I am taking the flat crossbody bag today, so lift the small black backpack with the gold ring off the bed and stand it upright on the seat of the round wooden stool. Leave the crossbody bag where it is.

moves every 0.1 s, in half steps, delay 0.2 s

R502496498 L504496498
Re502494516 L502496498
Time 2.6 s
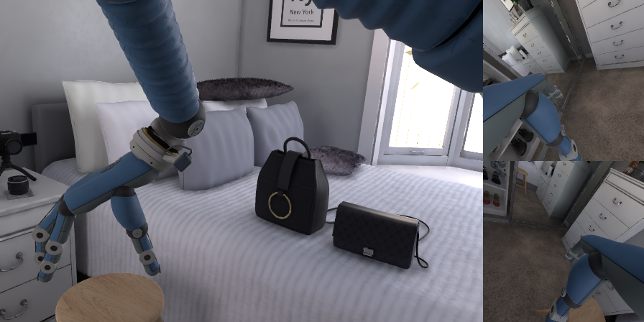C515 R441597414500600500401500484154t526483696i537667699m507668700r478668694e472459348 L405587278500600500599500516154t526517696i537333699m507332700r478331694e494462204

Re512472536
Re522450558
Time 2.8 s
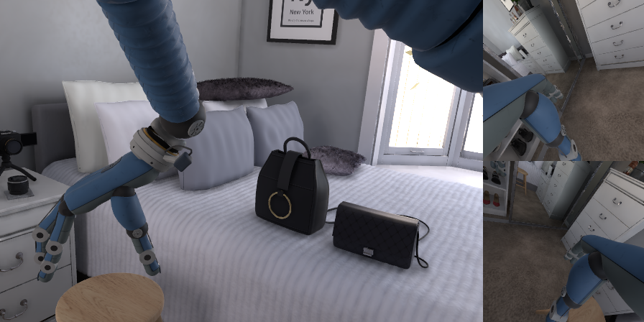C515 R441597414500600500401500484154t526483696i537667699m507668700r478668694e472459348 L405587278500600500599500516154t526517696i537333699m507332700r478331694e494462204

Re530440572
R504494500e536440580
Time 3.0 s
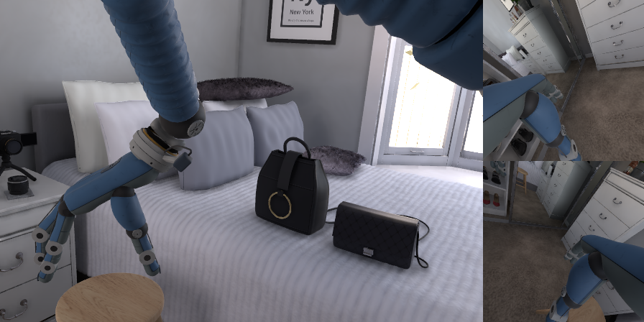C515 R441598414500600500401500484154t526483696i537667699m507668700r478668694e473457349 L405587277500600500599500516154t526517696i537333699m507332700r478331694e494461204

Re540442584
Re542448586
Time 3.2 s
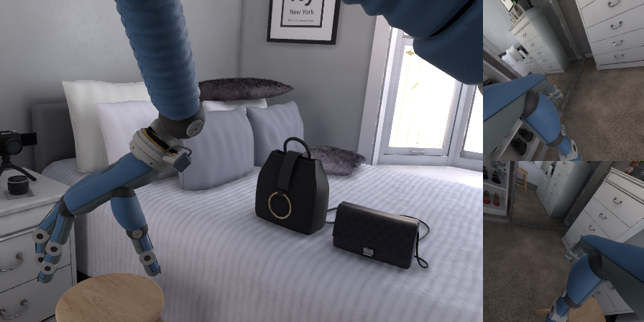C515 R441598414501600500401501484154t526483696i537667699m507668700r478668694e475452354 L405587278500600500599500516154t526517696i537333699m507332700r478331694e494462204

Re544452588
Re546456590
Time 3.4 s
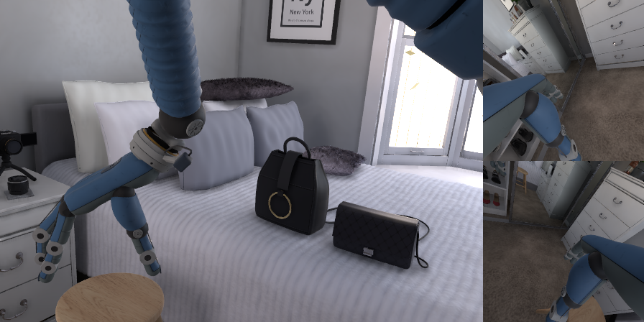C515 R441598414501600500401501484154t526483696i537667698m507668700r478668694e478446360 L405587278500600500599500516154t526517696i537333699m507332700r478331694e494462204

Re550462592
R502494498e552468594
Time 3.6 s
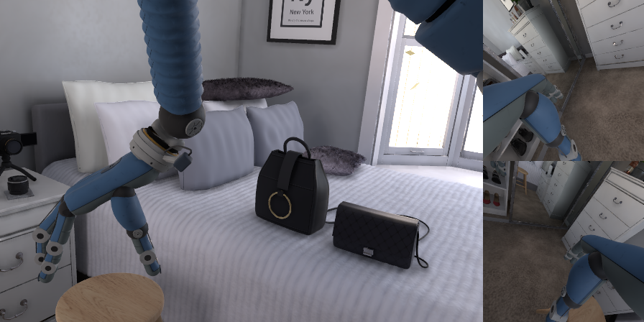C515 R441598414501600500401501484154t526483696i537667698m507668700r478668694e482442367 L405587278500600500599500516154t526517696i537333699m507332700r478331694e494462204

Re554474594
Re556478594
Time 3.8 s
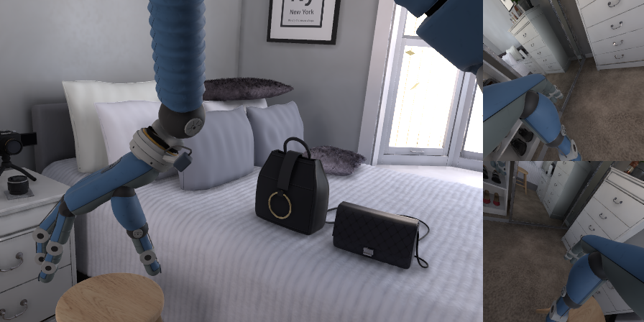C515 R441598414501600500401501484154t526483696i537667698m507668700r478668694e486438373 L405587278500600500599500516154t526517696i537333699m507332700r478331694e494462204

R506492504500504502500t500508502i500492501m500492500r500492500e550484582
R516488518500510502500t500511502i500489501m500488500r500488500
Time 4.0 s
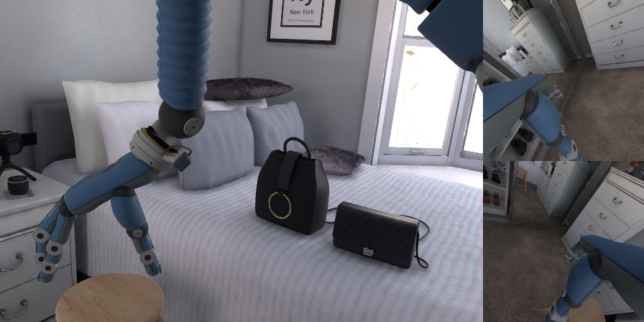C515 R441598414501600500401501484154t526483696i537667698m507668700r478668694e491435380 L405587278500600500599500516154t526517696i537333699m507332700r478331694e494462204

R530480538500518502500t500511501i500488500m500488500r500488500
R544474560500528502500t500511500i500488500m500488500r500488500
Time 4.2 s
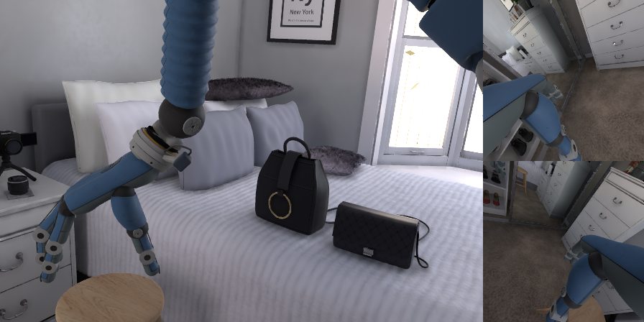C515 R441598414501600500401501484154t526485697i537664699m507666700r478666694e496432387 L405587278500600500599500516154t526517696i537333699m507332700r478331694e494462204

R558468580498536500500t500510499i500488500m500488500r500488500
R568464594498544500500t500510500i500487500m500488500r500488500
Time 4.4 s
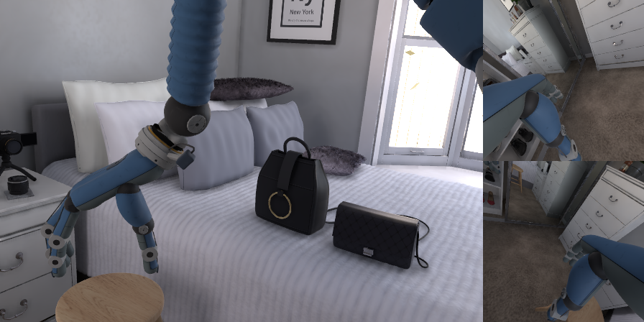C515 R444596418500600501401500490133t527495698i537653700m507655700r478655694e499431390 L405587278500600500599500516154t526517696i537333699m507332700r478331694e494462204

R574460604500548500500t500511500i500488500m500488500r500488500
R579458608500550500500t500512500i500488500m500488500r500488500
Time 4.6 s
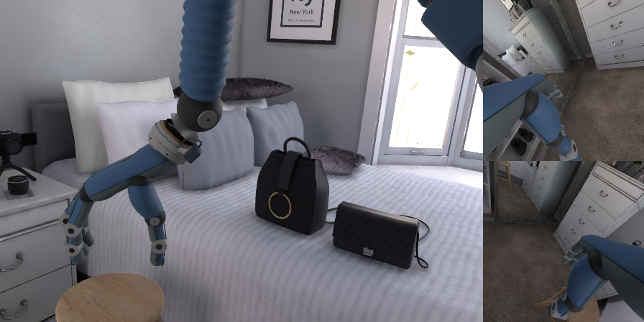C515 R448594424500600500400500500117t527503698i537644700m507646700r478647694e501429391 L405587277500600500599500516154t526517696i537333699m507332700r478331694e494462204

R579458608502552498500t500510500i500488500m500488500r500488500e516484500
R579456610502552498500t500510500i500488500m500488500r500488500e510488496
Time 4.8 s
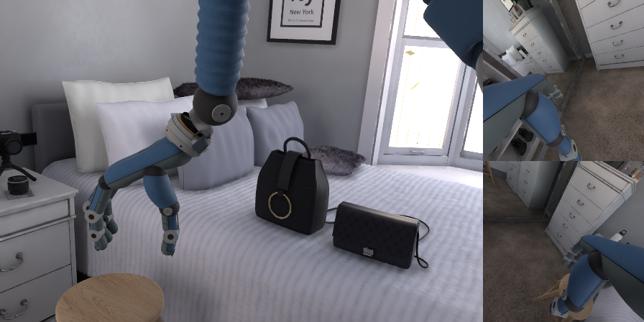C515 R454591432499600499401499513102t527509698i537636700m507639700r478639694e504427393 L405587278500600500599500516154t526517696i537333699m507332700r478331694e494462204

R579456610502552498500t500510500i500488500m500488500r500488500e510488496
R579454612502552498500t500510500i500495500m500489500r500490500e516486504
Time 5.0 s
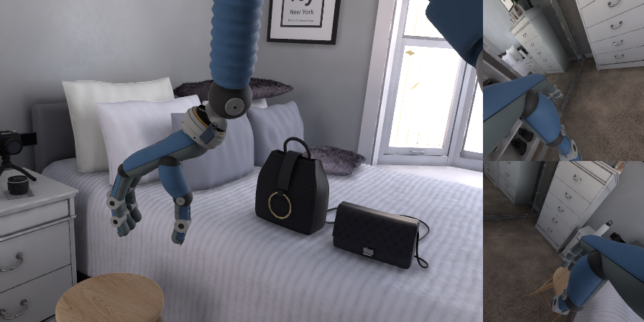C515 R458589439499600499403499523091t527515698i537630700m507633700r478633694e507424394 L405587278500600500599500516154t526517696i537333699m507332700r478331694e494462204

R579454612502550498500t500510500i500495500m500495500r500495500e522486510
R579454612502550498500t499500500i500498500m500499500r500497500e524486512
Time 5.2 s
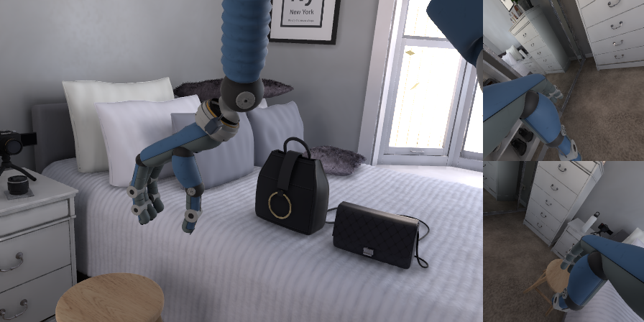C515 R466585449499600499409499540073t527523698i537621700m507623700r478623694e509423393 L405587277500600500599500516154t526517696i537333699m507332700r478331694e494462204

R577452612502552498500t500507499i500492499m500497499e526488514
R579452612502552498500t500500499i500499500m500499500e526488514
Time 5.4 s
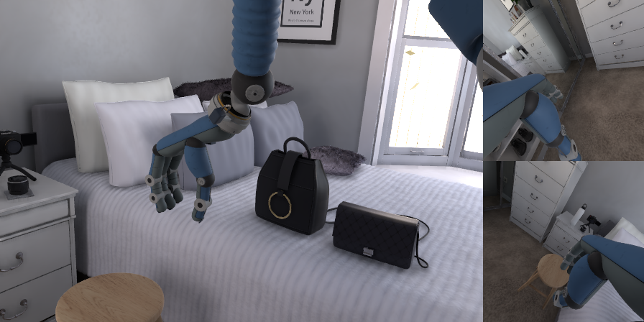C515 R472582458499600499415500553065t527528698i537619700m507619700r478620694e511421394 L405587278500600500599500516154t526517696i537333699m507332700r478331694e494462204

R579452612502552498500t501510499i500496500m500497500
R579454612502552498500t500501500i500503500m500500501
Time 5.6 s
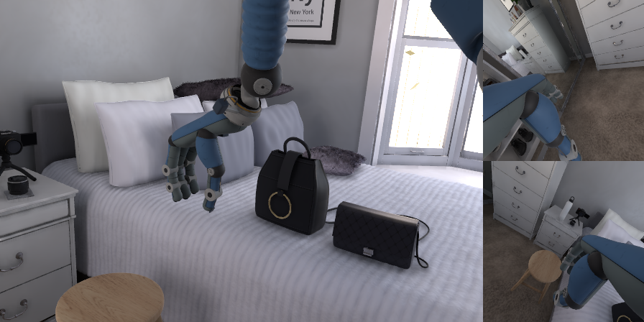C515 R477579465499600499421500561064t526528698i537616699m507619699r478619694e514419396 L405587278500600500599500516154t526517696i537333699m507332700r478331694e494462204

R579454612502552498500t500500501
R577452612504552498500i500503500m500501500
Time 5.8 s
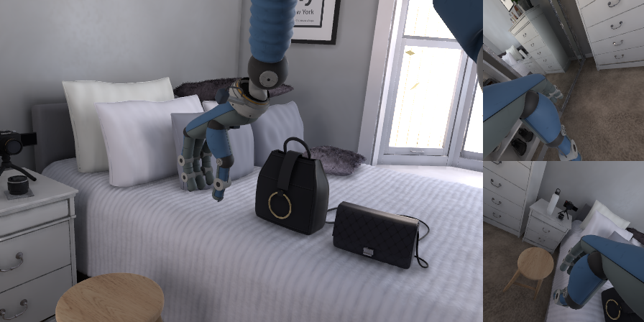C515 R484575475499600499433501574056t527534697i537614699m507617699r478619694e518417397 L405587278500600500599500516154t526517696i537333699m507332700r478331694e494462204

R579452612504552498500
R579452614504552498500
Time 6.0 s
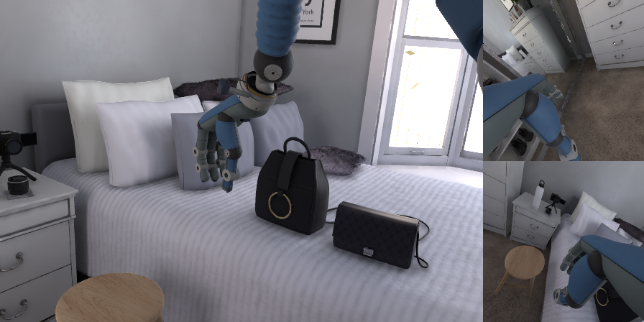C515 R489573482500600498441501581059t527533698i537617699m507617700r478618694e522416400 L405587278500600500599500516154t526517696i537333699m507332700r478331694e494462204

R579452614504552500500
R579454614504552500500
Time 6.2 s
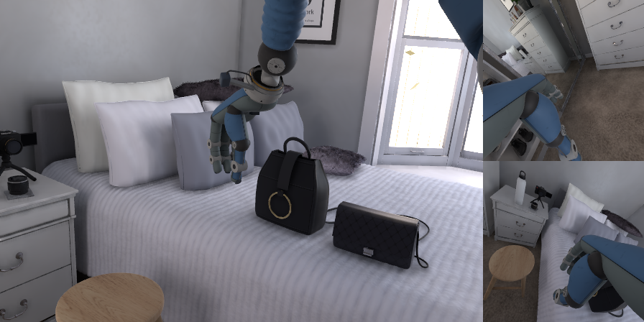C515 R497569493500600498457501590060t527531698i537618699m507618700r478618694e527415402 L405587278500600500599500516154t526517696i537333699m507332700r478331694e494462204

R579454614504550500500
R579454612504550500500
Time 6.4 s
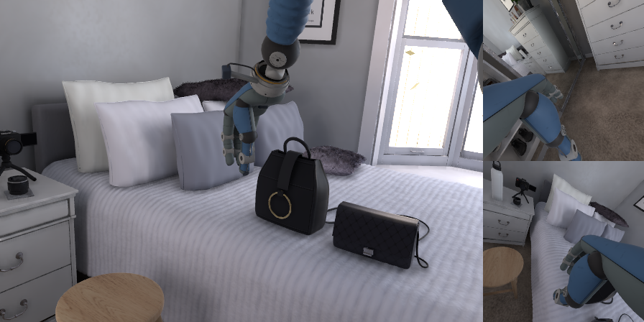C515 R503566502500600498470502595060t527531698i537618699m507618700r478618694e532414405 L405587278500600500599500516154t526517696i537333699m507332700r478331694e494462204

R579454612504552498500
R579456612504552498500
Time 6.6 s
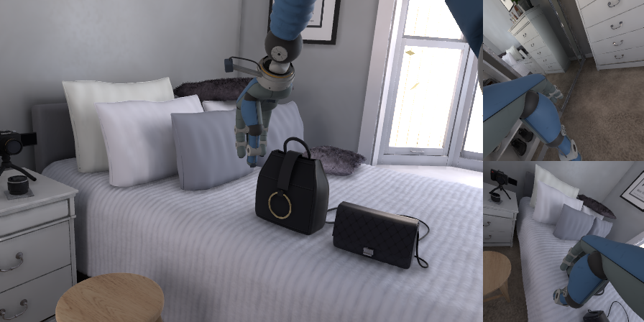C515 R509563510500600498484502599060t527531698i537618699m507618700r478618694e537414409 L405587278500600500599500516154t526517696i537333699m507332700r478331694e494462204

R579456614504552498500e494540542
R579458614504552498500e474550540
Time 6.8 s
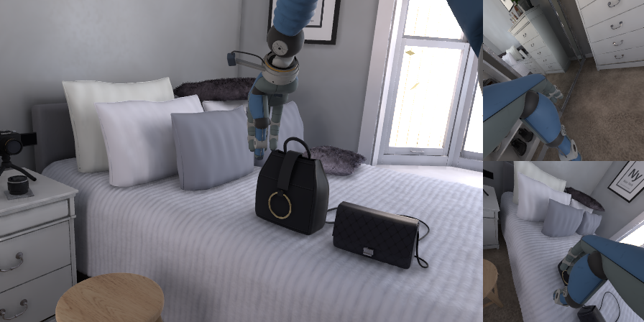C515 R515560519499600498498502600060t527531698i537618699m507618700r478618694e542414412 L405587278500600500599500516154t526517696i537333699m507332700r478331694e494462204

R579460614504552500500e460558540
R579460614504552500500e444570542
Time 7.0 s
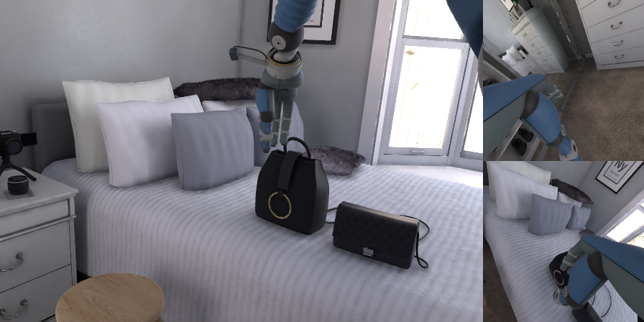C515 R521557528500600498512502599060t527531698i537618699m507618700r478618694e544416415 L405587278500600500599500516154t526517696i537333699m507332700r478331694e494462204

R579462614504550500500e442580546
R579462616504550498500e440594552
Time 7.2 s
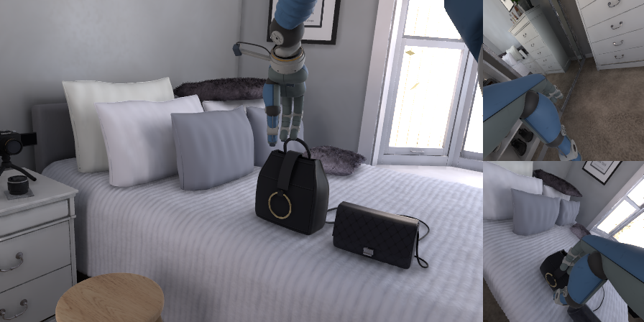C515 R528555536499600498526502596060t527531698i537618699m507618700r478618694e543420419 L405587278500600500599500516154t526517696i537333699m507332700r478331694e494462204

R575466610506548498500
R568468602506544498500
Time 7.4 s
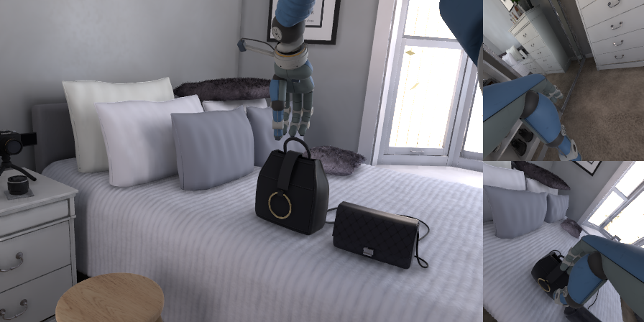C515 R534552545499600497540503592060t527531698i537618699m507618700r478618694e541424422 L405587278500600500599500516154t526517696i537333699m507332700r478331694e494462204

R558474586506538498500
R548478568506528498500
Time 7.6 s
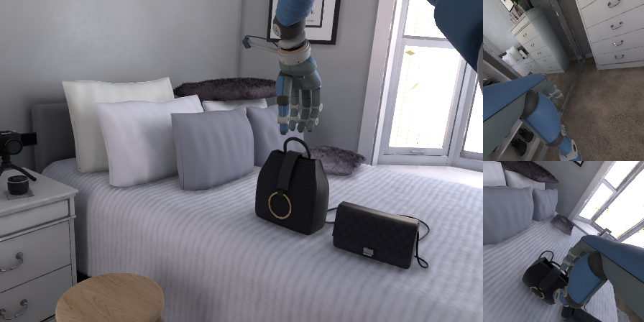C515 R539551552499600497549503587060t527531698i537618699m507618700r478618694e538431426 L405587278500600500599500516154t526517696i537333699m507332700r478331694e494462204

R532484546504520498500
R518488524
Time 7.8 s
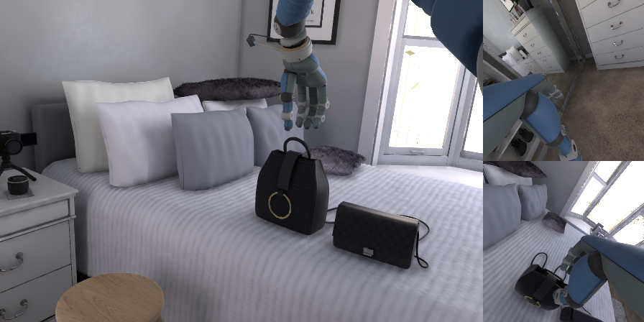C515 R544549560499600498559502581060t527531698i537618699m507618700r478618694e538437431 L405587278500600500599500516154t526517696i537333699m507332700r478331694e494462204

hold
hold
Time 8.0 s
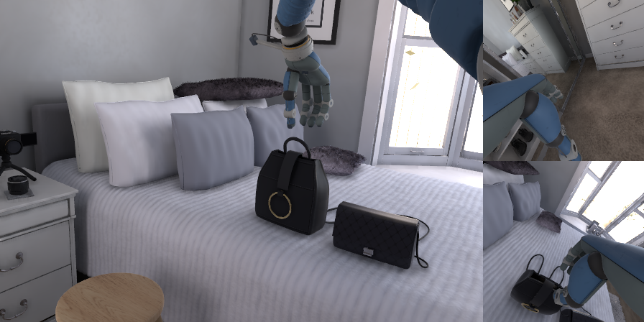C515 R547548565499600498565502576060t527531698i537618699m507618700r478618694e538442434 L405587278500600500599500516154t526517696i537333699m507332700r478331694e494462204

hold
hold
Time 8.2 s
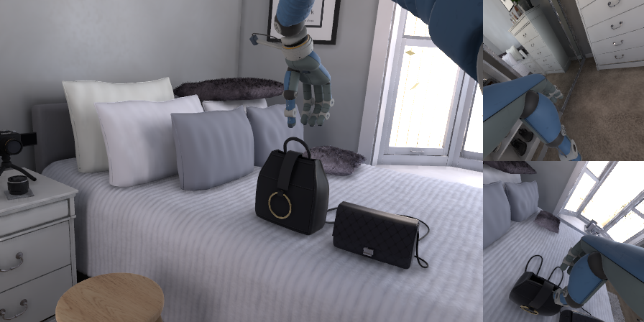C515 R548547565499600498566502575060t527531698i537618699m507618700r478618694e538443435 L405587278500600500599500516154t526517696i537333699m507332700r478331694e494462204

hold
hold
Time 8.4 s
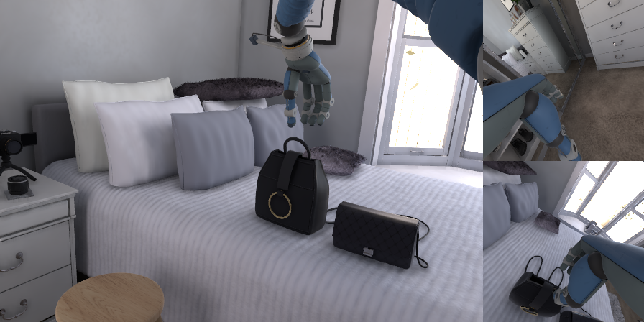C515 R548547566500600499566501575060t527531698i537618699m507618700r478618694e538443435 L405587277500600500599500516154t526517696i537333699m507332700r478331694e494462204

R504494498
R506492496
hold
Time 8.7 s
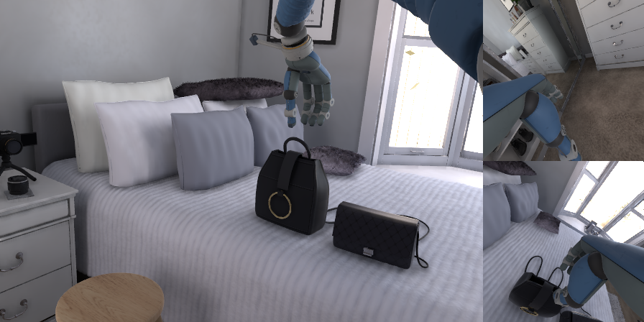C515 R548547566500600499566501575060t527531698i537618699m507618700r478618694e538443435 L405587278500600500599500516154t526517696i537333699m507332700r478331694e494462204

hold
hold
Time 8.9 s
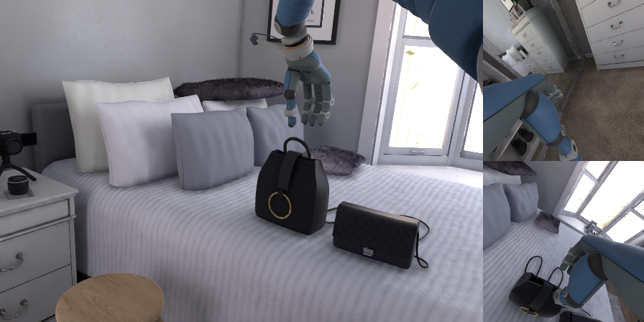C515 R548547566500600499566501575060t527531698i537618699m507618700r478618694e538443435 L405587278500600500599500516154t526517696i537333699m507332700r478331694e494462204

R502496498
hold
Rt500504500i500498500m500497500r500497500
R498506504t500506500i500496500m500495500r500495500
R492520512t500506500m500495500r500495500
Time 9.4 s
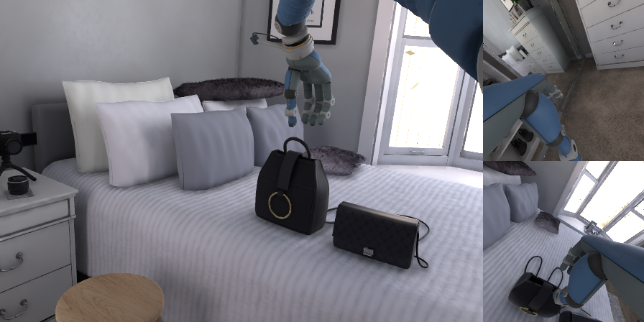C515 R548547566500600499566501575060t527531698i537618699m507618700r478618694e538443435 L405587278500600500599500516154t526517696i537333699m507332700r478331694e494462204

R490544516502498500500t500505500i500496500m500495500r500495500
R492568514t500504500i500496500m500495500r500495500
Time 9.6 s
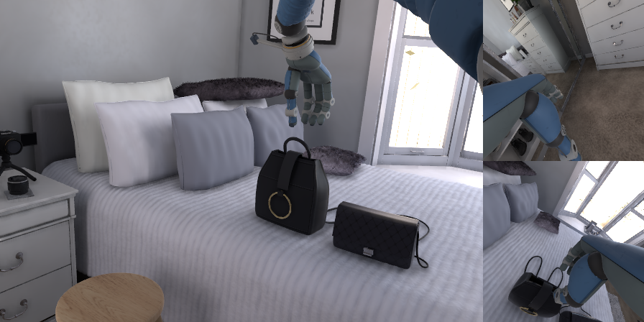C515 R548547566500600499566501575057t527534698i537616699m507616700r478617694e538443435 L405587278500600500599500516154t526517696i537333699m507332700r478331694e494462204

R496578508t500504500i500496500m500495500r500495500
R500576504t500505500i500496500m500495500r500495500
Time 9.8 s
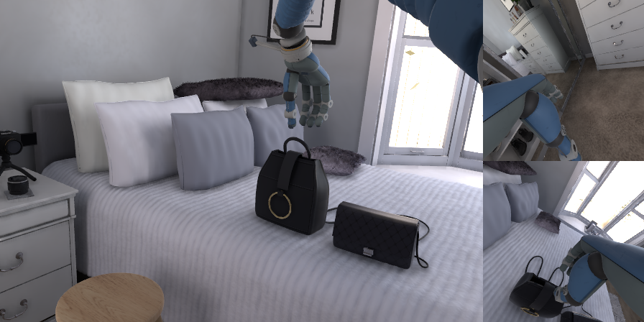C515 R547549567500600499566501575049t527538698i537613699m507612700r478612694e538446436 L405587277500600500599500516154t526517696i537333699m507332700r478331694e494462204

R502560500t499505500i500496500m500495500r500495500
R502544498t499505500i500496500m500495500r500495500
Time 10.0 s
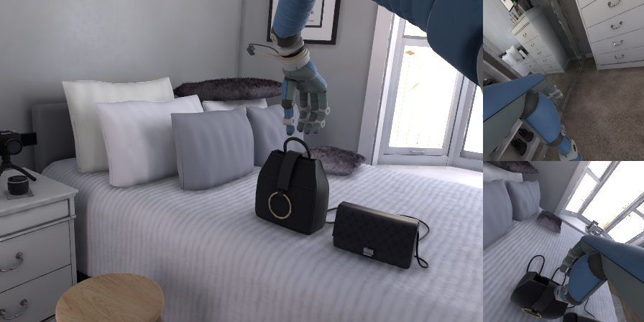C515 R546554568500600499565500576044t527540698i537611699m507609700r478610694e537450438 L405587278500600500599500516154t526517696i537333699m507332700r478331694e494462204

Rt500505500i500496500m500495500r500495500
R502510498t500505500i500496500m500495500r500495500
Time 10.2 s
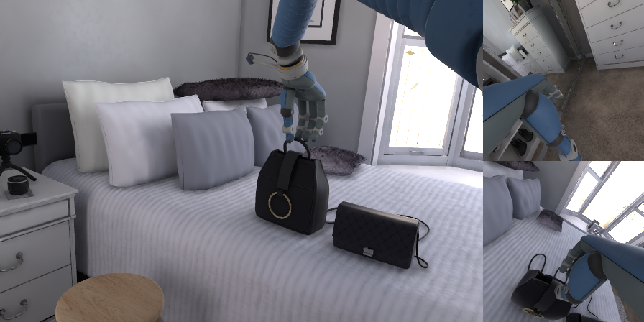C515 R546562569500600500565500576037t527544698i537608699m507605700r478606694e536453439 L405587278500600500599500516154t526517696i537333699m507332700r478331694e494462204

Rt500505500i500496500m500495500r500495500
R502498496t500505500i500496500m500495500r500495500
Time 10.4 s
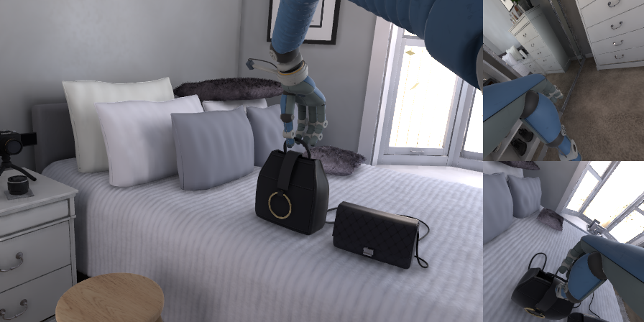C515 R546565569500600500565500576031t526547698i537605699m507602700r478602694e536454440 L405587278500600500599500516154t526517696i537333699m507332700r478331694e494462204

Rt500505500i500496500m500495500r500495500
Rt500505500i500496500m500495500r500495500
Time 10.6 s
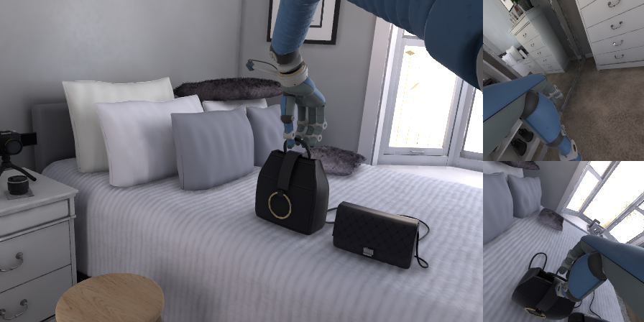C515 R546565569500600500565500576026t527549698i537603699m507599700r478600694e536455440 L405587278500600500599500516154t526517696i537333699m507332700r478331694e494462204

Rt500505500i500496500m500495500r500495500
Rt500505500i500496500m500495500r500495500
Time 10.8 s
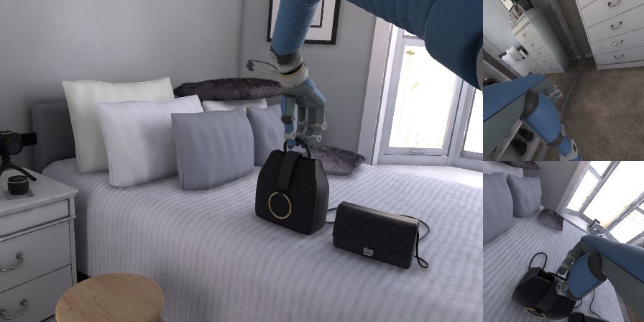C515 R546565569500600500565500576020t527552698i537601699m507596700r478597694e536455440 L405587277500600500599500516154t526517696i537333699m507332700r478331694e494462204

Rt500505500i500496500m500495500r500495500
Rt499505500i500496500m500495500r500495500
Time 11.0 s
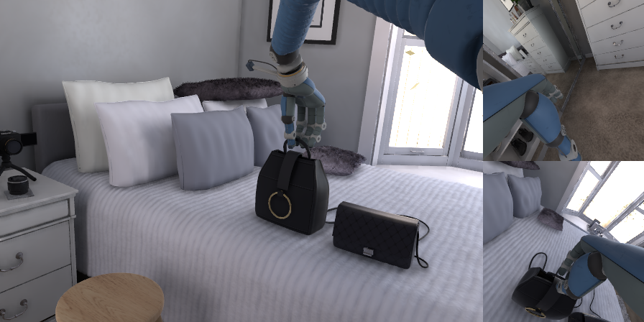C515 R546565569500600500565500576013t527556698i537597699m507592700r478593694e536455440 L405587278500600500599500516154t526517696i537333699m507332700r478331694e494462204

Rt499505499i500496500m500495499r500495500
Rt500505499i500496500m500495499r500495500
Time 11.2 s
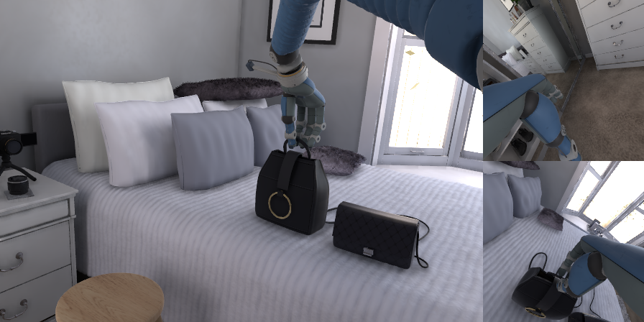C515 R546565569500600500565500576007t527559698i537595700m507589700r478589694e536455440 L405587278500600500599500516154t526517696i537333699m507332700r478331694e494462204

Rt500505500i500495500m500495500r500495500
Ri500495500m500496500r500496500
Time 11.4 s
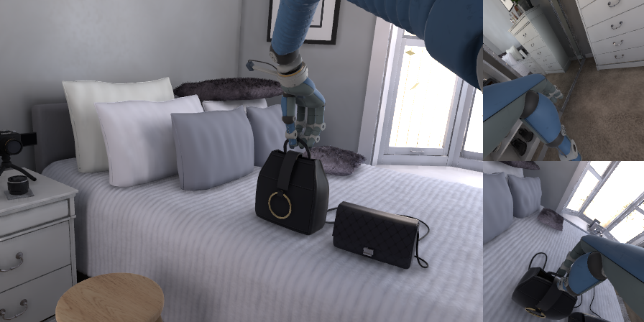C515 R546565569500600500565500576001t526563698i537592700m507586700r478586694e536455440 L405587278500600500599500516154t526517696i537333699m507332700r478331694e494462204

Rt500504500i500495500
R502486498i500495500
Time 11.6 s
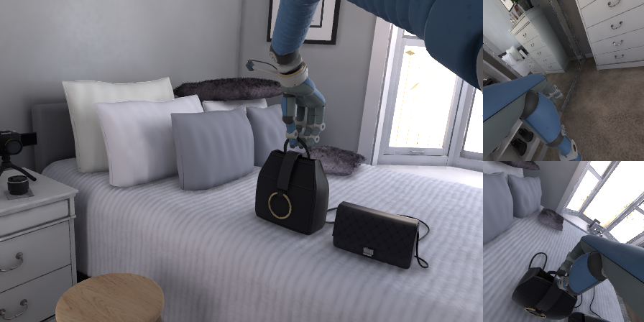C515 R546565569500600500565500576000t526565698i537590700m507583699r478583694e536455440 L405587278500600500599500516154t526517696i537333699m507332700r478331694e494462204

R502474498i500494500
R502452498t500501500m499500500
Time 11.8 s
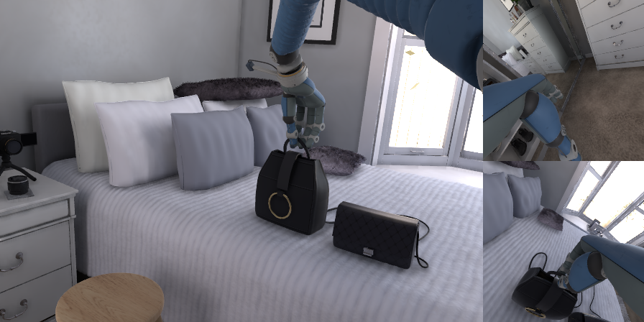C515 R546565569500600500565500576000t526566698i537588700m507581700r478581694e536455440 L405587278500600500599500516154t526517696i537333699m507332700r478331694e494462204

R502434496t501510497i500494498m500497499
R502420496t502521493i500489495m500494497
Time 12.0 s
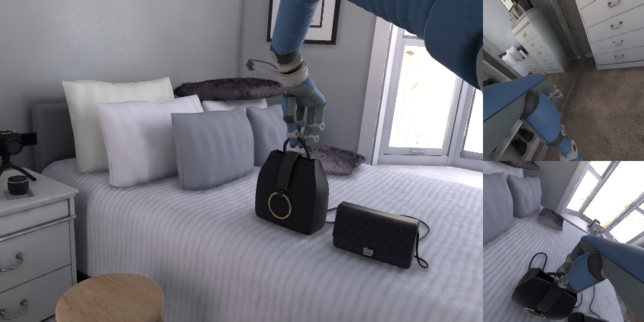C515 R546565569500600500565500576000t526566699i537585701m507581700r478581694e536454440 L405587278500600500599500516154t526517696i537333699m507332700r478331694e494462204

R502412496t503530489i499485493m501491496e512482496
R502414498t503528489e514484498
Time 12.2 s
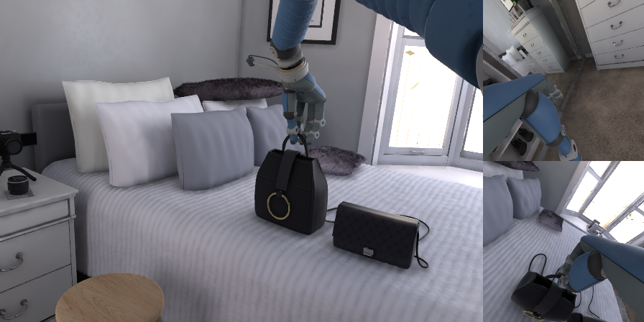C515 R546562569500600500565500576000t526565699i537584701m507582700r478581694e536452439 L405587278500600500599500516154t526517696i537333699m507332700r478331694e494462204

R502424498
R504448498
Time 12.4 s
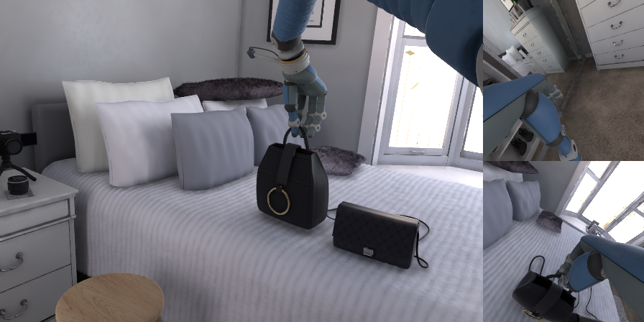C515 R546555569500600500565500576000t526569698i537585700m507580699r478581694e537449437 L405587278500600500599500516154t526517696i537333699m507332700r478331694e494462203

R502470498
hold
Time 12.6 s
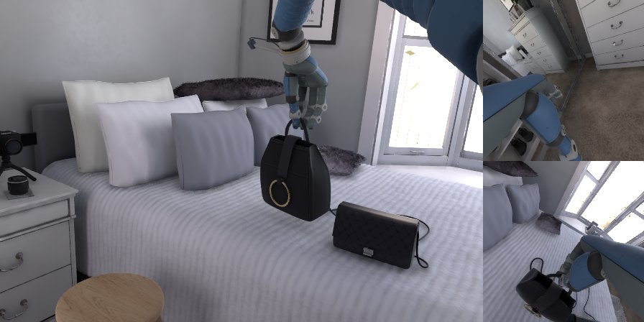C515 R546548569500600501565500576000t525570698i537586701m507580699r478581694e538446437 L405587277500600500599500516154t526517696i537333699m507332700r478331694e494462203

hold
hold
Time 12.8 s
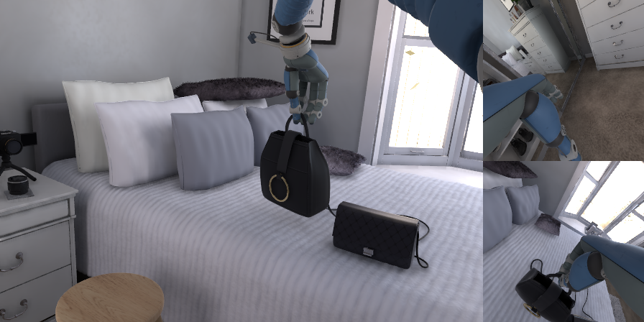C515 R546546569500600500565500576000t525570698i537586701m507580699r478581694e538445436 L405587278500600500599500516154t526517696i537333699m507332700r478331694e494462204

hold
hold
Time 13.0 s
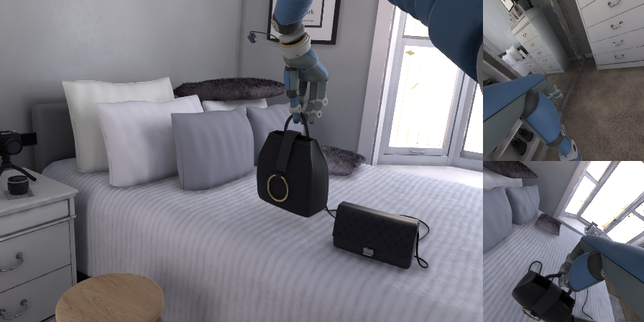C515 R546546569500600500565500576000t525570698i537586701m507580699r478581694e538445436 L405587278500600500599500516154t526517696i537333699m507332700r478331694e494462204

hold
R502492496
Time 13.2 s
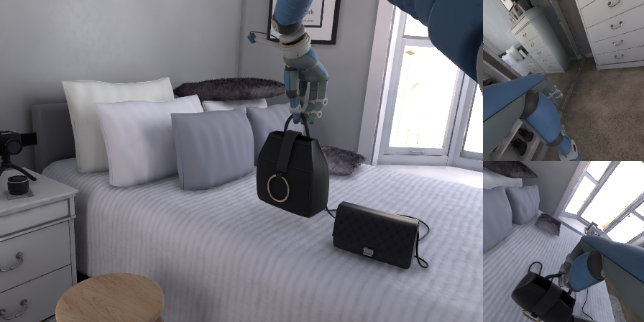C515 R546546569500600500565500576000t525570698i537586701m507580699r478581694e538445436 L405587278500600500599500516154t526517696i537333699m507332700r478331694e494462204

hold
hold
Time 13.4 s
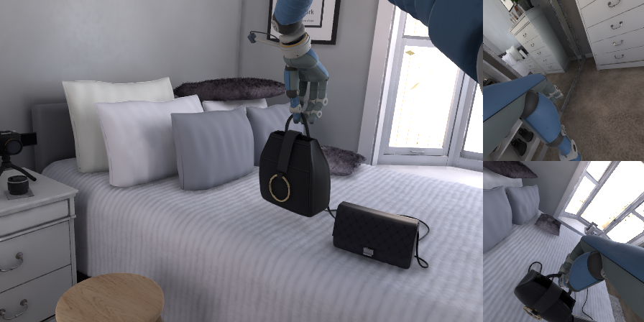C515 R546545569500600500565500576000t525570698i537586701m507580699r478581694e538445436 L405587278500600500599500516154t526517696i537333699m507332700r478331694e494462204

R494494492500498500500
R486494486
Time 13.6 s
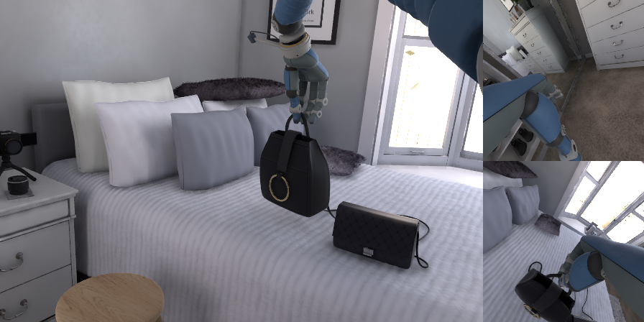C515 R546545569500600500565500576000t525570698i537586701m507580699r478581694e538445436 L405587278500600500599500516154t526517696i537333699m507332700r478331694e494462204

R472494480
R460494474500498500500
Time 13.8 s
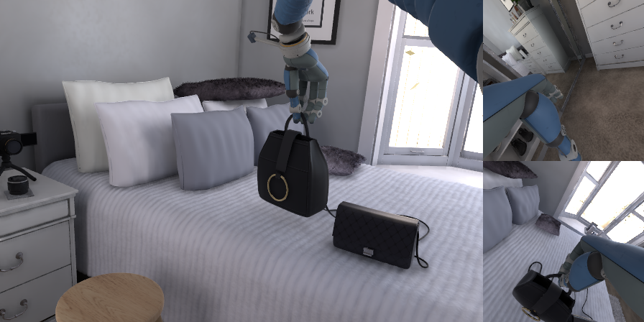C515 R546545568500600500565500576000t525570698i537586701m507580699r478581694e538445436 L405587278500600500599500516154t526517696i537333699m507332700r478331694e494462204

R448494466500496500500
R436494458
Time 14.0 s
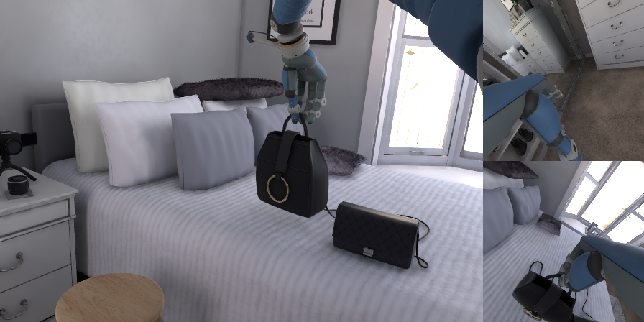C515 R544545567500600500565500576000t525570698i537586701m507580699r478581694e537444435 L405587278500600500599500516154t526517696i537333699m507332700r478331694e494462204

R424494450500496502500
R412494444500496502500
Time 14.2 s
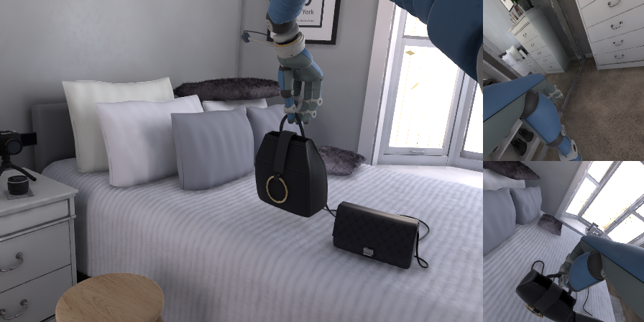C515 R541545566500600500564500577000t525570698i537586701m507580699r478581694e534443433 L405587278500600500599500516154t526517696i537333699m507332700r478331694e494462204

R398494436500494502500
R388492433500494502500
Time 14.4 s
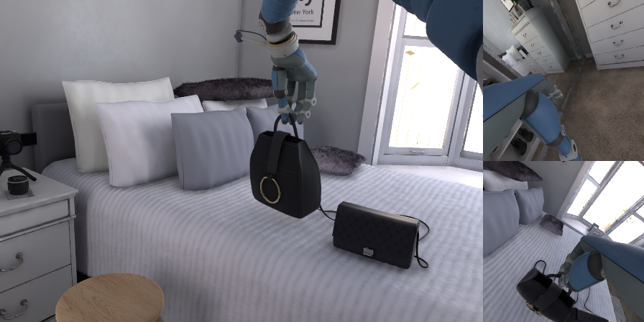C515 R535545562500600501563499578000t525570698i537586701m507580699r478581694e531441430 L405587278500600500599500516154t526517696i537333699m507332700r478331694e494462204

R380494427500494502500e440500456
R378494425498494502500
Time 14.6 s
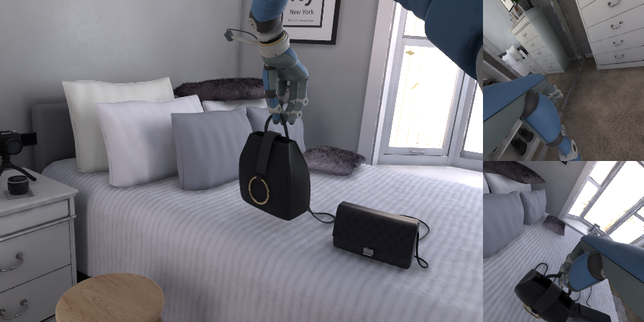C515 R527545558500600502562499578000t525570698i537586701m507580699r478581694e526439426 L405587278500600500599500516154t526517696i537333699m507332700r478331694e494462204

R378494425498492502500
R378494427498492502500
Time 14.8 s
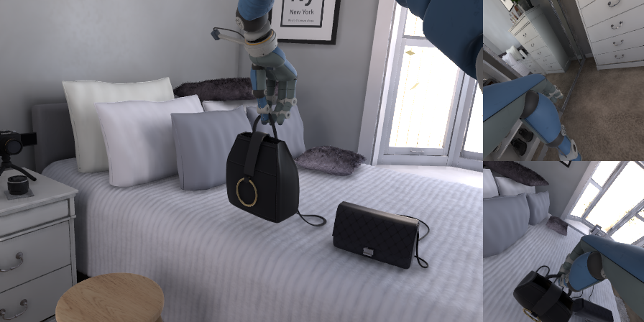C515 R518545553499600502561498579000t525570698i537586701m507580699r478581694e521438421 L405587278500600500599500516154t526517696i537333699m507332700r478331694e494462204

R378494425498492502500
R378496425498494502500
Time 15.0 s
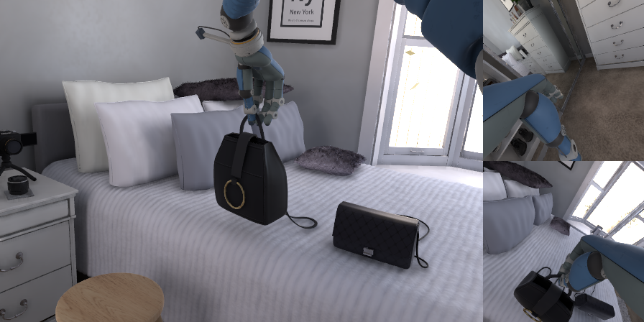C515 R508545547499600503560498580000t525570698i537586701m507580699r478581694e516437417 L405587278500600500599500516154t526517696i537333699m507332700r478331694e494462204

R378498425498494502500
R380502427500492502500
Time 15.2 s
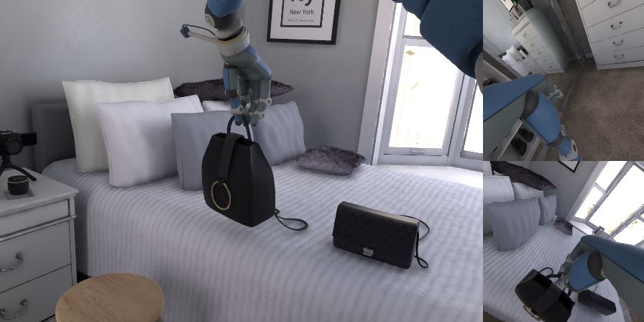C515 R500545543499600503558498581000t525570698i537586701m507580699r478581694e511436412 L405587278500600500599500516154t526517696i537333699m507332700r478331694e494462204

R382510429500492504500e450530466
R386518431500492504500e452534470
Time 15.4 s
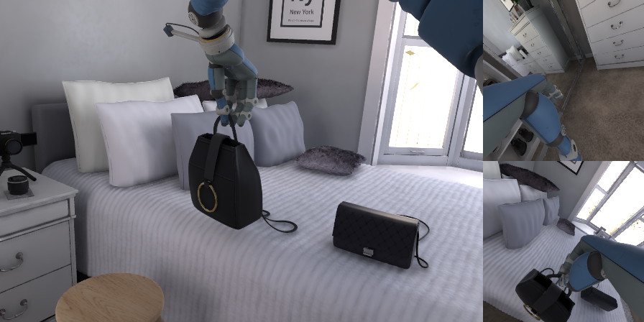C515 R488546536499600503557498582000t525570698i537586701m507580699r478581694e507437408 L405587278500600500599500516154t526517696i537333699m507332700r478331694e494462204

R390528433498492504500e452542474
R392536435e452550476
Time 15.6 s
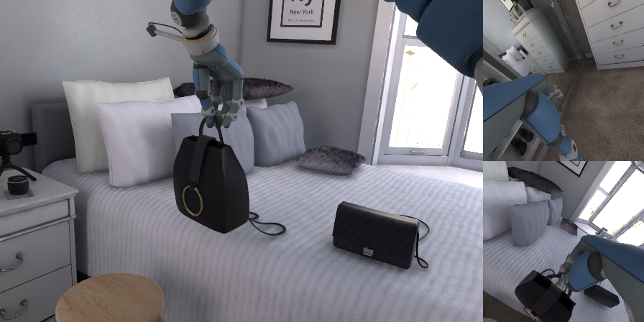C515 R480546532499600503555498583000t525570698i537586701m507580699r478581694e502438403 L405587278500600500599500516154t526517696i537333699m507332700r478331694e494462204

R394546435500492502500e448558478
R396556434500494502500
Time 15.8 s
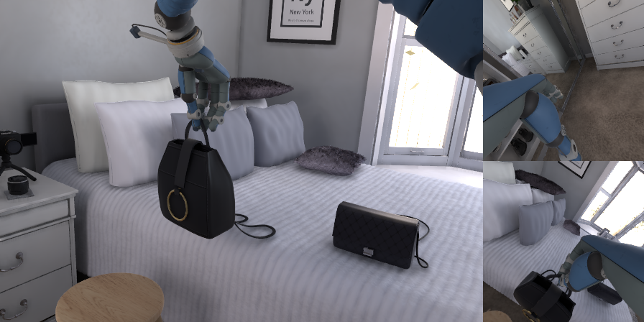C515 R471548527498600504554498584000t526570698i537586701m507580699r478581694e498440400 L405587277500600500599500516154t526517696i537333699m507332700r478331694e494462204

R398564436500492502500
R402570438500492504500
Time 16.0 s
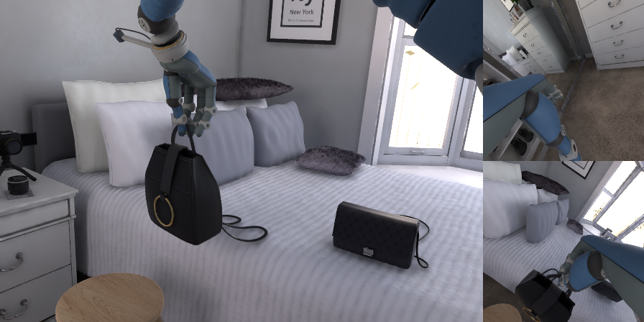C515 R460552521498600503552498585000t526570698i537586701m507580699r478581694e495443397 L405587277500600500599500516154t526517696i537333699m507332700r478331694e494462204

R406578440500492504500
R406582440500492504500
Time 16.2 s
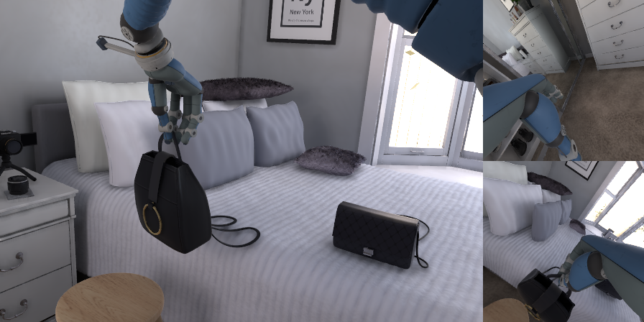C515 R452558516498600504551498586000t526570698i537586701m507580699r478581694e490447395 L405587278500600500599500516154t526517696i537333699m507332700r478331694e494462204

R408584442500492504500
R410584444
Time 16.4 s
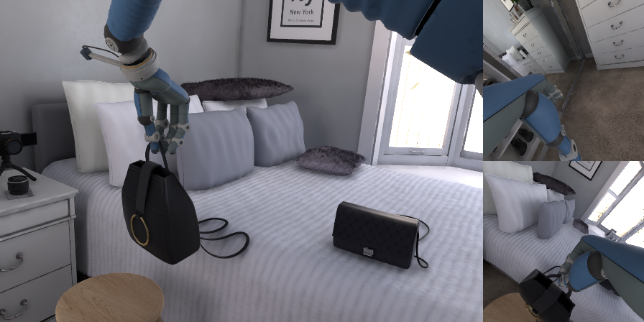C515 R444564511497600504549498587000t526570698i537586701m507580699r478581694e487452392 L405587278500600500599500516154t526517696i537333699m507332700r478331694e494461204

R416580448500494504500
R424576452500494504500
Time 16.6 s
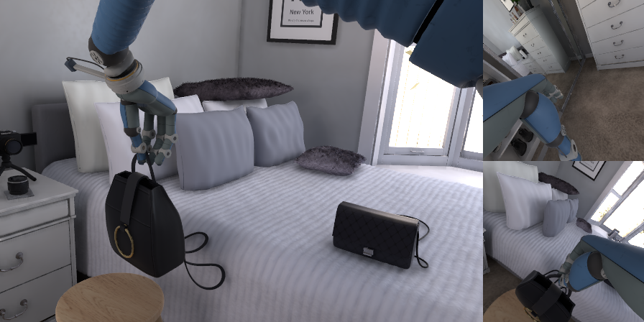C515 R436571507497600504547498588000t526570698i537586701m507580699r478581694e483458390 L405587278500600500599500516154t526517696i537333699m507332700r478331694e494461204

R434572458
R444568464500494504500 L504496498
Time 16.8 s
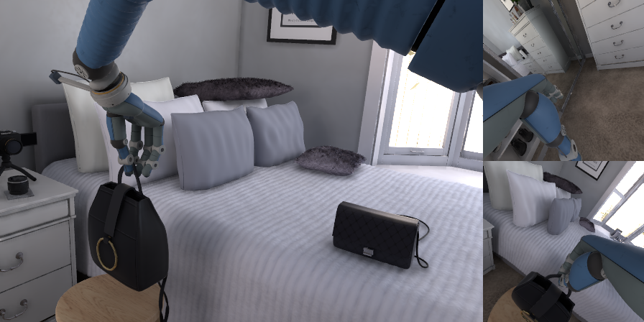C515 R430576504497600504546498589000t526570698i537586701m507580699r478581694e480464389 L405587278500600500599500516154t526517696i537333699m507332700r478331694e494461204

R456564472
R466560478
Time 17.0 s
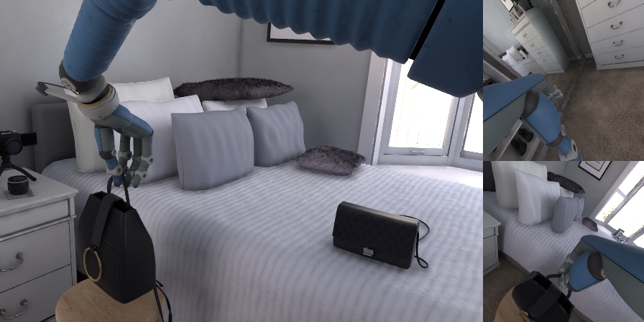C515 R424583501497600504545498589000t526570698i537586701m507580699r478581694e477471388 L405587278500600500599500516154t526517696i537333699m507332700r478331694e495461204

R476552486500496502500
R484546492
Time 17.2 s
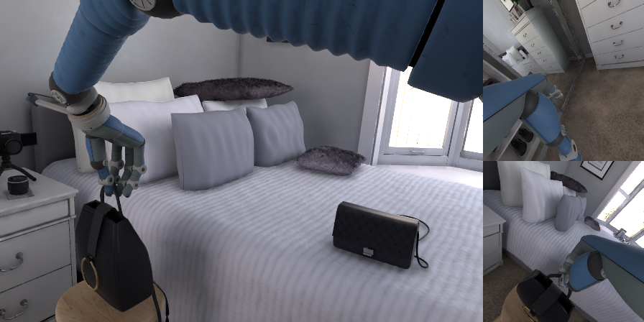C515 R418590497496600504544498590000t526570698i537586701m507580699r478581694e476476388 L405587278500600500599500516154t526517696i537333699m507332700r478331694e495461204

R494536496
R502528500
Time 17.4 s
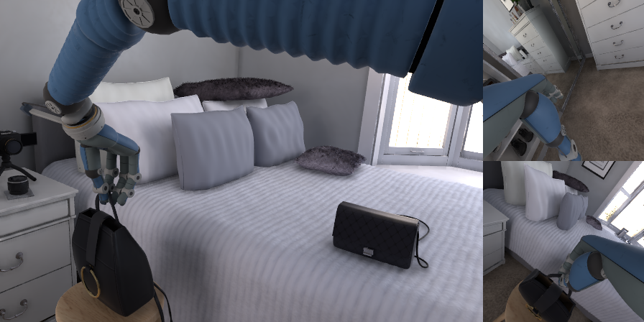C515 R416595496496600504543498590000t526570698i537586701m507580699r478581694e475481388 L405587278500600500599500516154t526517696i537333699m507332700r478331694e495461204

R506522502
R508518502
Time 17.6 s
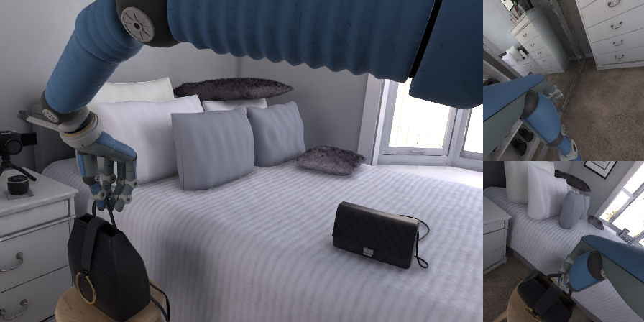C515 R414599496496600504542498591000t526570698i537586701m507580699r478581694e475485388 L405587278500600500599500516154t526517696i537333699m507332700r478331694e495461204

R506514500
R506510500
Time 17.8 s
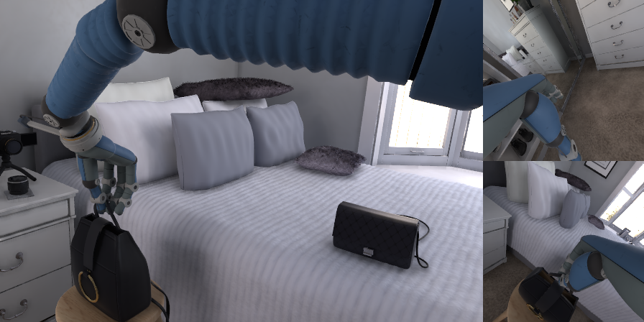C515 R414601496496600504542498591000t526570698i537586701m507580699r478581694e475487389 L405587278500600500599500516154t526517696i537333699m507332700r478331694e495461204

R504504498502500502500
hold
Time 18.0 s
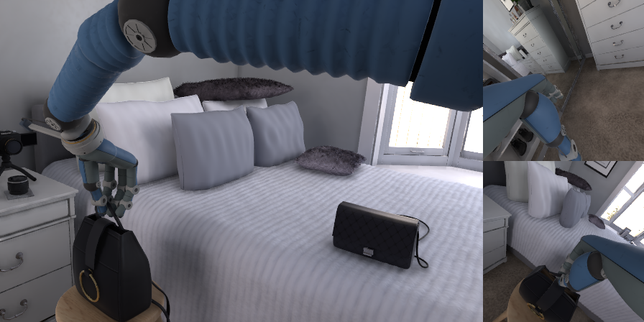C515 R415603497496600504542498591000t526570698i537587701m507579699r478581694e475488390 L405587278500600500599500516154t526517696i537333699m507332700r478331694e495461204

hold
hold
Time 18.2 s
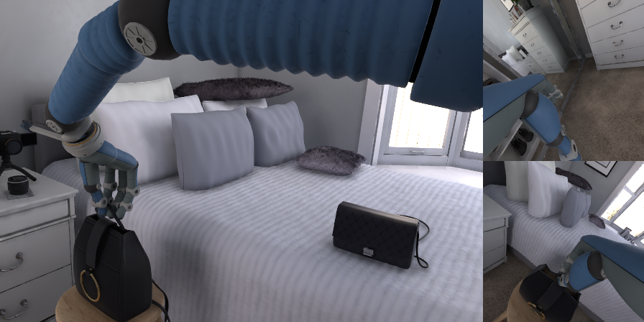C515 R415604497495600504542498591000t526571698i537587701m507579699r478581694e475489390 L405587278500600500599500516154t526517696i537333699m507332700r478331694e495461204

hold
hold
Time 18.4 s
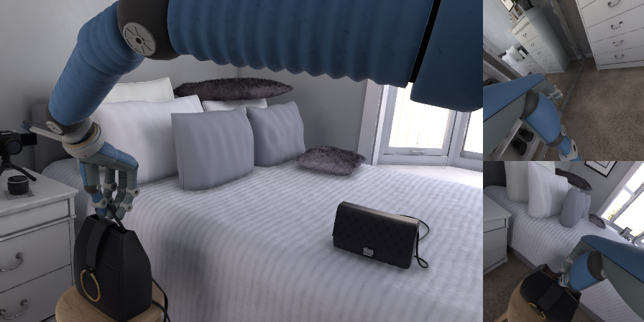C515 R415604497495600505542498591000t526571698i537587701m507579699r478581694e475488389 L405587278500600500599500516154t526517696i537333699m507332700r478331694e494461204

R504496498t503521492i499485494m501496497r500502500
Rt502499498i500506501m500511500r499515501
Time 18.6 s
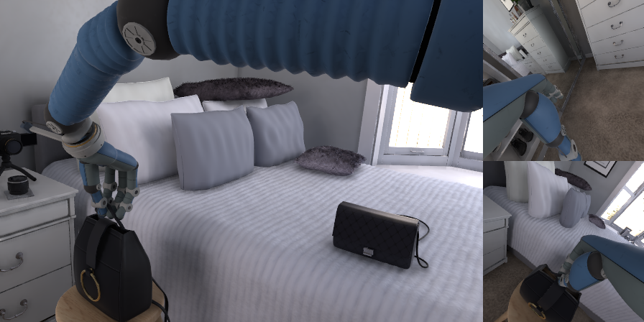C515 R415604497495600505542498591000t526571698i537587701m507579699r478581694e475488389 L405587278500600500599500516154t526517696i537333699m507332700r478331694e494461204

Rt501475501i500518500m499527501r500523501
Rt501466501i500528499m500532502r500526500
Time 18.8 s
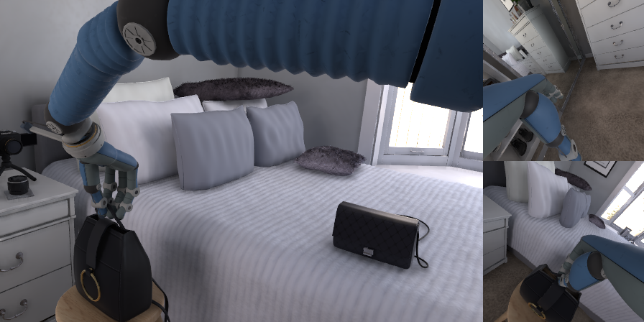C515 R415604497495600505542498591000t526570698i537587701m507580699r478581694e475489389 L405587278500600500599500516154t526517696i537333699m507332700r478331694e494461204

Rt500470501m500521500r501515499
Rt500484500m500511499r500512499
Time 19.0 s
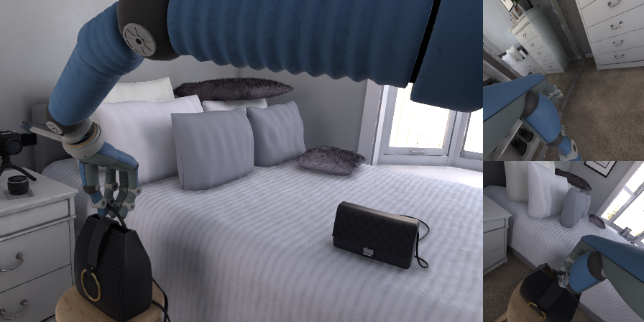C515 R415604497495600505542498591002t527565697i537593701m507592699r478595695e475489389 L405587278500600500599500516154t526517696i537333699m507332700r478331694e494461204

Rr500508500
hold
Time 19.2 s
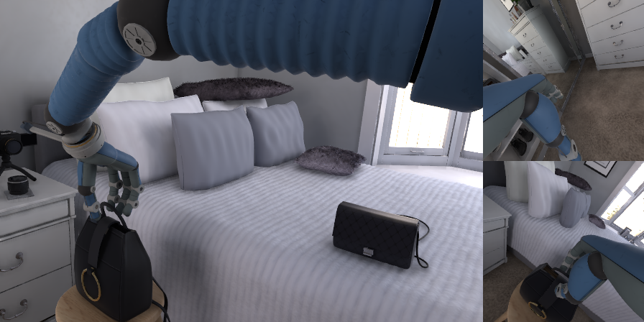C515 R415604497495600505542498591046t527540698i537613700m507611700r478609694e475489389 L405587278500600500599500516154t526517696i537333699m507332700r478331694e494461204

Rr500502500
hold
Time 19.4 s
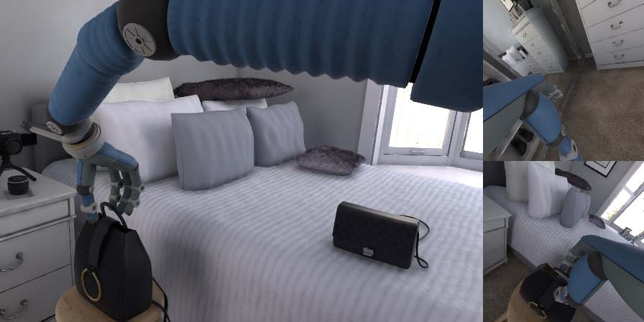C515 R415604497495600505542498591055t527535698i537616700m507615699r478615694e475489389 L405587278500600500599500516154t526517696i537333699m507332700r478331694e494461204

hold
R504492496
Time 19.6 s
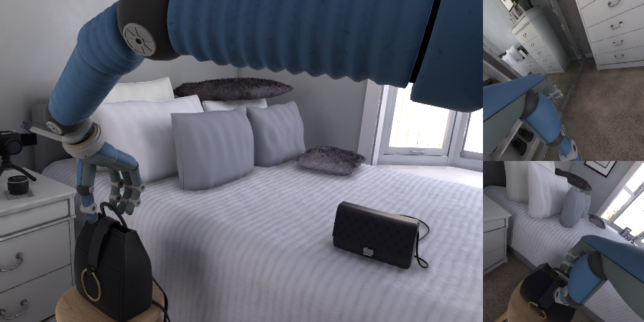C515 R415604497495600505542498591056t527534698i537616700m507616699r478617694e475489389 L405587278500600500599500516154t526517696i537333699m507332700r478331694e494461204

hold
R504488496
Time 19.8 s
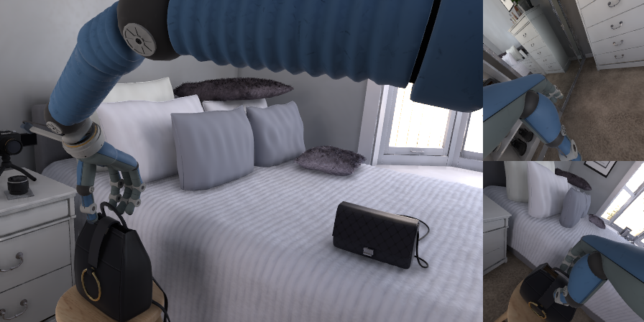C515 R415604497495600505542498591056t527534698i537616700m507616699r478617694e475489389 L405587278500600500599500516154t526517696i537333699m507332700r478331694e494461204

R504486496
R504482498
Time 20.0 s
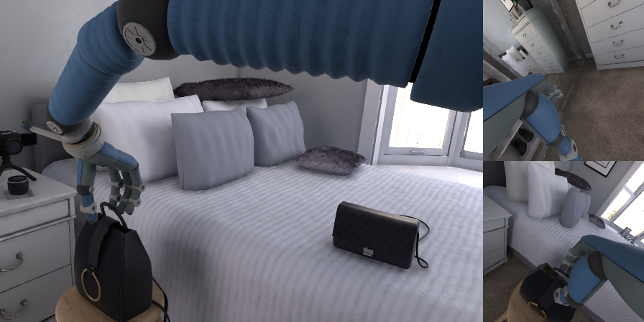C515 R415604497495600505542498591056t527534698i537616700m507616699r478617694e475488389 L405587278500600500599500516154t526517696i537333699m507332700r478331694e494461204

R506474496
R506462496
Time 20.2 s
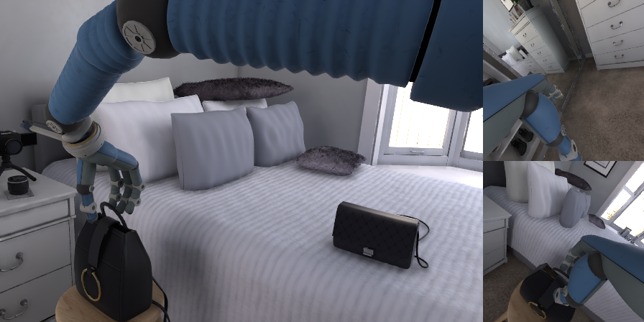C515 R415604497495600505542498591056t527534698i537616700m507616699r478617694e475488389 L405587278500600500599500516154t526517696i537333699m507332700r478331694e494461204

R508444492
R512424488
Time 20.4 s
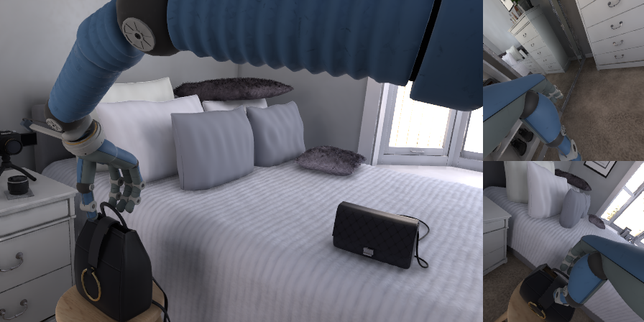C515 R415602497495600505542498591056t527534698i537616700m507616699r478617694e475487389 L405587278500600500599500516154t526517696i537333699m507332700r478331694e494461204

R522404480
R532386470
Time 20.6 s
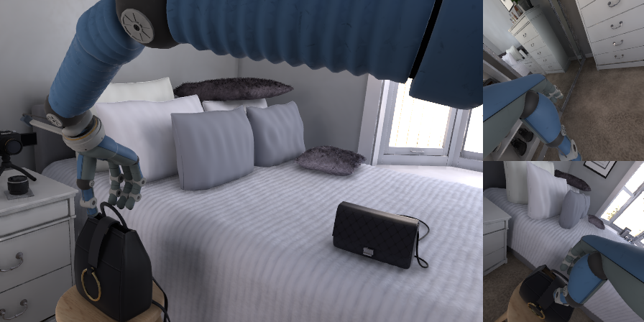C515 R415599497494600505542498591056t527534698i537616700m507616699r478617694e475484388 L405587278500600500599500516154t526517696i537333699m507332700r478331694e494461204

R546380460e512396462
R558384448
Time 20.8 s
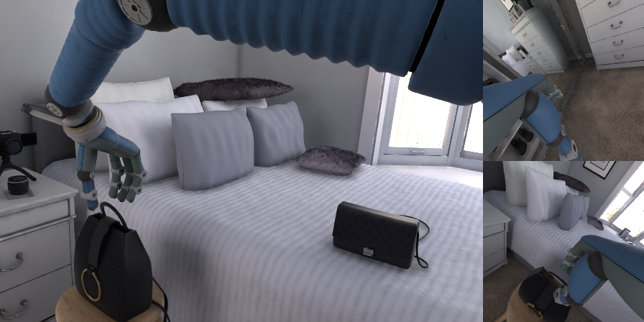C515 R416593496494600505542498591056t527534698i537616700m507616699r478617694e475477386 L405587278500600500599500516154t526517696i537333699m507332700r478331694e494461204

R564400444
R560424446
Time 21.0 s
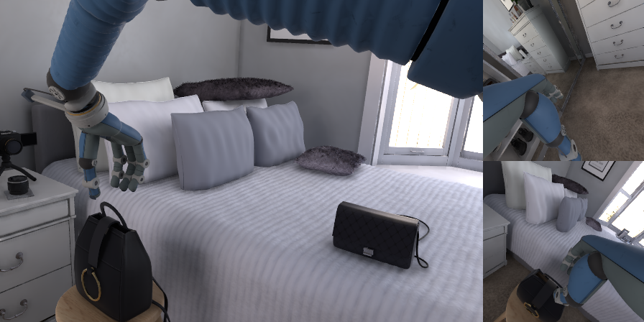C515 R418586494494600505542498591056t527534698i537616700m507616699r478617694e476467382 L405587278501600500599500516154t526517696i537333699m507332700r478331694e494461204

R550448456
R532470472
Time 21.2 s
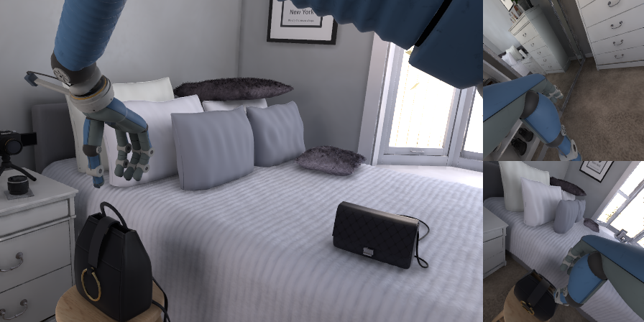C515 R422577490493600505542498591056t527534698i537616700m507616699r478617694e478457377 L405587277501600500599499516154t526517696i537333699m507332700r478331694e494461204

hold
hold
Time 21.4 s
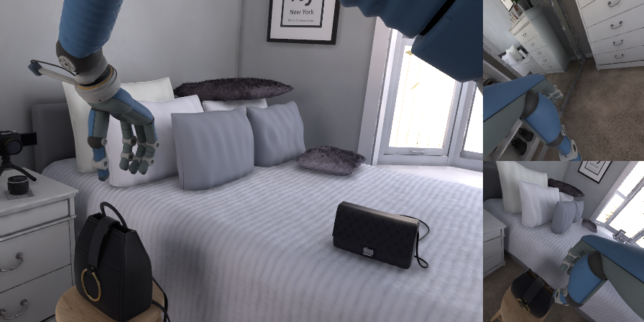C515 R428570485493600506542498591056t527534698i537616700m507616699r478617694e479450372 L405587277501600500599499516154t526517696i537333699m507332700r478331694e494461204

hold
hold
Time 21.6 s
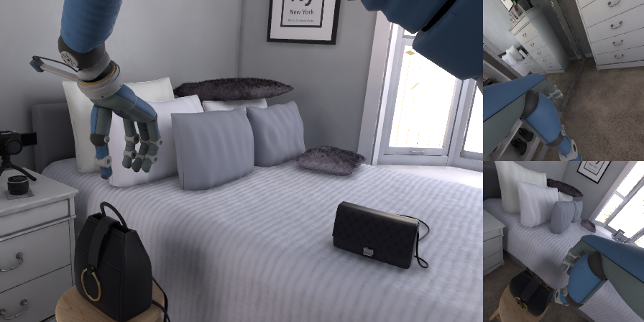C515 R429569483494600506542498591056t527534698i537616700m507616699r478617694e480448370 L405587278500600500599500516154t526517696i537333699m507332700r478331694e494462204

hold
hold
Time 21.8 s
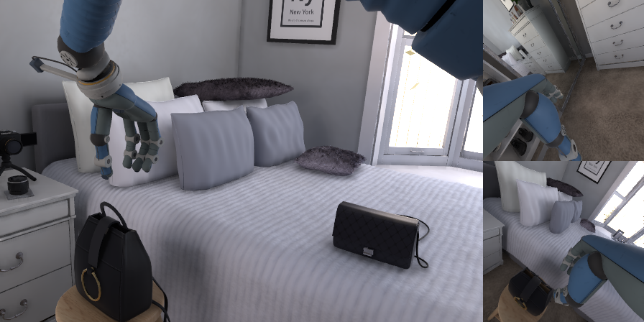C515 R429569483494600505542498591056t527534698i537616700m507616699r478617694e480448371 L405587278500600500599500516154t526517696i537333699m507332700r478331694e494461204

hold
hold
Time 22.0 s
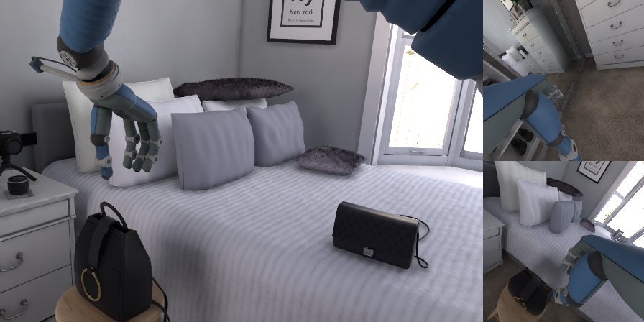C515 R430569483495600505542498591056t527534698i537616700m507616699r478617694e480448371 L405587278500600500599500516154t526517696i537333699m507332700r478331694e494461204

hold
hold
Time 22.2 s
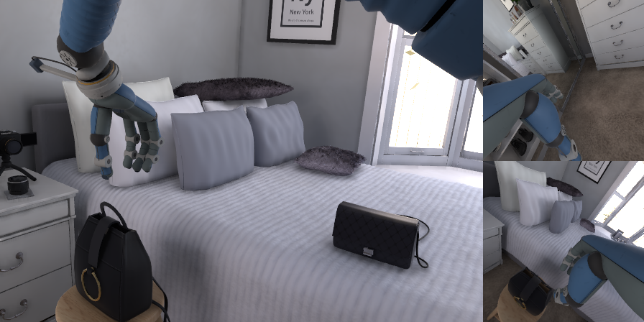C515 R430569483495600505542498591056t527534698i537616700m507616699r478617694e480448371 L405587278500600500599500516154t526517696i537333699m507332700r478331694e494461204

hold
hold
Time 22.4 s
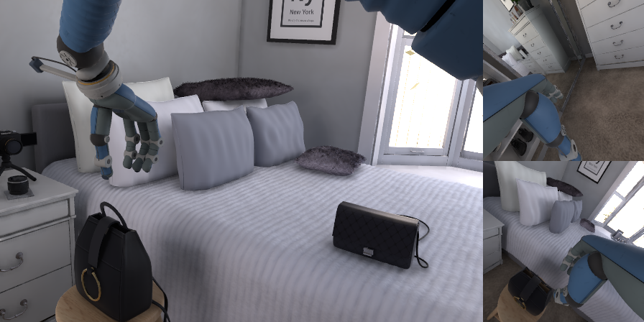C515 R430569483495600505542498591056t527534698i537616700m507616699r478617694e480448371 L405587278500600500599500516154t526517696i537333699m507332700r478331694e494461204

hold
hold
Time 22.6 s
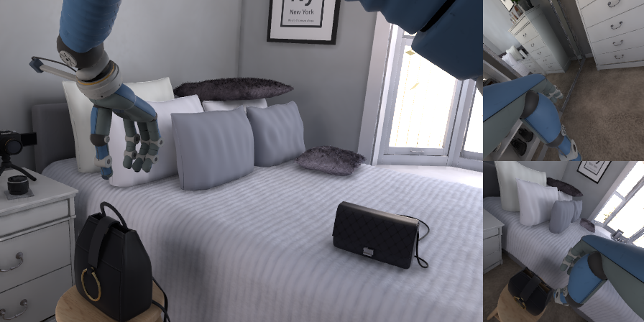C515 R430569483495600505542498591056t527534698i537616700m507616699r478617694e480448371 L405587278500600500599500516154t526517696i537333699m507332700r478331694e494461204

done
